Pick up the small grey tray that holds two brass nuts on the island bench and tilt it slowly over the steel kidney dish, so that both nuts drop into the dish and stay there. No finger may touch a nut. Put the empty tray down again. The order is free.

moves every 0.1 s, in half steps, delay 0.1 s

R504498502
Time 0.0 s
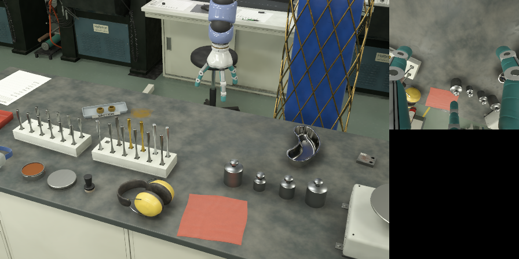C533 R528691624500600500593500463142t500418647i571541647m429541647e542586680

R494496506
R481492510500502500500
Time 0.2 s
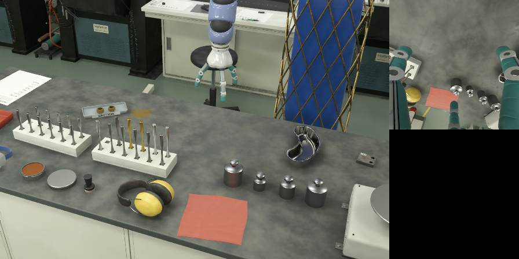C533 R528691624500600500593500464142t500418647i571541647m429541647e542586680

R451484519500506500500
R421476530500510500500
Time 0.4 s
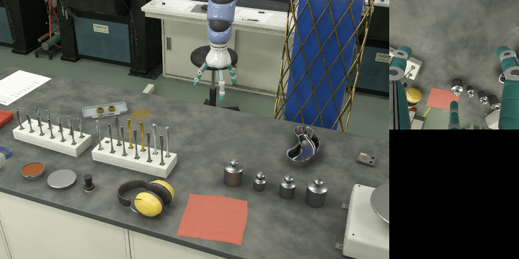C533 R526691625500600500593500463142t500418647i571541647m429541647e541585680

R394470541500514500500
R378468551500516500500
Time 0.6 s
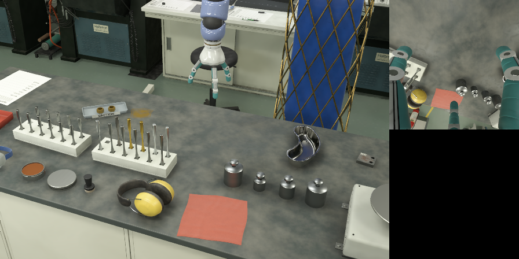C533 R519689627500600500592500460142t500418647i571541647m429541647e538584682

R372468557500516500500
R370468562499514502500
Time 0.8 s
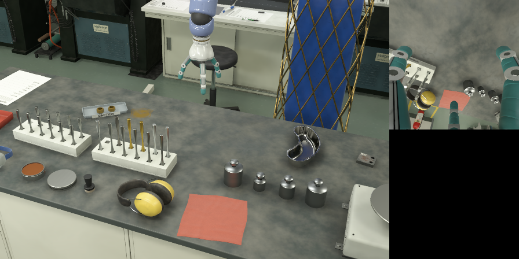C533 R509687631501600500590500456142t500418647i571541647m429541647e532583685

R370468569499514502500
R373470573501514503500
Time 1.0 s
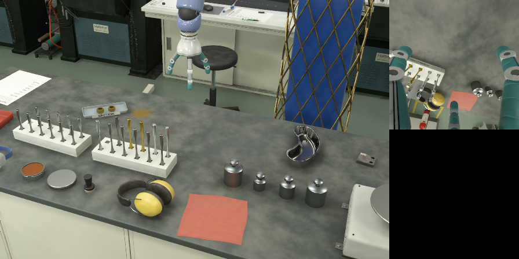C533 R498684636500600500588499453142t500418647i571541647m429541647e525582688

R375470578502514501500
R376472579502514501500
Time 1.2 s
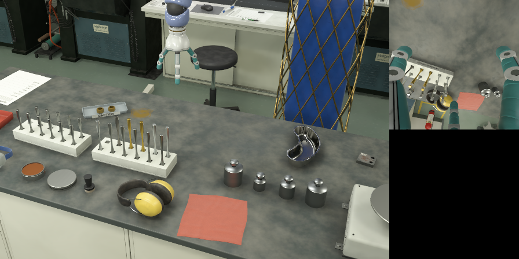C533 R488682642500600500586500449142t500418647i571541647m429541647e519580692

R378474585500514500500
R381474588499516502500
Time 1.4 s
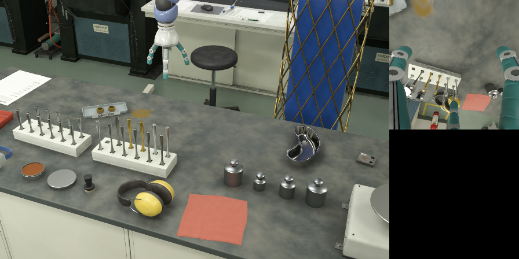C533 R478680648500600500584500446142t500418647i571541647m429541647e513579696

R383476592499516502500
R386476596499516502500
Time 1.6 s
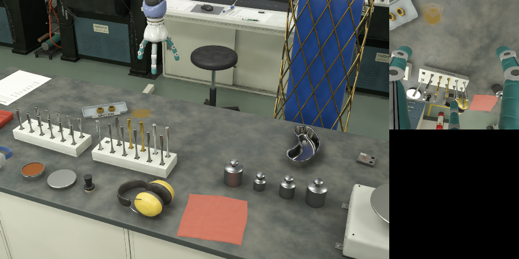C533 R468678655500600500582500442142t500418647i571541647m429541647e507579701

R390480596500516500500
R396482599500518500500
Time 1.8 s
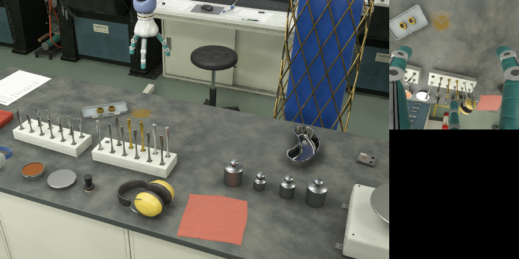C533 R459677662500600500579500439142t500418647i571541647m429541647e501578706

R415488588502518501500
R437492571502514501500
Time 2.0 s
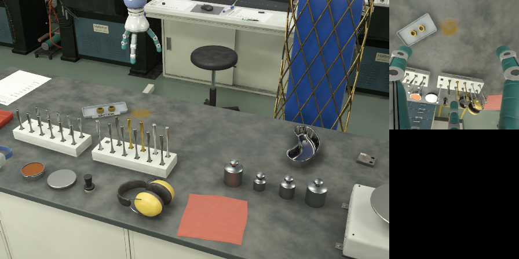C533 R450675670500600500576499435142t500418647i571541647m429541647e496579712

R460494545502510501500
hold
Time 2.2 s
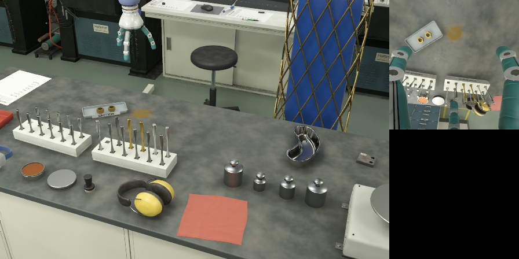C533 R445675675501600500573500432142t500418647i571541647m429541647e493579716

hold
R499496506499502502500
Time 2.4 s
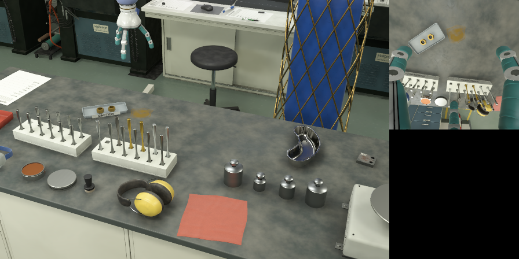C533 R443675677500600500573500431142t500418647i571541647m429541647e492580717

hold
hold
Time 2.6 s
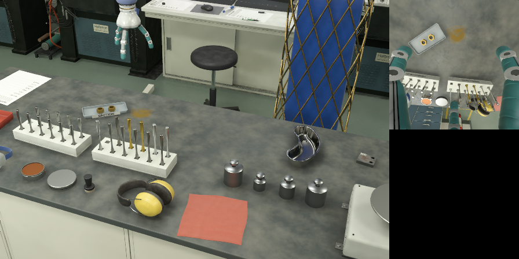C533 R443675677500600500572500431142t500418647i571541647m429541647e491580717

hold
R504500500
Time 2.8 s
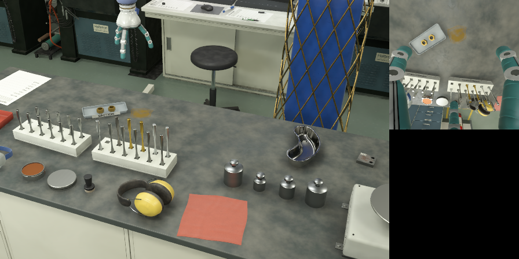C533 R443675677500600500572500431142t500418647i571541647m429541647e491580718

R504506500
R504518500e500536500
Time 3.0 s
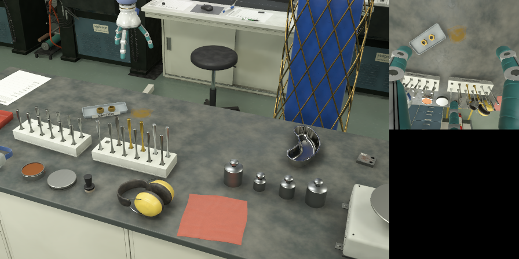C533 R443675677500600500572500431142t500418647i571541647m429541647e491580718

R504532500e500550500
R504546500e500562500
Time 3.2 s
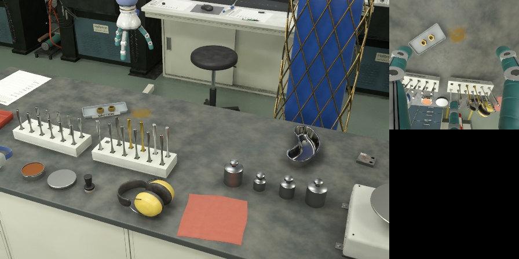C533 R443677677500600500572500431142t500418647i571541647m429541647e491581717

R502556501e501572498
R502560501e500578500
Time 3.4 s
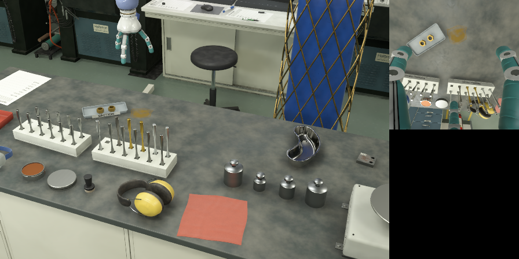C533 R443681677500600500572500431142t500418647i571541647m429541647e491585717

R504560502
hold
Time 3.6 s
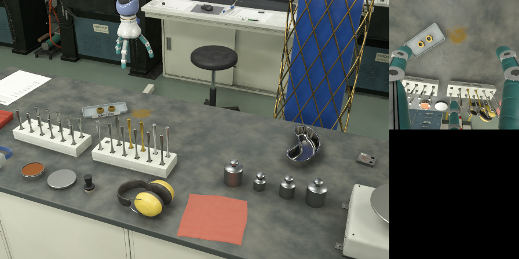C533 R443687677500600500572500431142t500418647i571541647m429541647e491590717

hold
hold
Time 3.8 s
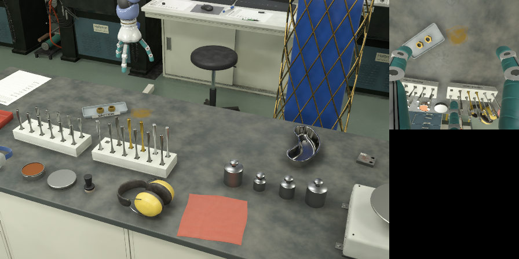C533 R443690677500600500572500431142t500418647i571541647m429541647e491594717

hold
hold
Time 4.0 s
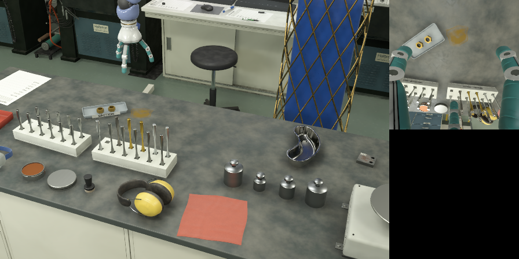C533 R443690677500600500572500431142t500418647i571541647m429541647e491595717

hold
Re500514500
R504500500e500518500
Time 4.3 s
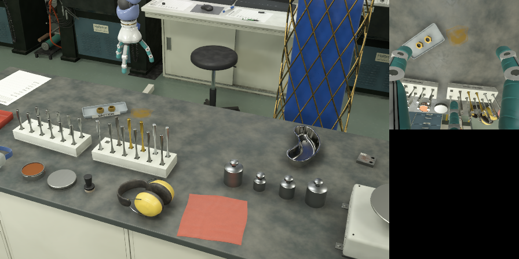C533 R443691677500600500572500431142t500418647i571541647m429541647e491595717

R504510500e500526500
R504530502e500546500
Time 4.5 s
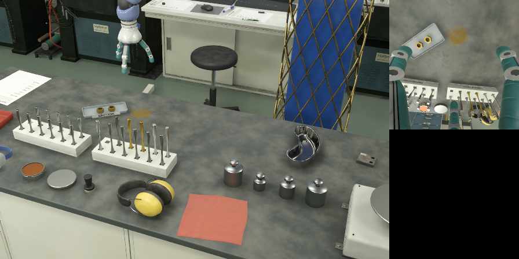C533 R443691677500600500572500431142t500418647i571541647m429541647e491595718

R502532501e501548498
R503538499e498556499
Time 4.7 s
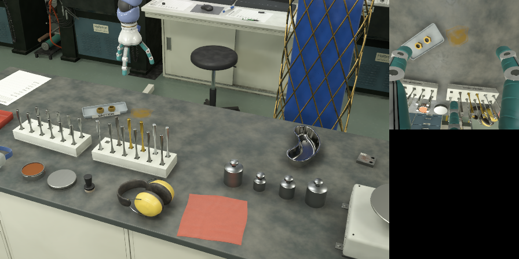C533 R443694677500600500572500431142t500418647i571541647m429541647e491597718

R504542500e500558500
R504546502e500560500
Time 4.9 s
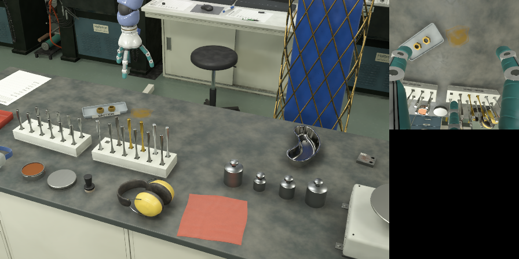C533 R443697677500600500572500431142t500418647i571541647m429541647e491601717

R504550502e500564500
R504552502e500568500
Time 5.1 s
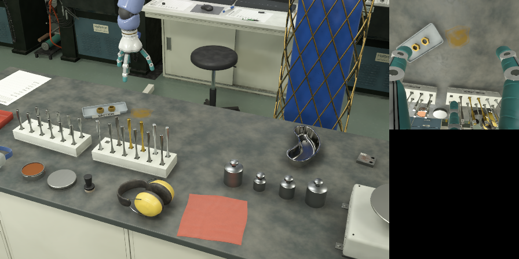C533 R443701677500600500572500431142t500418647i571541647m429541647e491605718

R503538499e498556499
R502540501e498556499
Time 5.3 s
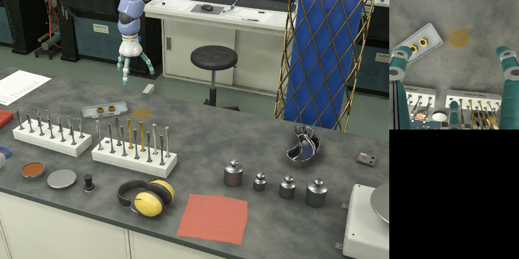C533 R443705677500600500572500431142t500418647i571541647m429541647e491609717

R504544502e500560500
R504542502e500558500
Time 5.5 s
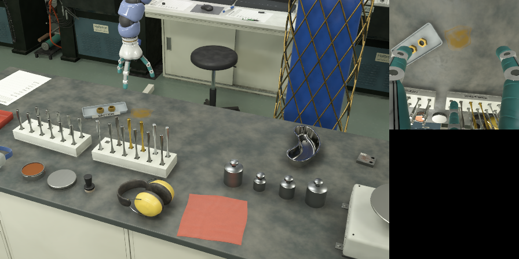C533 R443708677500600500572500431142t500418647i571541647m429541647e491612717

R504540502
Re500540500
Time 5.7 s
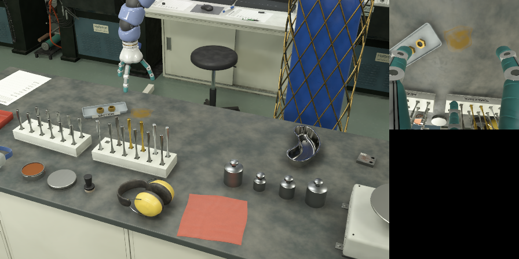C533 R443712677500600500572500431142t500418647i571541647m429541647e491616718

R504516500e501530498
R504524502e500538500
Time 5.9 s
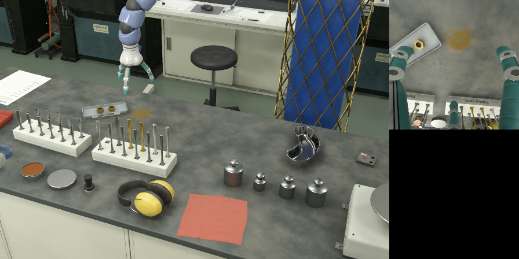C533 R443714677500600500572500431142t500418647i571541647m429541647e491619717

R504540502e500554500
R502550501e500568500
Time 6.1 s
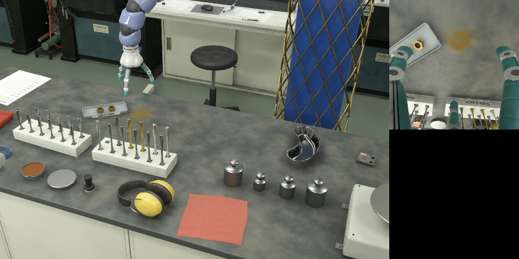C533 R443717677500600500572500431142t500418647i571541647m429541647e491620717

R503554499e501570498
R504552500e500568500
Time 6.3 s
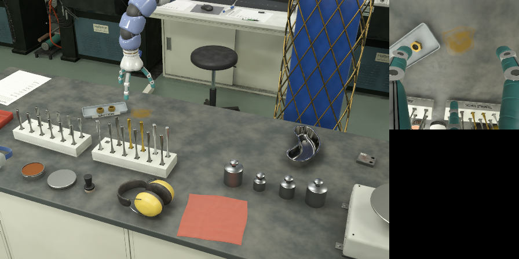C533 R443721677500600500572500431142t500418647i571541647m429541647e491625718

R504542502e500556500
R504534502e500548500
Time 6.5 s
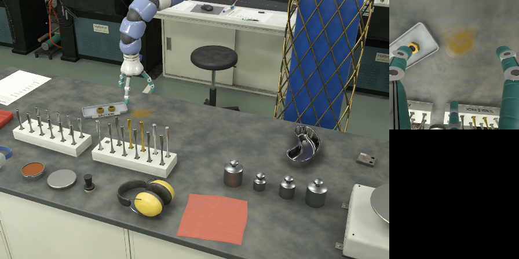C533 R443725677500600500572500431142t500418647i571541647m429541647e491629717

R504526502e500540500
R504516500e500530500
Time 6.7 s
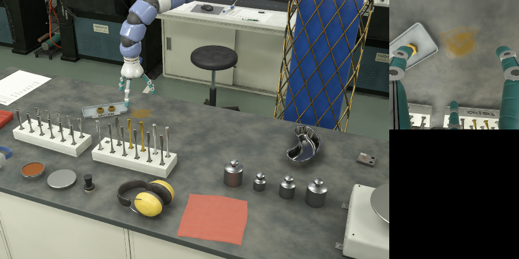C533 R443728677500600500572500431142t500418647i571541647m429541647e491632718

Re500522500
R502500501
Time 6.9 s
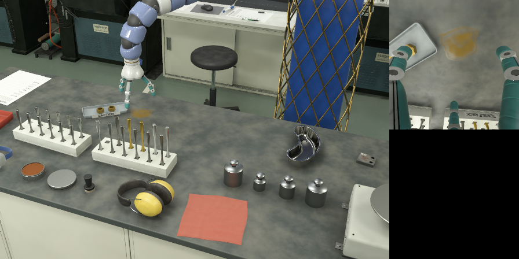C533 R443730677500600500572500431142t500418647i571541647m429541647e491634718

hold
hold
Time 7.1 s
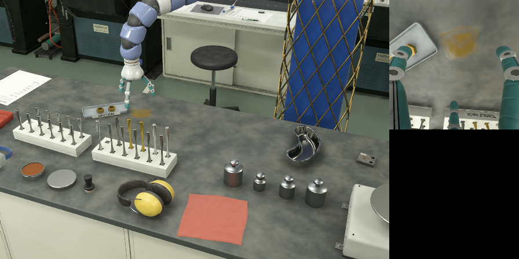C533 R443730677500600500572500431142t500418647i571541647m429541647e491634718

hold
hold
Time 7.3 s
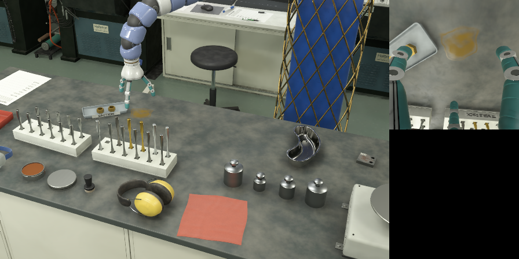C533 R443730677500600500572500431142t500418647i571541647m429541647e491635718

R504510502500498500500
R503528504500494500500
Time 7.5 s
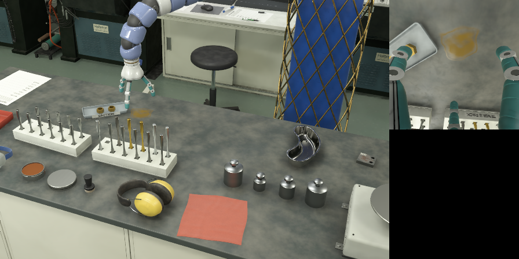C533 R443730677500600500572500431142t500418647i571541647m429541647e491635718

R500554504500492500500
R498574508500490500500
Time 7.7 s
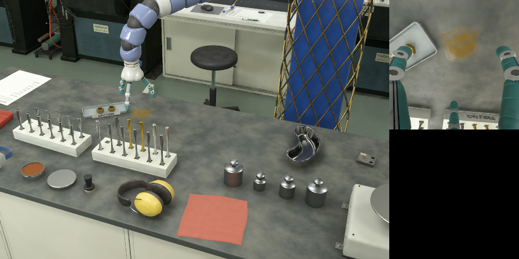C533 R443732677500600500573500432142t500418647i571541647m429541647e491637718

R500578509500492500500
R501562507
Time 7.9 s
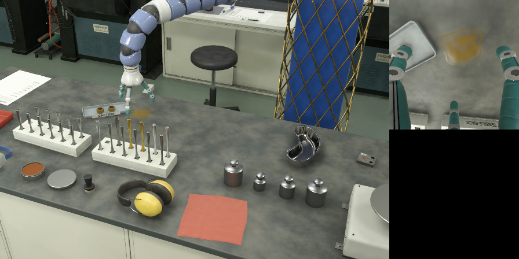C533 R443739677501600500575500434142t500418647i571541647m429541647e492644717

R503538506499496502500
R502516505
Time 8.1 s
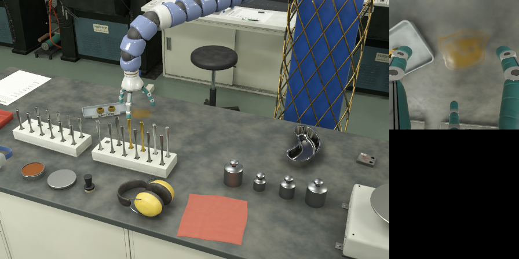C533 R442744678501600500576499435142t500418647i571541647m429541647e493651717

hold
R504498502
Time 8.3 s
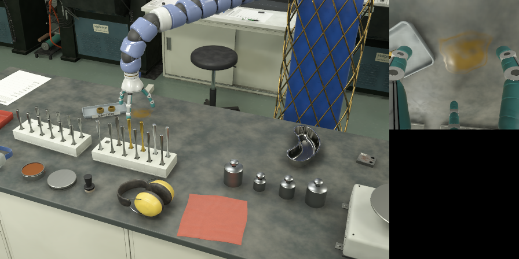C533 R442745678500600500576500435142t500418647i571541647m429541647e493653717

hold
hold
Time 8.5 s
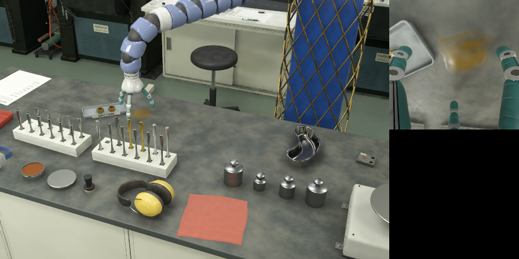C533 R442745678500600500577500436142t500418647i571541647m429541647e493654717

R504498502
hold
R505500503
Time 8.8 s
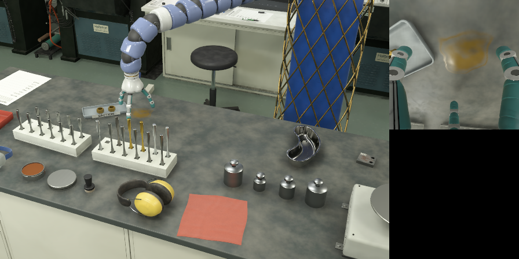C533 R442745678500600500577500436142t500418647i571541647m429541647e493654717

R505506503
R509516505502502501500
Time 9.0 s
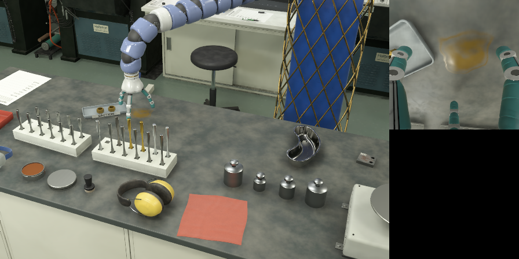C533 R442746678500600500577500436142t500418647i571541647m429541647e493654717

R513524505
R519526510e505526512
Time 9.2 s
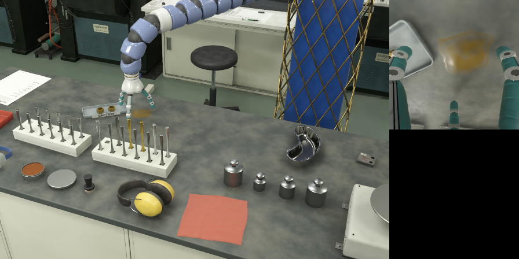C533 R442747678500600500576500436142t500418647i571541647m429541647e493655717

R525516513
R529506518
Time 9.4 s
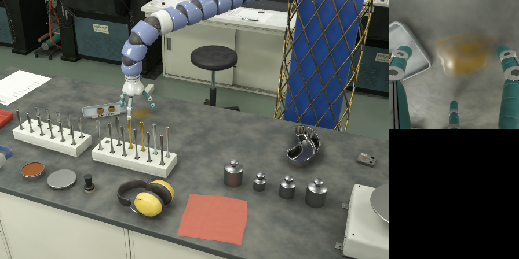C533 R443749679500600501576500435142t500418647i571541647m429541647e494656717

R532500517
R537500520
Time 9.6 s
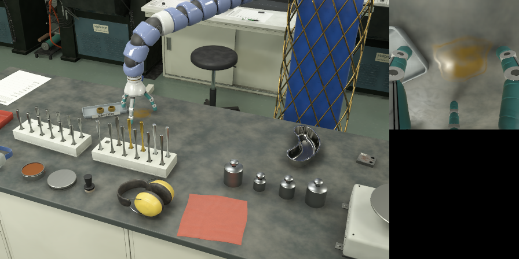C533 R445750680499600501576501435142t500418647i571541647m429541647e494657720

R542498523e510498541
R548496525e512498545
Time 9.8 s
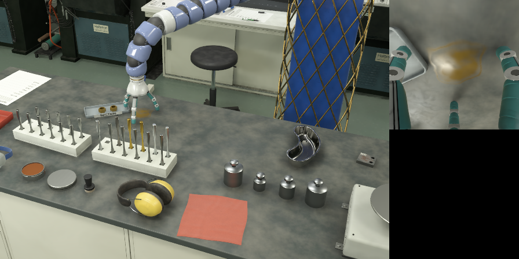C533 R447750681499600501576501435142t500418646i571541647m429541647e495657723

R551496527e517490545
R549494526e517486541
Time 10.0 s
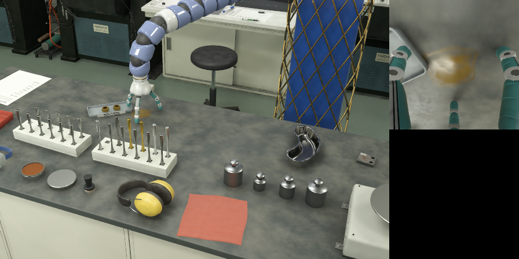C533 R451750683499600501576501435142t500418646i571541647m429541647e496656726

R543492525
R532482517
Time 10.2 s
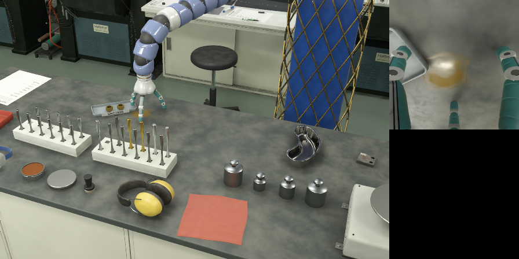C533 R455750685499600501576501435142t500418646i571541647m429541647e498654730

R518468509t500501500
R496460512
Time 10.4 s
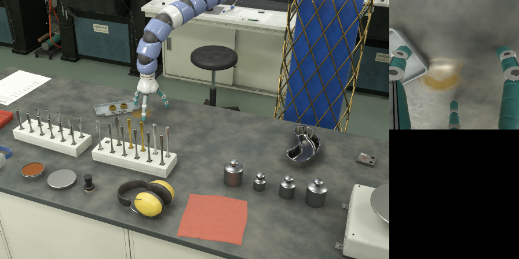C533 R458750686499600501576501435142t500418646i571541647m429541647e499653732

R472460515500498500500
R446470525
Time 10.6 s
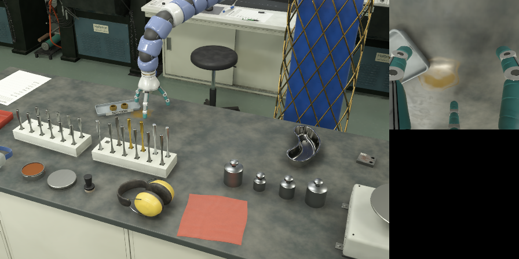C533 R458747687499600501576501435142t500419647i571541647m429541647e499651734

R429484532500498500500t500499500
R418498540
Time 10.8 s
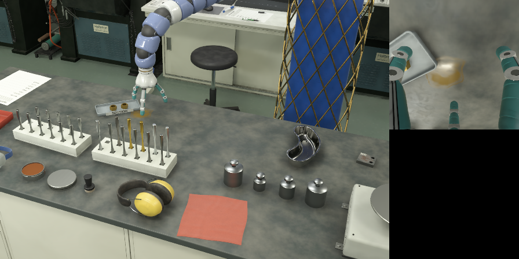C533 R454744689499600500576501435142t500419647i571541647m429541647e497650734

R414508543500498500500
R423510538500498500500
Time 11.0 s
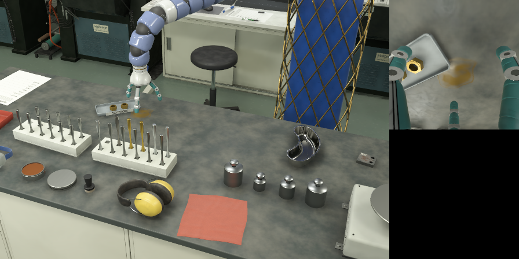C533 R448743691500600500577500436142t500418646i571541647m429541647e494651735

R437506530
R457500520
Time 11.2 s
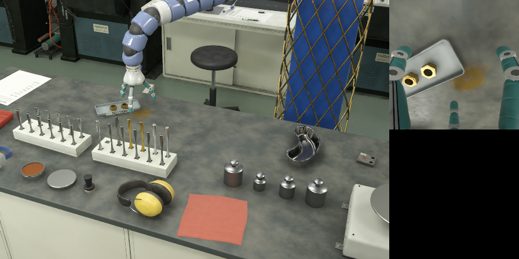C533 R441745695501600500577500436142t500418646i571541647m429541647e490653735

hold
hold
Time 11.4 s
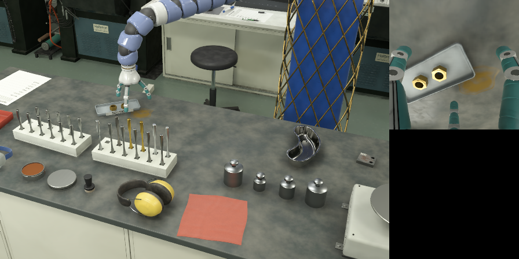C533 R436745697501600500577500436142t500418646i571541647m429541647e488654734

R498498504
R502498501
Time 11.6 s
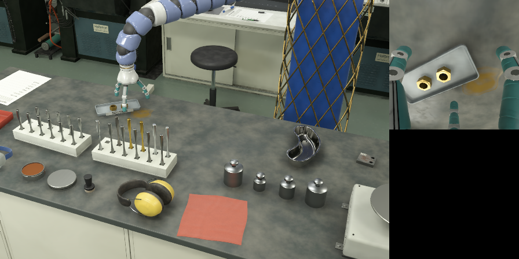C533 R435745697500600500577500436142t500418646i571541647m429541647e487654734

hold
hold
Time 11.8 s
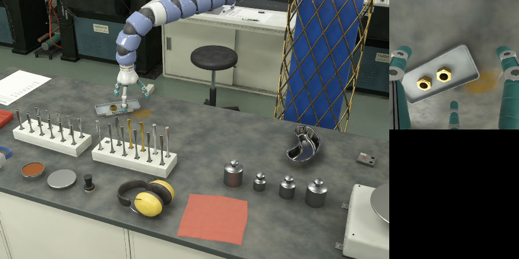C533 R435745697500600500577500436142t500418646i571541647m429541647e487654734

R504496502
R502500501t500507500i494497500m506497500
R496512498500504500500t500513500i490494500m510494500
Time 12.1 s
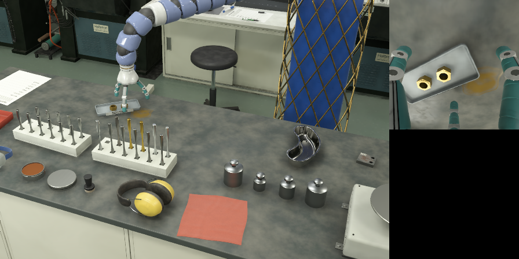C533 R435746697500600500577500436142t500418646i571541647m429541647e487654734

R494526494500506500500t500512500i490494500m510494500
R496530495500506500500t500509500i491495500m509495500
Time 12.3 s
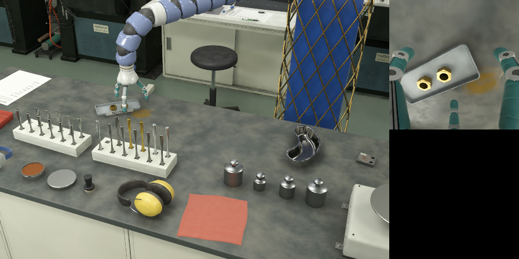C533 R435746697500600500577500436135t500424647i565538647m435538647e487655733

R499528497t500506500i491495500m509495500
R502518501t500505500i491495500m509495500
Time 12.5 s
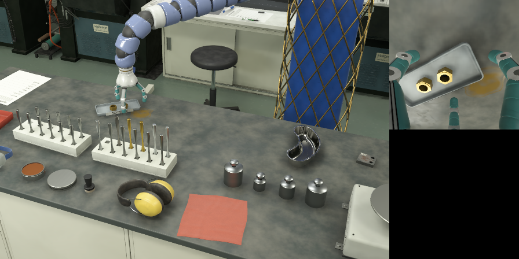C533 R434749696500600500576500435122t500431647i560534647m440534647e487657731

Rt500505500i491495500m509495500
R505502503t500506500i491495500m509495500
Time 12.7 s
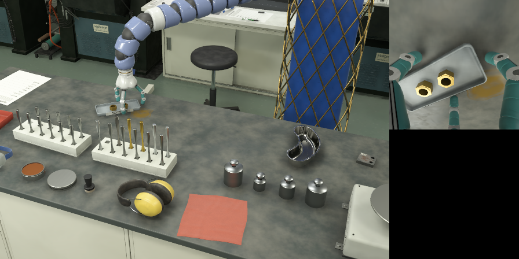C533 R433751696500600500575500434111t500435647i554531647m446531647e487658730

Rt500508500i491495500m509495500
Rt500508500i490494500m510494500
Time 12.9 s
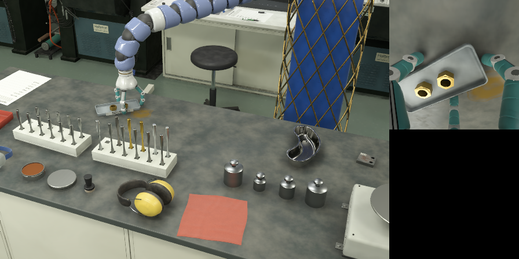C533 R433751696500600500575500434101t500438647i549528647m451529647e487658730

Rt500508500i501501500m499500500
Rt500508500
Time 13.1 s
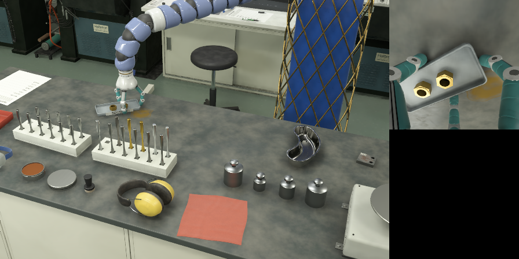C533 R434751696500600500575500434092t500443647i546526647m454526647e487658730

R505498503t500501500i494497499m506496499
Rt500508500i480488497m520488497
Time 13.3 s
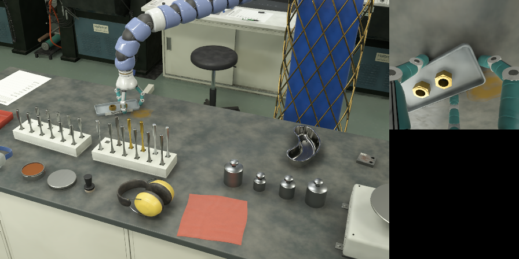C533 R434751696500600500575500434092t500446647i546527647m453527647e487658730

Rt500516498i469482492m532481492
R503498504t500520497i471484492m532482492
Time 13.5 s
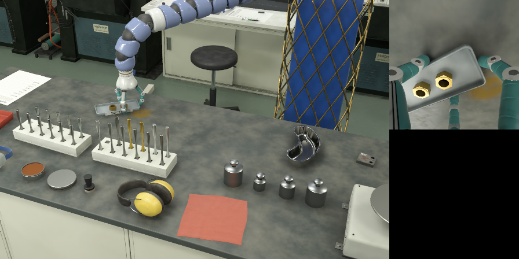C533 R434751696500600500575500434088t500446647i543525647m455526646e487658730

Rt500521497i475488493m529483492
Rt500521497i477490494m528482492
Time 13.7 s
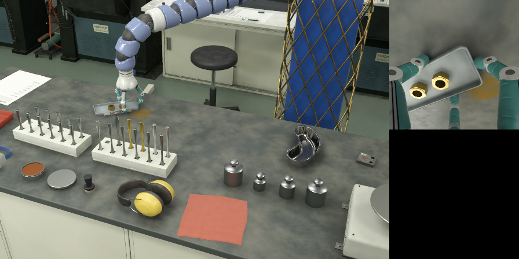C533 R434751696500600500575500434083t500446647i539521646m458526646e487659730

Rm527481492
R505496503
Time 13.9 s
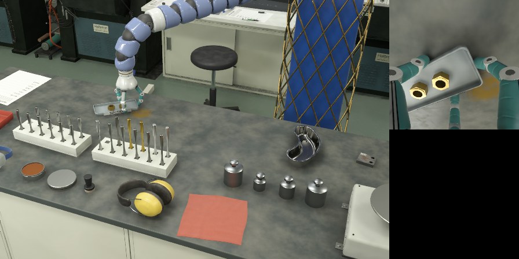C533 R434751696500600500575500434082t500446647i539521646m458526646e487659730

R505488503
R505478503m527480492
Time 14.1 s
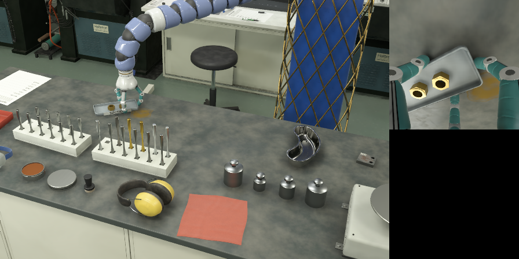C533 R434751696500600500575500434082t500446647i539521646m458526646e487659730

R505460503
R504442500
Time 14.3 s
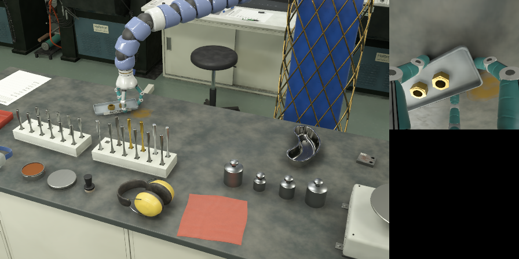C533 R434750696500600500575500434082t500446647i539522646m458526646e487658731

R504430502m527479492
R504426500
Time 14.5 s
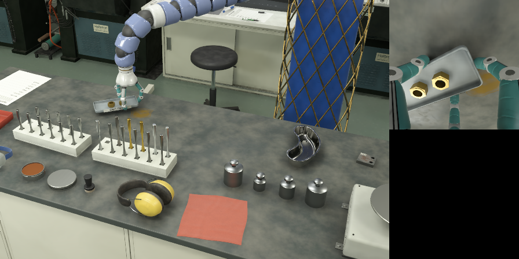C533 R434746696500600501575500434082t500446647i539522646m458526646e487656732

R504436502
R504452502i477490494m526479492
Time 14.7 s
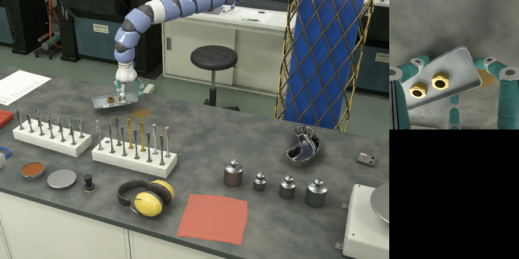C533 R434740696500600500575500434082t500446647i539521646m457525646e487652733

R504470502
hold
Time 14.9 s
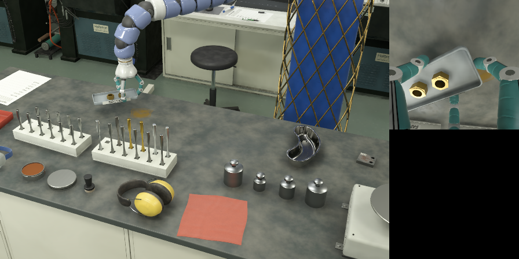C533 R434737696500600500575500434082t500446647i538522646m457525646e487650734

R504490502
Rm527478492
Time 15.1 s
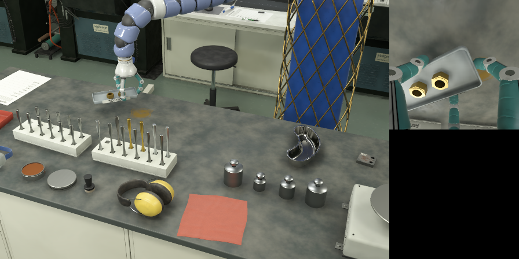C533 R434736696500600500575500434082t500446647i538522646m457525646e487649734

R504494502499502502500
hold
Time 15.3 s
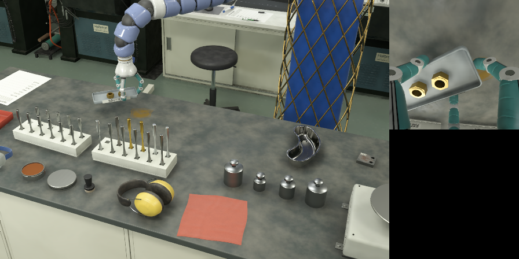C533 R434736696500600500575500434082t500446647i538522646m456524646e487649734

hold
Ri480490495
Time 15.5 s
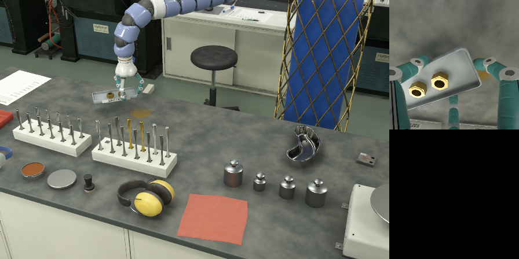C533 R434736696500600500575500434082t500446647i537522646m456524646e487649734

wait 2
R504494502
R504492502
Rt499522497i481490495
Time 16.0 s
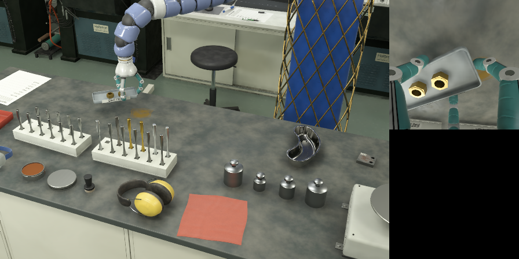C533 R434736696500600500575500433082t500446647i537522646m456524646e487649734

hold
hold
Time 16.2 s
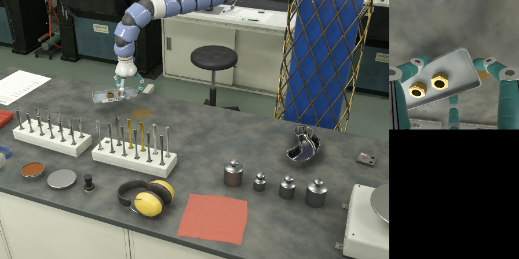C533 R434736696500600500575500433082t500446647i537522646m456524646e487649734

R511494488499502502500t499522497i482490496
R520492470499506502500e509512478
R539490439499512502500
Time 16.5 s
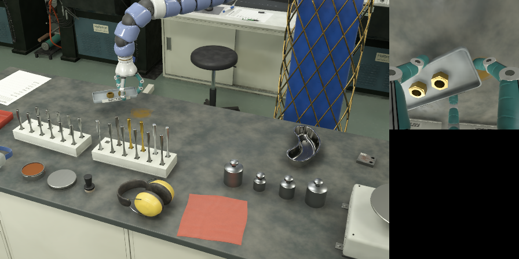C533 R434736696500600500574500433082t500446647i537522646m456524646e487649734

R554488411499518502500
R567488391499524502500
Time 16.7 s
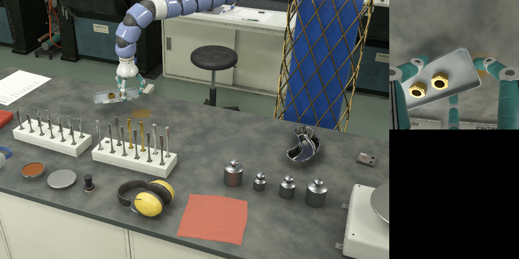C533 R437735692500600500573500431083t500446647i538521646m456524646e489650732

R578488383499526502500t499522497i483490496m528478491
R586490380499528502500
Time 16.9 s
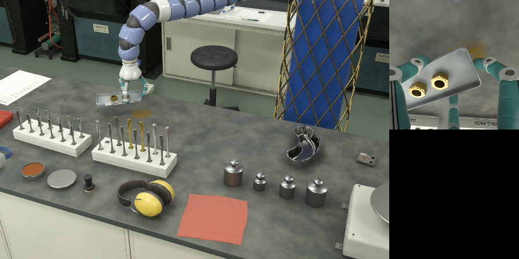C533 R441734684500600500569500427083t500446647i538521646m456524646e492651726

R591490381500528500500
R594490382500530500500
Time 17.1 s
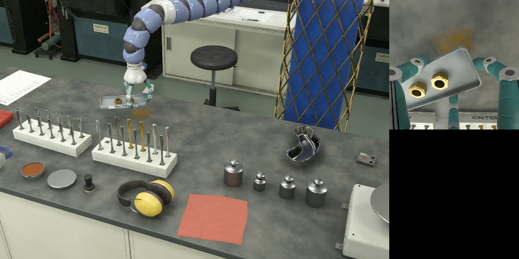C533 R447734674500600500563500422083t500445647i538521646m456524646e496651719

R596488383499530502500t499523497i484491497m528477491
R599488387499530502500
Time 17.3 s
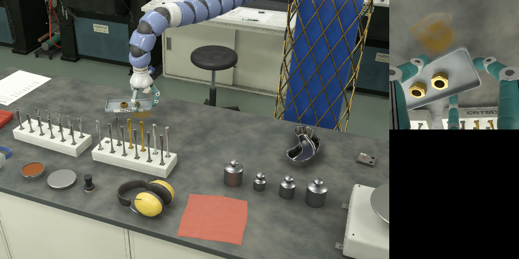C533 R455733665500600500556500417083t500445647i538521646m456524646e501652712

R602488389499528502500
R606490391499528502500
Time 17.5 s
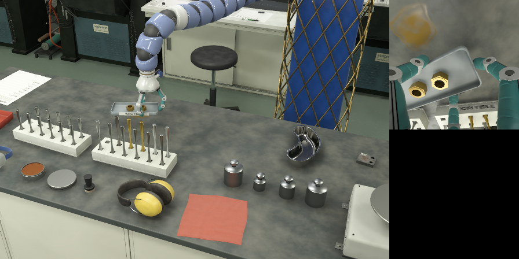C533 R462733656500600500549500413083t500446647i538521646m456524646e506652705

R610490395499528502500
R613490399499528502500
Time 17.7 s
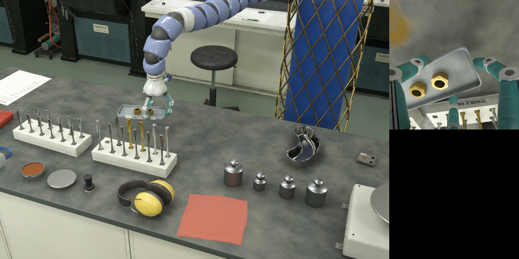C533 R470732647500600500542500409083t500446647i538521646m456524646e511652699

R615490403500530500500t499523497i485491497m527477491
R619492405500530500500
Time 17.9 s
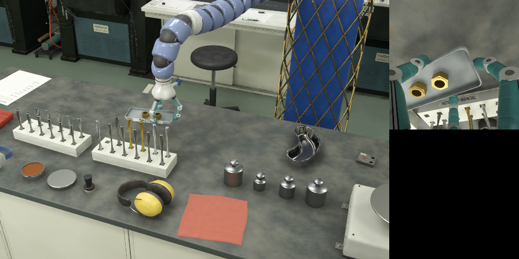C533 R479732638499600500535500406083t500446647i538521646m456524646e517653693

R621492408500528500500t499522497
R623494414500528500500
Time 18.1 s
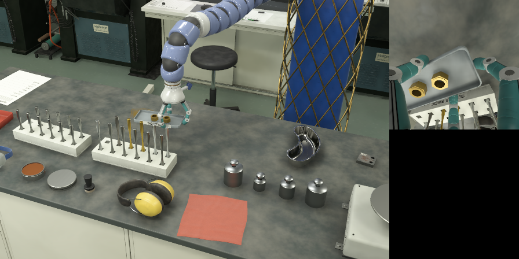C533 R488731630500600500527500404083t500446647i538521646m456524646e523652687

R626494417500528500500t499523497i486492497
R629494419498530499500
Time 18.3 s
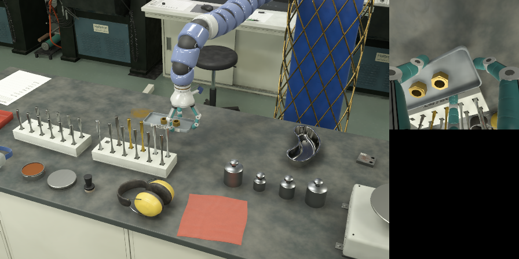C533 R497731623500600500519500402083t500445647i538521646m456524646e529652681

R632492423498530499500
R634494426498528499500
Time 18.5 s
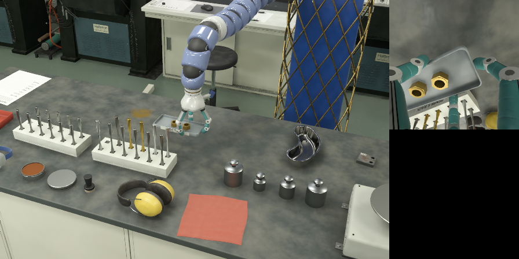C533 R507731616500600499511499401083t500446647i538521646m456524646e536652676

R634494431499528497500
R637494435497528496500
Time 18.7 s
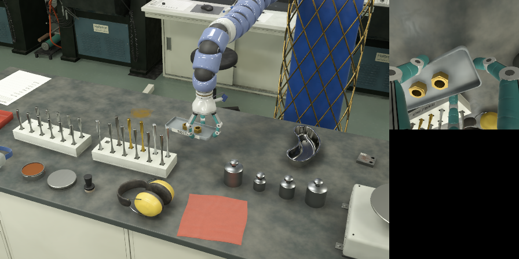C533 R517731610501600499503499400083t500446647i538521646m456524646e543653672

R637494439497528496500
R639494443496528495500
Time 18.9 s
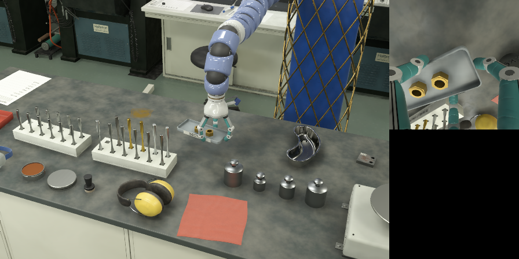C533 R528731605502600498495498400083t500446647i538521646m456524646e549652668

R640494445496530495500t499522497m527476491e581504464
R642494451496530495500e577496471
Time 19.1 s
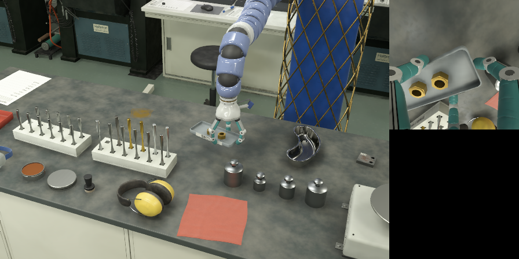C533 R539731600503600497487498401083t500446647i538521646m456524646e556654665

R644494454495530497500e576492472
R646494460495528497500t499523497e576490477
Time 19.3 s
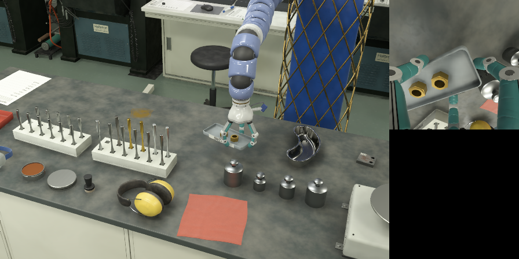C533 R550731596504600496479497402083t500445647i538521646m456524646e562654663

R647494462495528497500
R648496465495528497500
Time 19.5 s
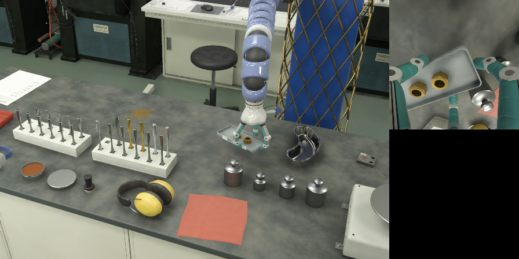C533 R561731592505600494471496404083t500445647i538521646m456524646e569654662

R649498471495528497500
R651498476495528497500t499522497i487492498m526476491
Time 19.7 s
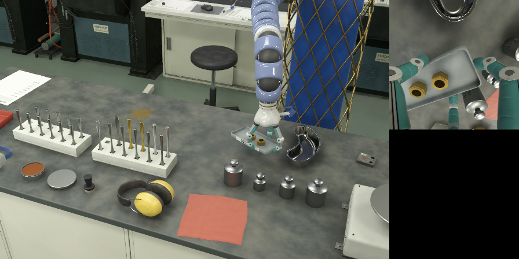C533 R573730589505600492464495407083t500445647i538521646m456524646e576655660

R653500481497528496500
R652502486497528496500
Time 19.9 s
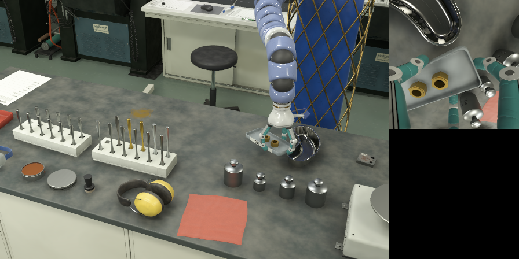C533 R584730586505599490456494410083t500445647i538521646m456524646e584657660

R652498488498528499500
R647496492497528501500
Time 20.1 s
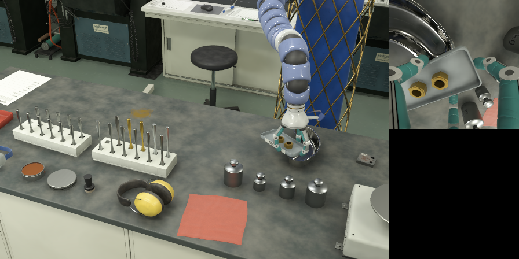C533 R597731585506599489449494414083t500445646i538521646m456524646e592659659

R641496495497526501500t499523497m526475491
R615498500500522500500
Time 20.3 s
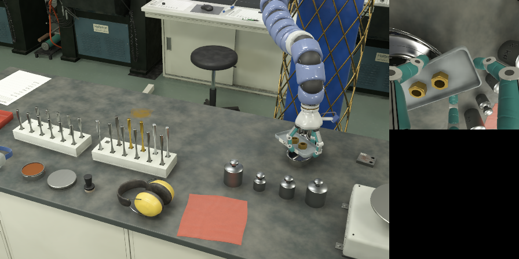C533 R608731584505599488443493418083t500445646i538521646m456524646e601661659

R585500502500516500500
R550500504t499522497
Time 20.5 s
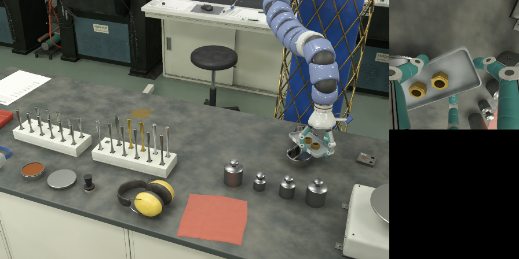C533 R618731583504599487437493422083t500445646i538521646m456523646e609661659

Rt499521497m525475491
Rt499522497
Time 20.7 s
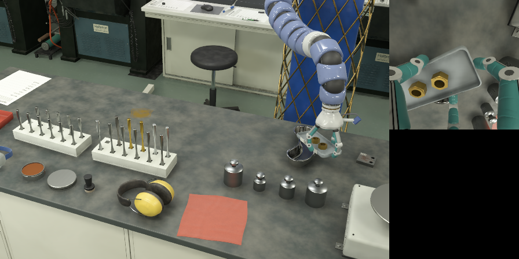C533 R623731583504599487435492425083t500445646i538521646m456523646e612662659

Rt499523497m526475490
hold
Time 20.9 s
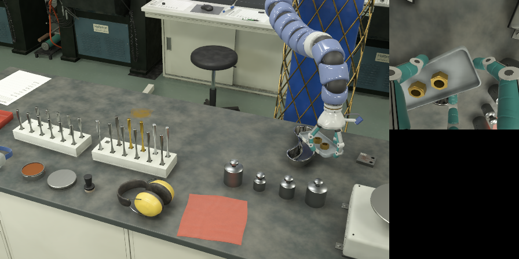C533 R624731584504599487434492425083t500445646i538521646m455522646e613662659

hold
Rt499522498i488493498m525477492
hold
R501498503t499523497m526477491
Rt499524497m527476491
hold
Rt499523497i488492497m526476491
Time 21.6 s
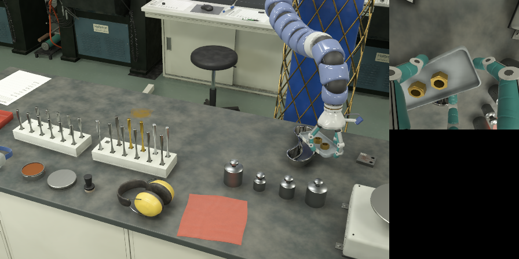C533 R624731584504599487434492425083t500445646i538521646m455522646e613662659

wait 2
R501494503499502497500
R501490503497502496500
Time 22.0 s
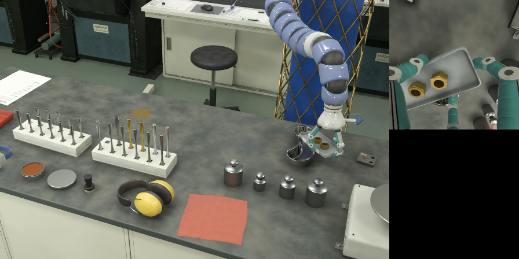C533 R624731584504599487434492425083t500444646i538520646m455522646e613662659

R500484504491502495500e494514520
R500476504485500494500e496520534
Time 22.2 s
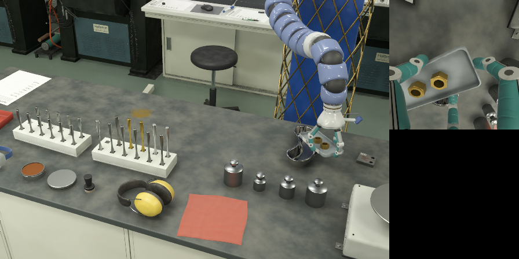C533 R624731584505599486434493426083t500444646i538520646m455522646e613663660

R501468503479500493500e495520547
R497464501475500491500e501528548
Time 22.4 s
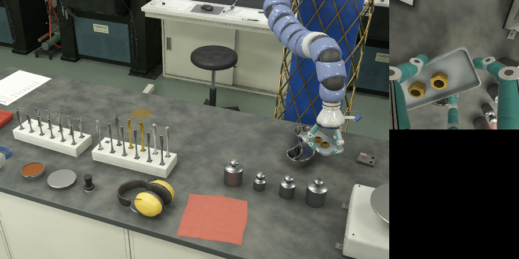C533 R624729584507598481433490426083t500444646i538520646m455522646e613665662

R496464498475500491500e509530548
R495462497473500490500e517536545
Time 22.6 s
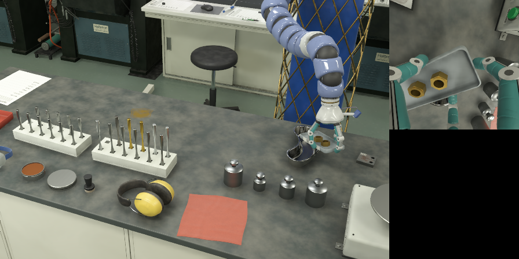C533 R624726584509596474433487427083t500444646i538520646m455522646e613667666

R496466498473500490500e520536543
R493468496473500490500e519536544
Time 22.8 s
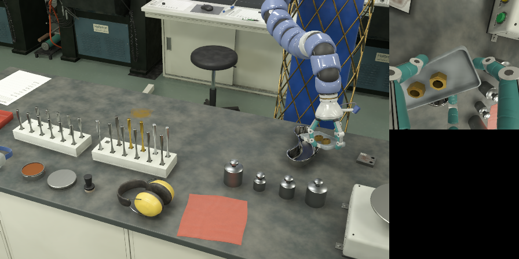C533 R624723583512594467433483428083t500444646i538520646m455522646e615670670

R496468495472500492500e524534540
R494470494472502492500t499523497i489492498e523532537
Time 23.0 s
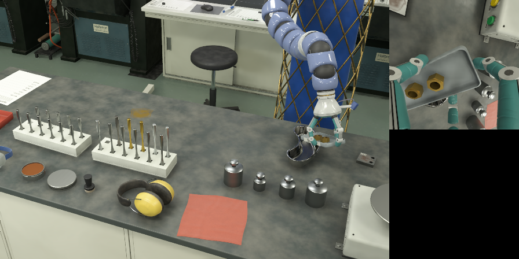C533 R624721582515591460432480429083t500444646i538520646m455522646e617673674

R494468494471502491500
R494466494469500490500
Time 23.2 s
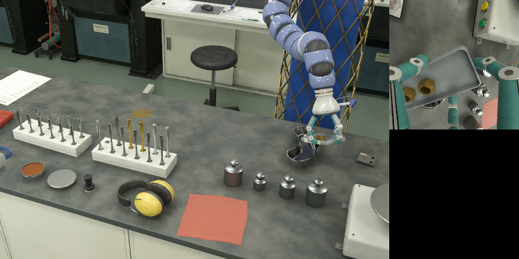C533 R623718581517587453432476431083t500444646i538520646m455522646e619676677

R494470499467500489500
R491468500465500488500
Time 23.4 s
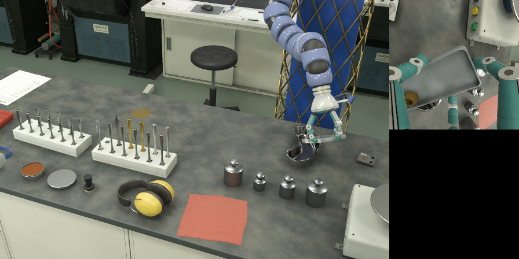C533 R623716581519582446431472433083t500444646i538520646m455522646e620679680

R490470506464500487500
R492472511463500489500
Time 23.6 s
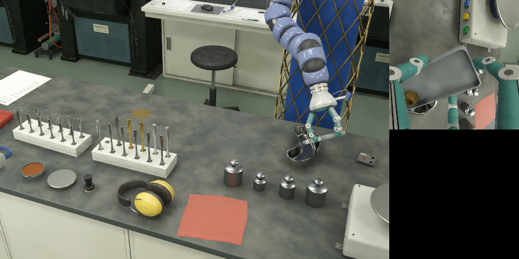C533 R622713581522575438430468436083t500444646i538520646m455522646e622681684

R491472518463502489500
R491476525463502489500
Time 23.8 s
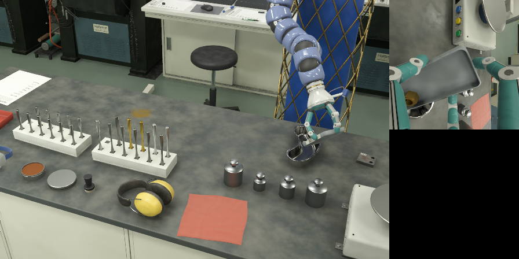C533 R621711581525568431429464439083t500444646i538520646m455522646e624685688

R488476532463502489500
R487482541464502487500e517564561
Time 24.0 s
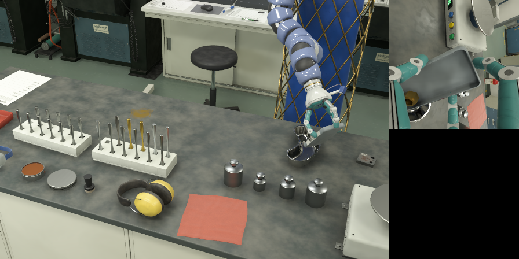C533 R620709583527559424427461444083t500444646i538520646m455522646e627688692

R485480544463502489500
R486484547463500489500
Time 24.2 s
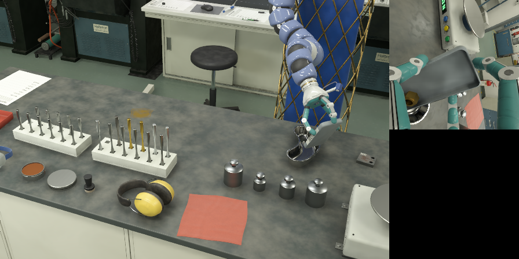C533 R619707586529550418426458448083t500444646i538520646m455522646e629692697

R486486547461500488500
R487490550462500487500
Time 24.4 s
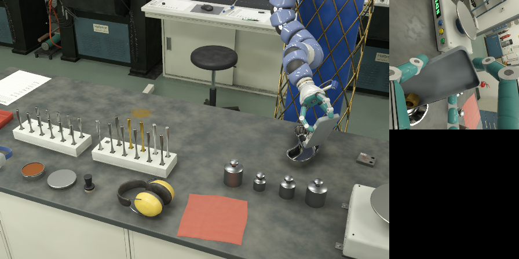C533 R618705589530541414424455453083t500444646i538520646m455522646e630697702

R487492550462500487500
R484496551464502487500
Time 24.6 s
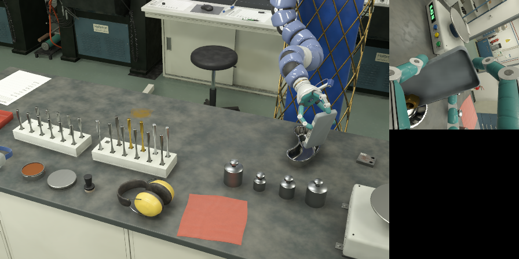C533 R617704593532530410423453457083t500444646i538520646m455522646e631702708

R482498551463502489500t499523498i490491498m528477491
R484500551463500489500t499523498m527477491
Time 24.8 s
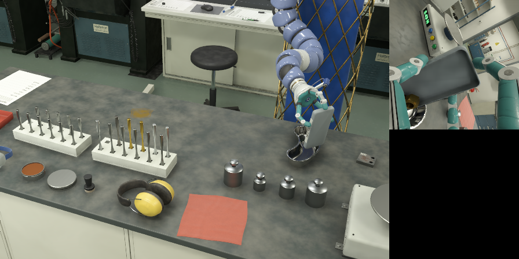C533 R616704597532520407421452462083t500444646i538520646m455522646e632706712

R484502548463500489500t499523498
R485502546465500488500t499524497m527477490
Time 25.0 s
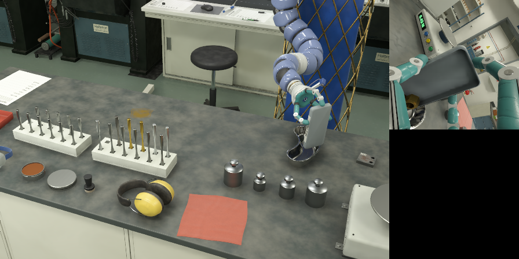C533 R615704601533509406419451467083t500444646i538519646m456522646e632710717

R486504543468502488500t499524497
R488504539472500489500t499523497m526477491
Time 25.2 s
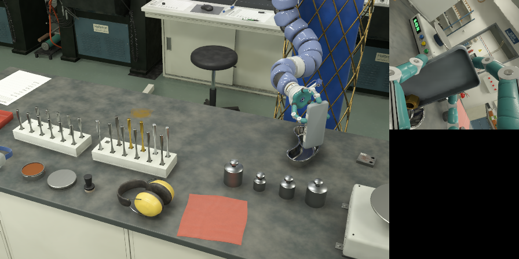C533 R613704604533499406418450472083t500444646i538519646m456521646e632715721

R491504534475500491500t499523498i489493498m525478492
R492506532477500492500t499523498m526478492
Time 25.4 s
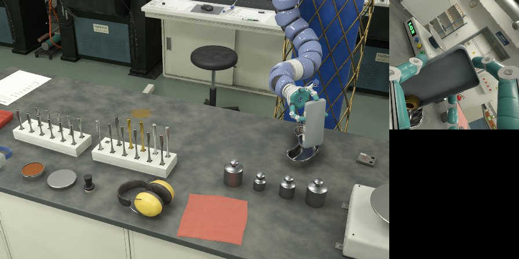C533 R612704607532491406416451476083t500443646i538519646m456521646e632718724

R494504528477500492500t499524498m527477491
R492504528479500493500t499525497
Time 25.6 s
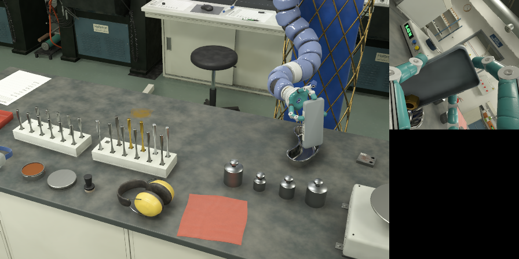C533 R611705610532484407415451479083t500443646i538519647m456521646e632721726

R492504528479500493500t499524497m526477491
R492504528479500493500t499523497m526478491
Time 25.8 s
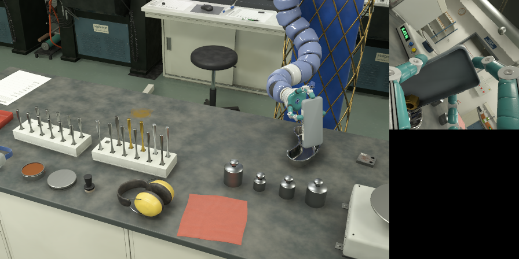C533 R611705612532478408414452482083t500443646i538519647m456521646e632723727

R493502526479500493500t499523498
R493496526479500493500t499524497
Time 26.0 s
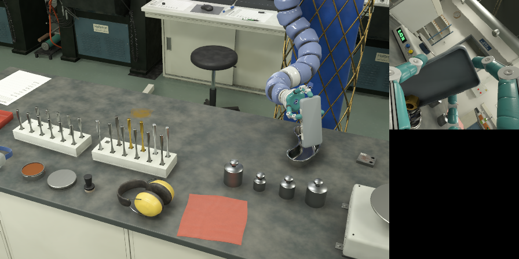C533 R610706614531472409413453485083t500443646i538519647m456521646e632725728

R493490526480500494500
R494486524482500495500
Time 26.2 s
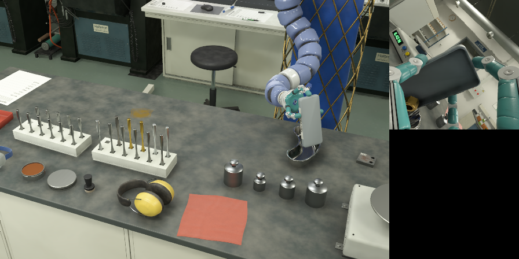C533 R609705616530467411412454488083t500443646i538519647m456521646e632726729

R497486519484500496500
R498490512
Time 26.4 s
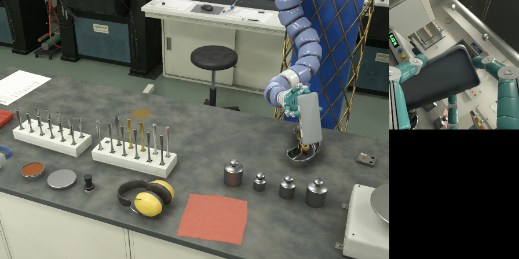C533 R608704618530462412412454490083t500443646i538519647m456522646e632727729

hold
hold
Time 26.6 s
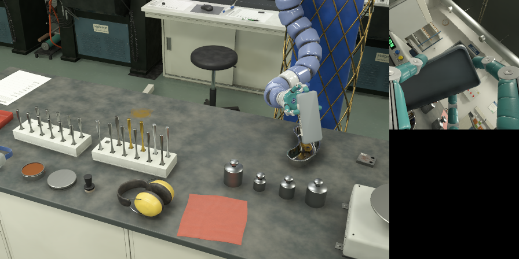C533 R608703619529459413411455491083t500443646i539519647m456522646e632727729

hold
R502496501498500499500
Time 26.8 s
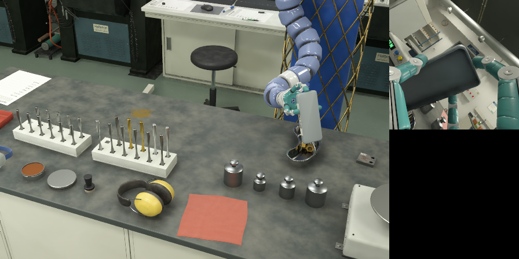C533 R608703619529459414411455491083t500443646i539519647m456522646e632728729

hold
hold
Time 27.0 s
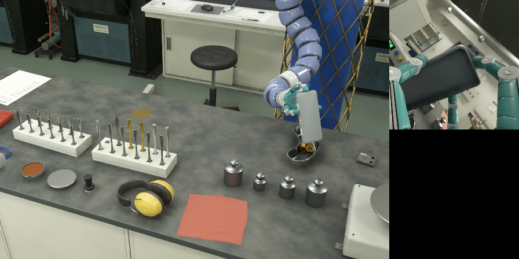C533 R608703619529459414411455492083t500443646i539519647m456522646e632728729

R504494502501500503500
R501490503507498504500
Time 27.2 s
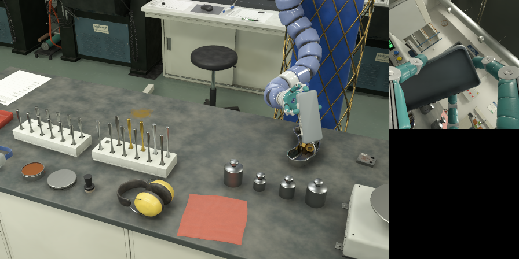C533 R608703619529458414411455492083t500443646i539519647m456522646e632728729

R493484501520496509500
R478478499530494511500
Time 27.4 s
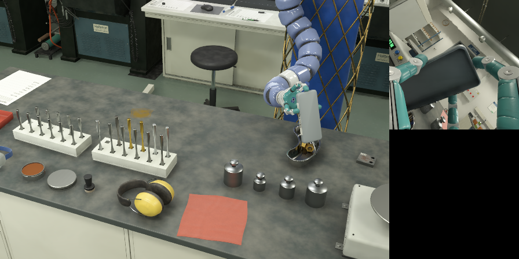C533 R608703619530461413412454490083t500443646i539519647m456522646e632727729

R456474497537490515500
R439476495541486517500
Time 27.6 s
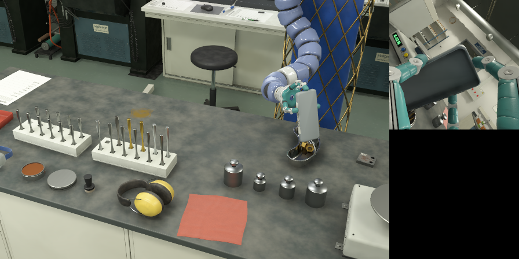C533 R606701619533470411414452484083t500443646i539519647m456522646e630726729

R421480494542482518500t499524497m526477491
R408486494542480518500t499524497i488493497
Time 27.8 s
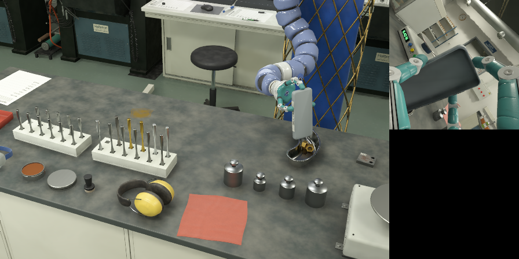C533 R601700618538482409417450475083t500443646i539519647m456522646e625723727

R395486497540478519500t499523498
R390490498537476520500
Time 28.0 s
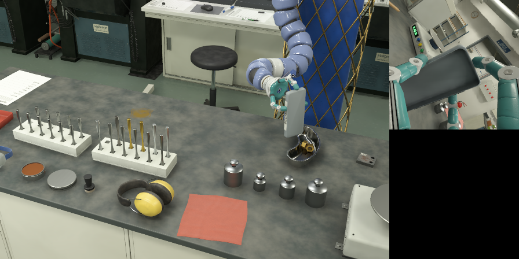C533 R594699617544494410421450464083t500443646i538519647m456522646e615720724

R388494502534474521500
R388496506533474520500t499524497
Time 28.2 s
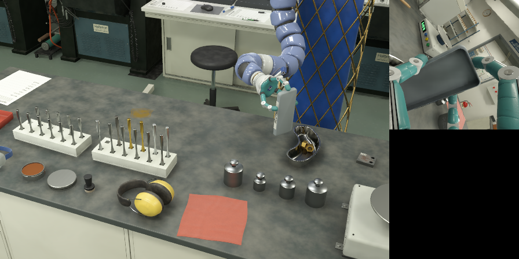C533 R586699617550506414427450454083t500443646i538519647m456522646e602717719

R386498510530474520500t499524497e321438466
R388500511528474519500t499524497
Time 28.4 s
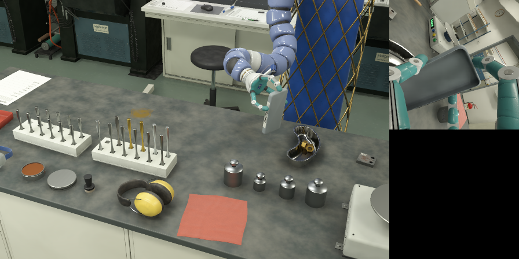C533 R577699617555516418433450445083t500443646i538519646m456522646e588714716

R391502513524474519500t499524497e332428479
R395500514522476518500t499523498e344422487
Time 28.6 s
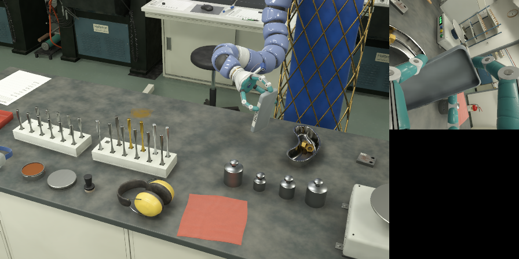C533 R568700618560524423439451437083t500443646i538519646m456522646e575709713

R405502517520478518500t499524498
R415504518518478517500
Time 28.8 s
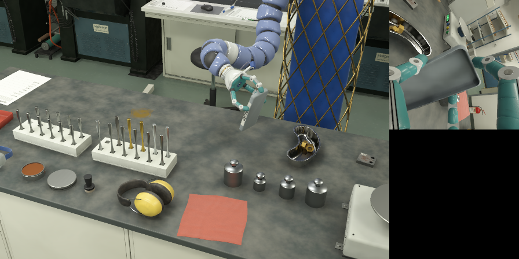C533 R560700619563532429446453431083t500443646i538519646m456522646e562703712

R418502518516480517500
R425504517512482516500t499524497e381412519
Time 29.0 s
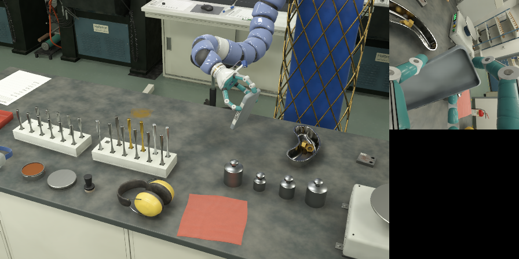C533 R554701620566538435452454425083t500443646i538519646m456522646e551697712

R433504519511484513500e391408526
R440504518510484512500t499524497e398414530
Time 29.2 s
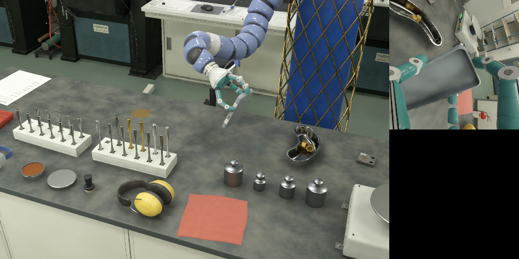C533 R547701621567542439457455422083t500443646i538519646m456522646e542692712

R443504522510484515500t499525497
R446506521509484514500t499524497
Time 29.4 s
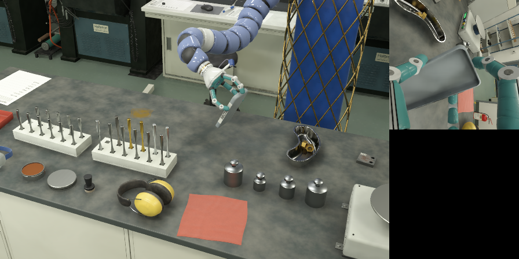C533 R543702622568546443462456419083t500443646i538519646m456522646e534685714

R444506520510486512500
R442506519510486512500
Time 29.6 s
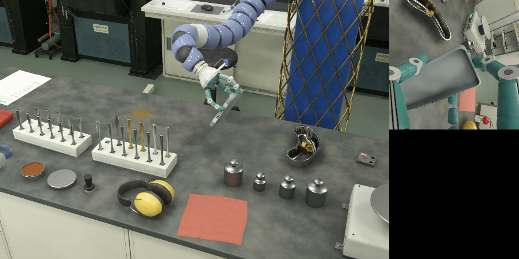C533 R539703624569550447467457416083t500443646i538519646m456522646e526680716

R440504520509486514500
R439504522509486514500
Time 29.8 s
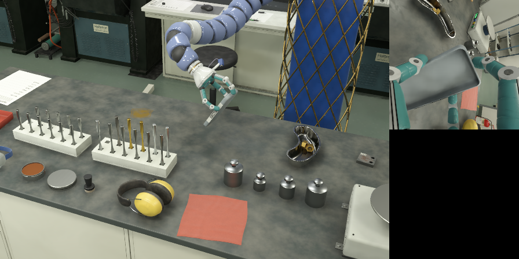C533 R534704625569553451472458414083t500443646i538519646m456522646e519674716

R437502521509486514500
R431506527509484516500
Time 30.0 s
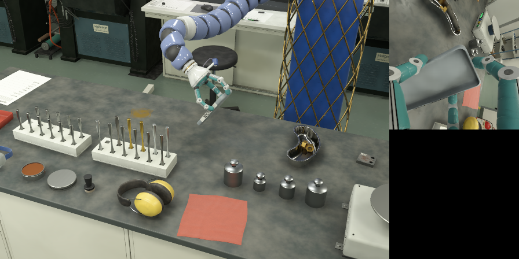C533 R529705627569556455477459412083t500443646i538519646m456522646e513669716

R421506530510482519500t499524498
R419508534510480519500
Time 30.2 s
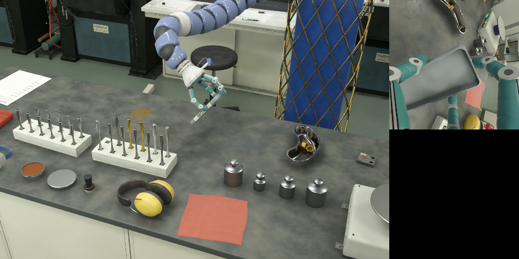C533 R523706629569560460482460410083t500443646i538519646m456522646e508664716

R425502530508482518500
R438502528508484515500
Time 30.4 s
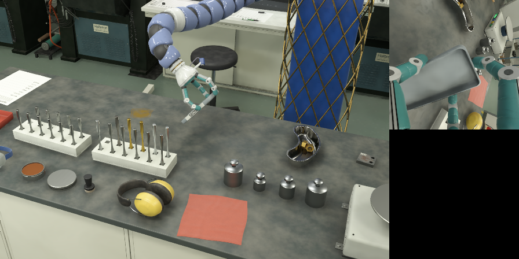C533 R516707632568565465489462408083t500443646i538519646m456522646e503657714

R446502525506486514500t499524497
R453504525506486514500e483438464
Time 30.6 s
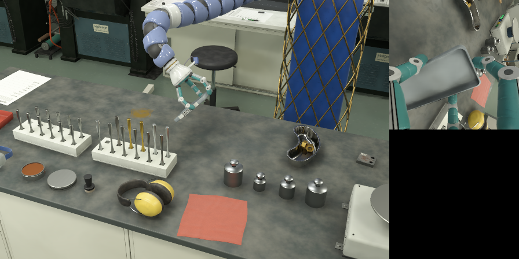C533 R511708634567568469495463407083t500443646i538519646m456522646e500651712

R455506528506486514500e492444464
R445508548508482520500e494438469
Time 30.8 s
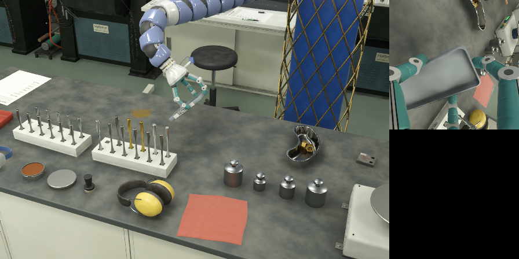C533 R507709636566570473499464407083t500443646i538519646m456522646e498647709

R436518574509476525500e494428477
R424524596511470531500e492424480
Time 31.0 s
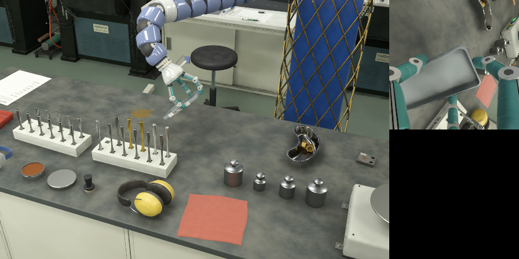C533 R502710640563574477505466406083t500443646i538519646m456522646e497643707

R417524605509466534500e493438492
R414526606510466537500e491468509
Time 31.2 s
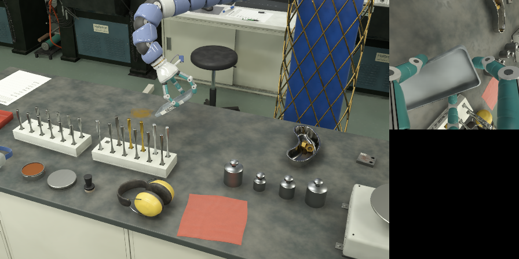C533 R495713647559579483515469406083t500443646i538519646m456522646e496636706

R406528604510466537500e487490520
R400536599507466538500e484506526
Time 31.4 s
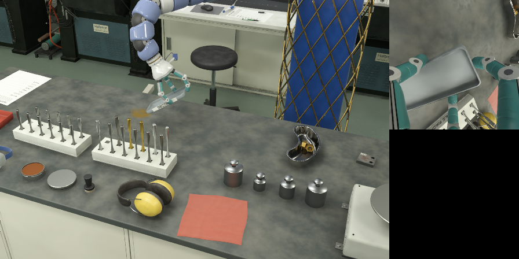C533 R488714656552585490527472408083t500443646i538519646m456522646e495631706

R398542593504466539500
R392542588504468539500
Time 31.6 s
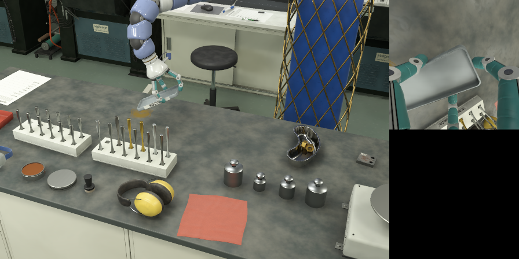C533 R480718663544589496538477410083t500443646i538519646m456522646e494630708

R391546582502470539500t499524497
R389552577500472538500t499524497
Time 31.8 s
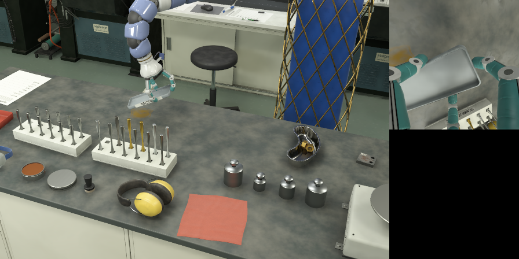C533 R471721670536593500547482414083t500443646i538519646m456522646e493630711

R391556573497472539500t499525497
R390560571495472538500t499525497
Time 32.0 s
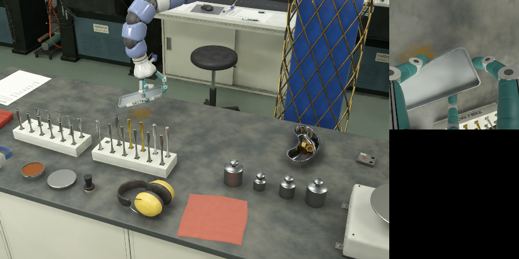C533 R462726676526596502555486418083t500443646i538519646m456522646e491631713

R392564572495474536500t499524498m525477492
R398568573495474531500t499524498
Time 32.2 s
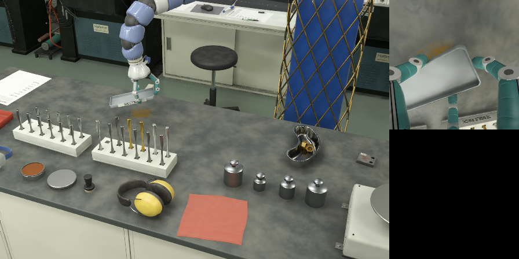C533 R452731682517599502563491422083t500443646i538519646m456522646e490633717

R405572572494476528500t499524497
R424570566495480522500t499525497m526477491
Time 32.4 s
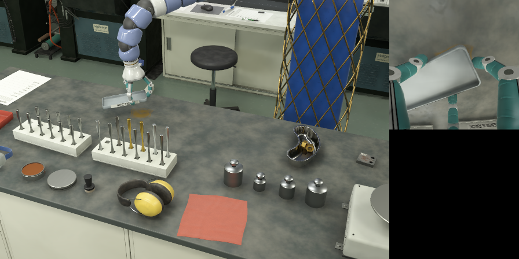C533 R444737687509600502568495427083t500443646i538519646m456522646e488637720

R443568556496484516500
R466560539t499524497
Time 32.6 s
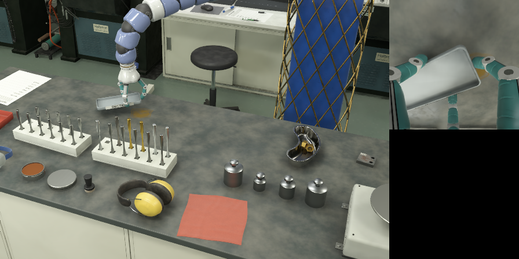C533 R437742692504600501573498431083t500443646i538519646m456522646e486642725

R483552523499494506500
R494538511
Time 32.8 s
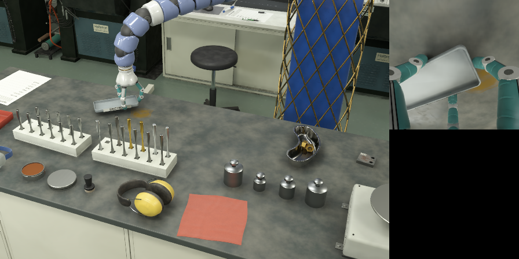C533 R435747695502600500575499433083t500443646i538519646m456522646e486649728

R500526504e506544497
Re502522496
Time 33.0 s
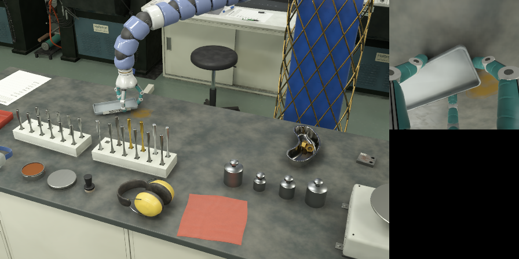C533 R434751696502600500575499434083t500443646i538519646m456522646e486654728

hold
Rt499524497m524477492
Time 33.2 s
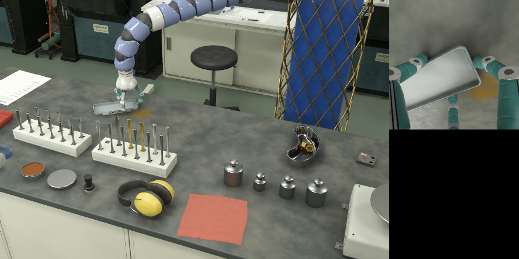C533 R434751696501600500575499434083t500444646i539519646m457522646e486655728

hold
R505500503
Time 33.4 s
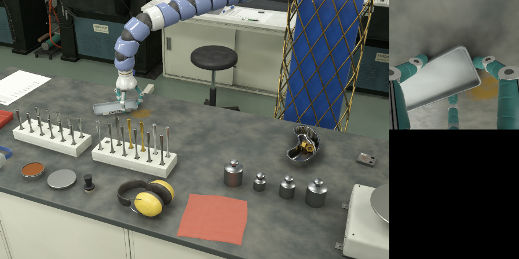C533 R434751696501600500575499434083t500444646i539519646m457522646e486655728

hold
hold
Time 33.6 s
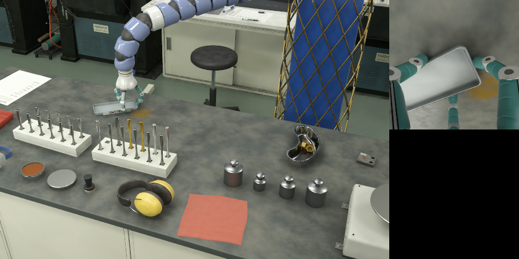C533 R434751696501600500575499434083t500444646i539519646m457522646e486655728

R505498503t499520498i490494498m522481494
Rt499509500i496498499m509492499
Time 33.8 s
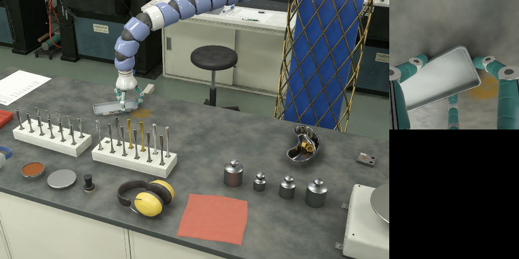C533 R434751696501600500575499434083t500444646i539519646m456522646e486654728

R504490500t500499500i501500500m499500500
R504478500t500497500i502501500m498501500
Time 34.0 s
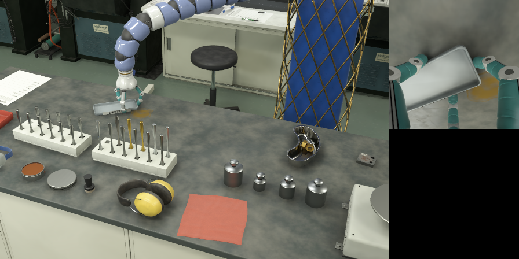C533 R434751696501600500575500434084t500443646i539520646m456523646e486654728

R504454500t500495500i504502500m496502500
R505430503t500487500i519512500m487508500
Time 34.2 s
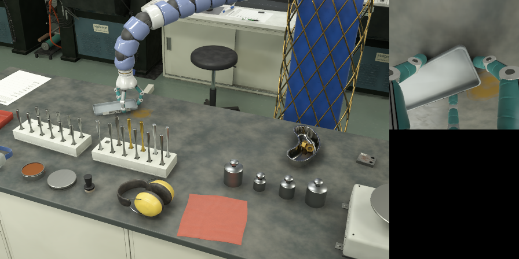C533 R434750696501600500575500434087t500441646i540520646m455524646e486652728

R504406500t500485500i522515500m480513499
R503392499t500490500i517513500m486510500
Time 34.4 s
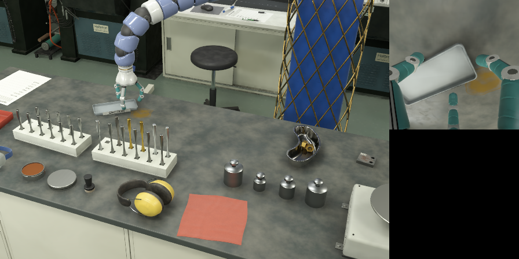C533 R434745696500600500575500434104t500434646i549526647m448528647e485645728

R501388498t500498500m494505500
R504396500
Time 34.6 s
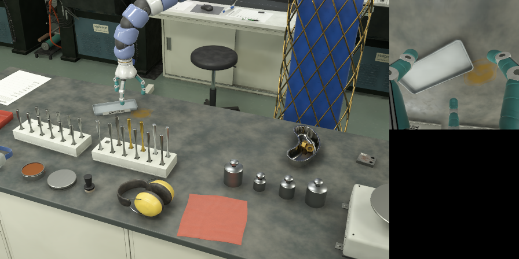C533 R434736696500600500575500434127t500427646i561534647m437535646e484635727

R501412498
R503434499501500498500
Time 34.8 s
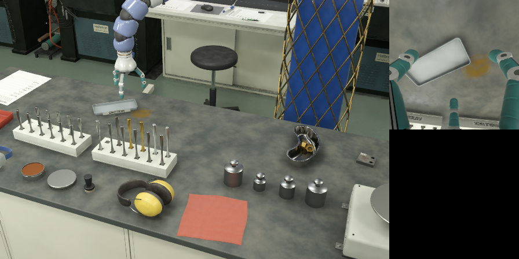C533 R434728696500600500575500434126t500429647i561535647m438535647e484627727

R503460499
hold
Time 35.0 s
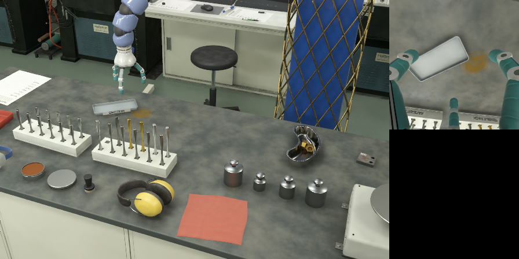C533 R434724696500600500575500434126t500429646i561535647m438535647e485622727

hold
hold
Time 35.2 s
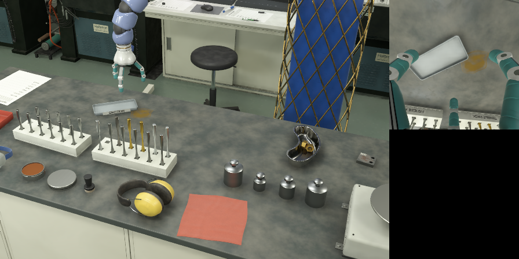C533 R434722696501600500575500434126t500429646i561535647m438535647e485620727

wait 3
R503494499
hold
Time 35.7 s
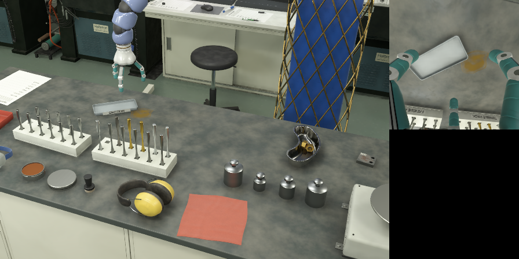C533 R434722696501600501575500434126t500429646i561535647m438535647e485620727

hold
hold
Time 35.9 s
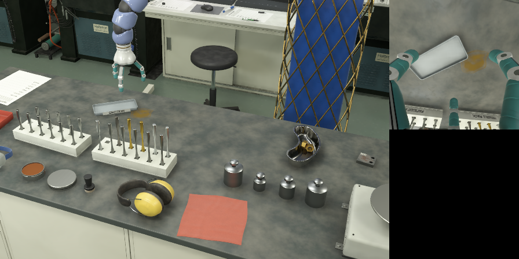C533 R434722696501600501575500434126t500429646i561535647m438535647e485620727

R504496502
hold
hold
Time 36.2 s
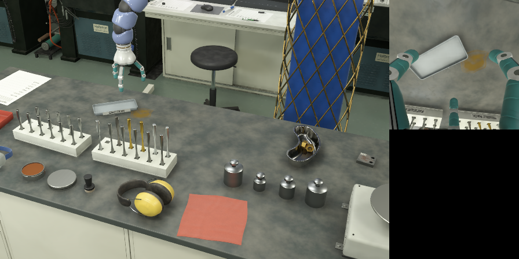C533 R434722696501600500575500434126t500429646i561535647m438535647e485620727

hold
hold
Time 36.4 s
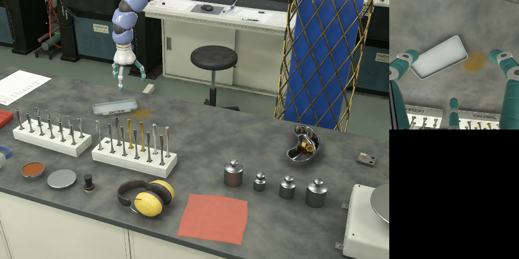C533 R434722696501600500575500434126t500429646i561535647m438535647e485620727

hold
hold
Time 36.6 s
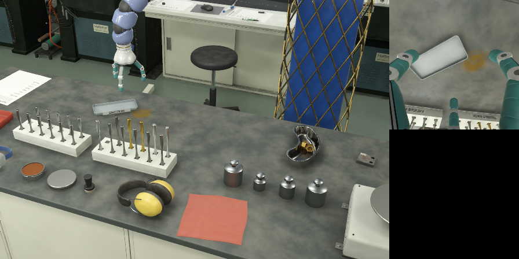C533 R434722696501600500575500434126t500429646i561535647m438535647e485620727

hold
hold
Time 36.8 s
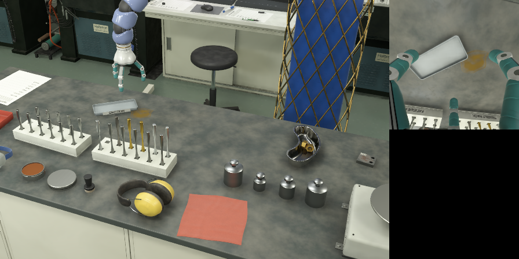C533 R434722696501600500575500434126t500429646i561535647m438535647e485620727

hold
hold
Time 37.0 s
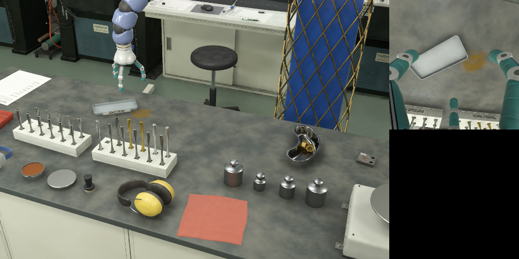C533 R434722696501600500575500434126t500429646i561535647m438535647e485620727

done
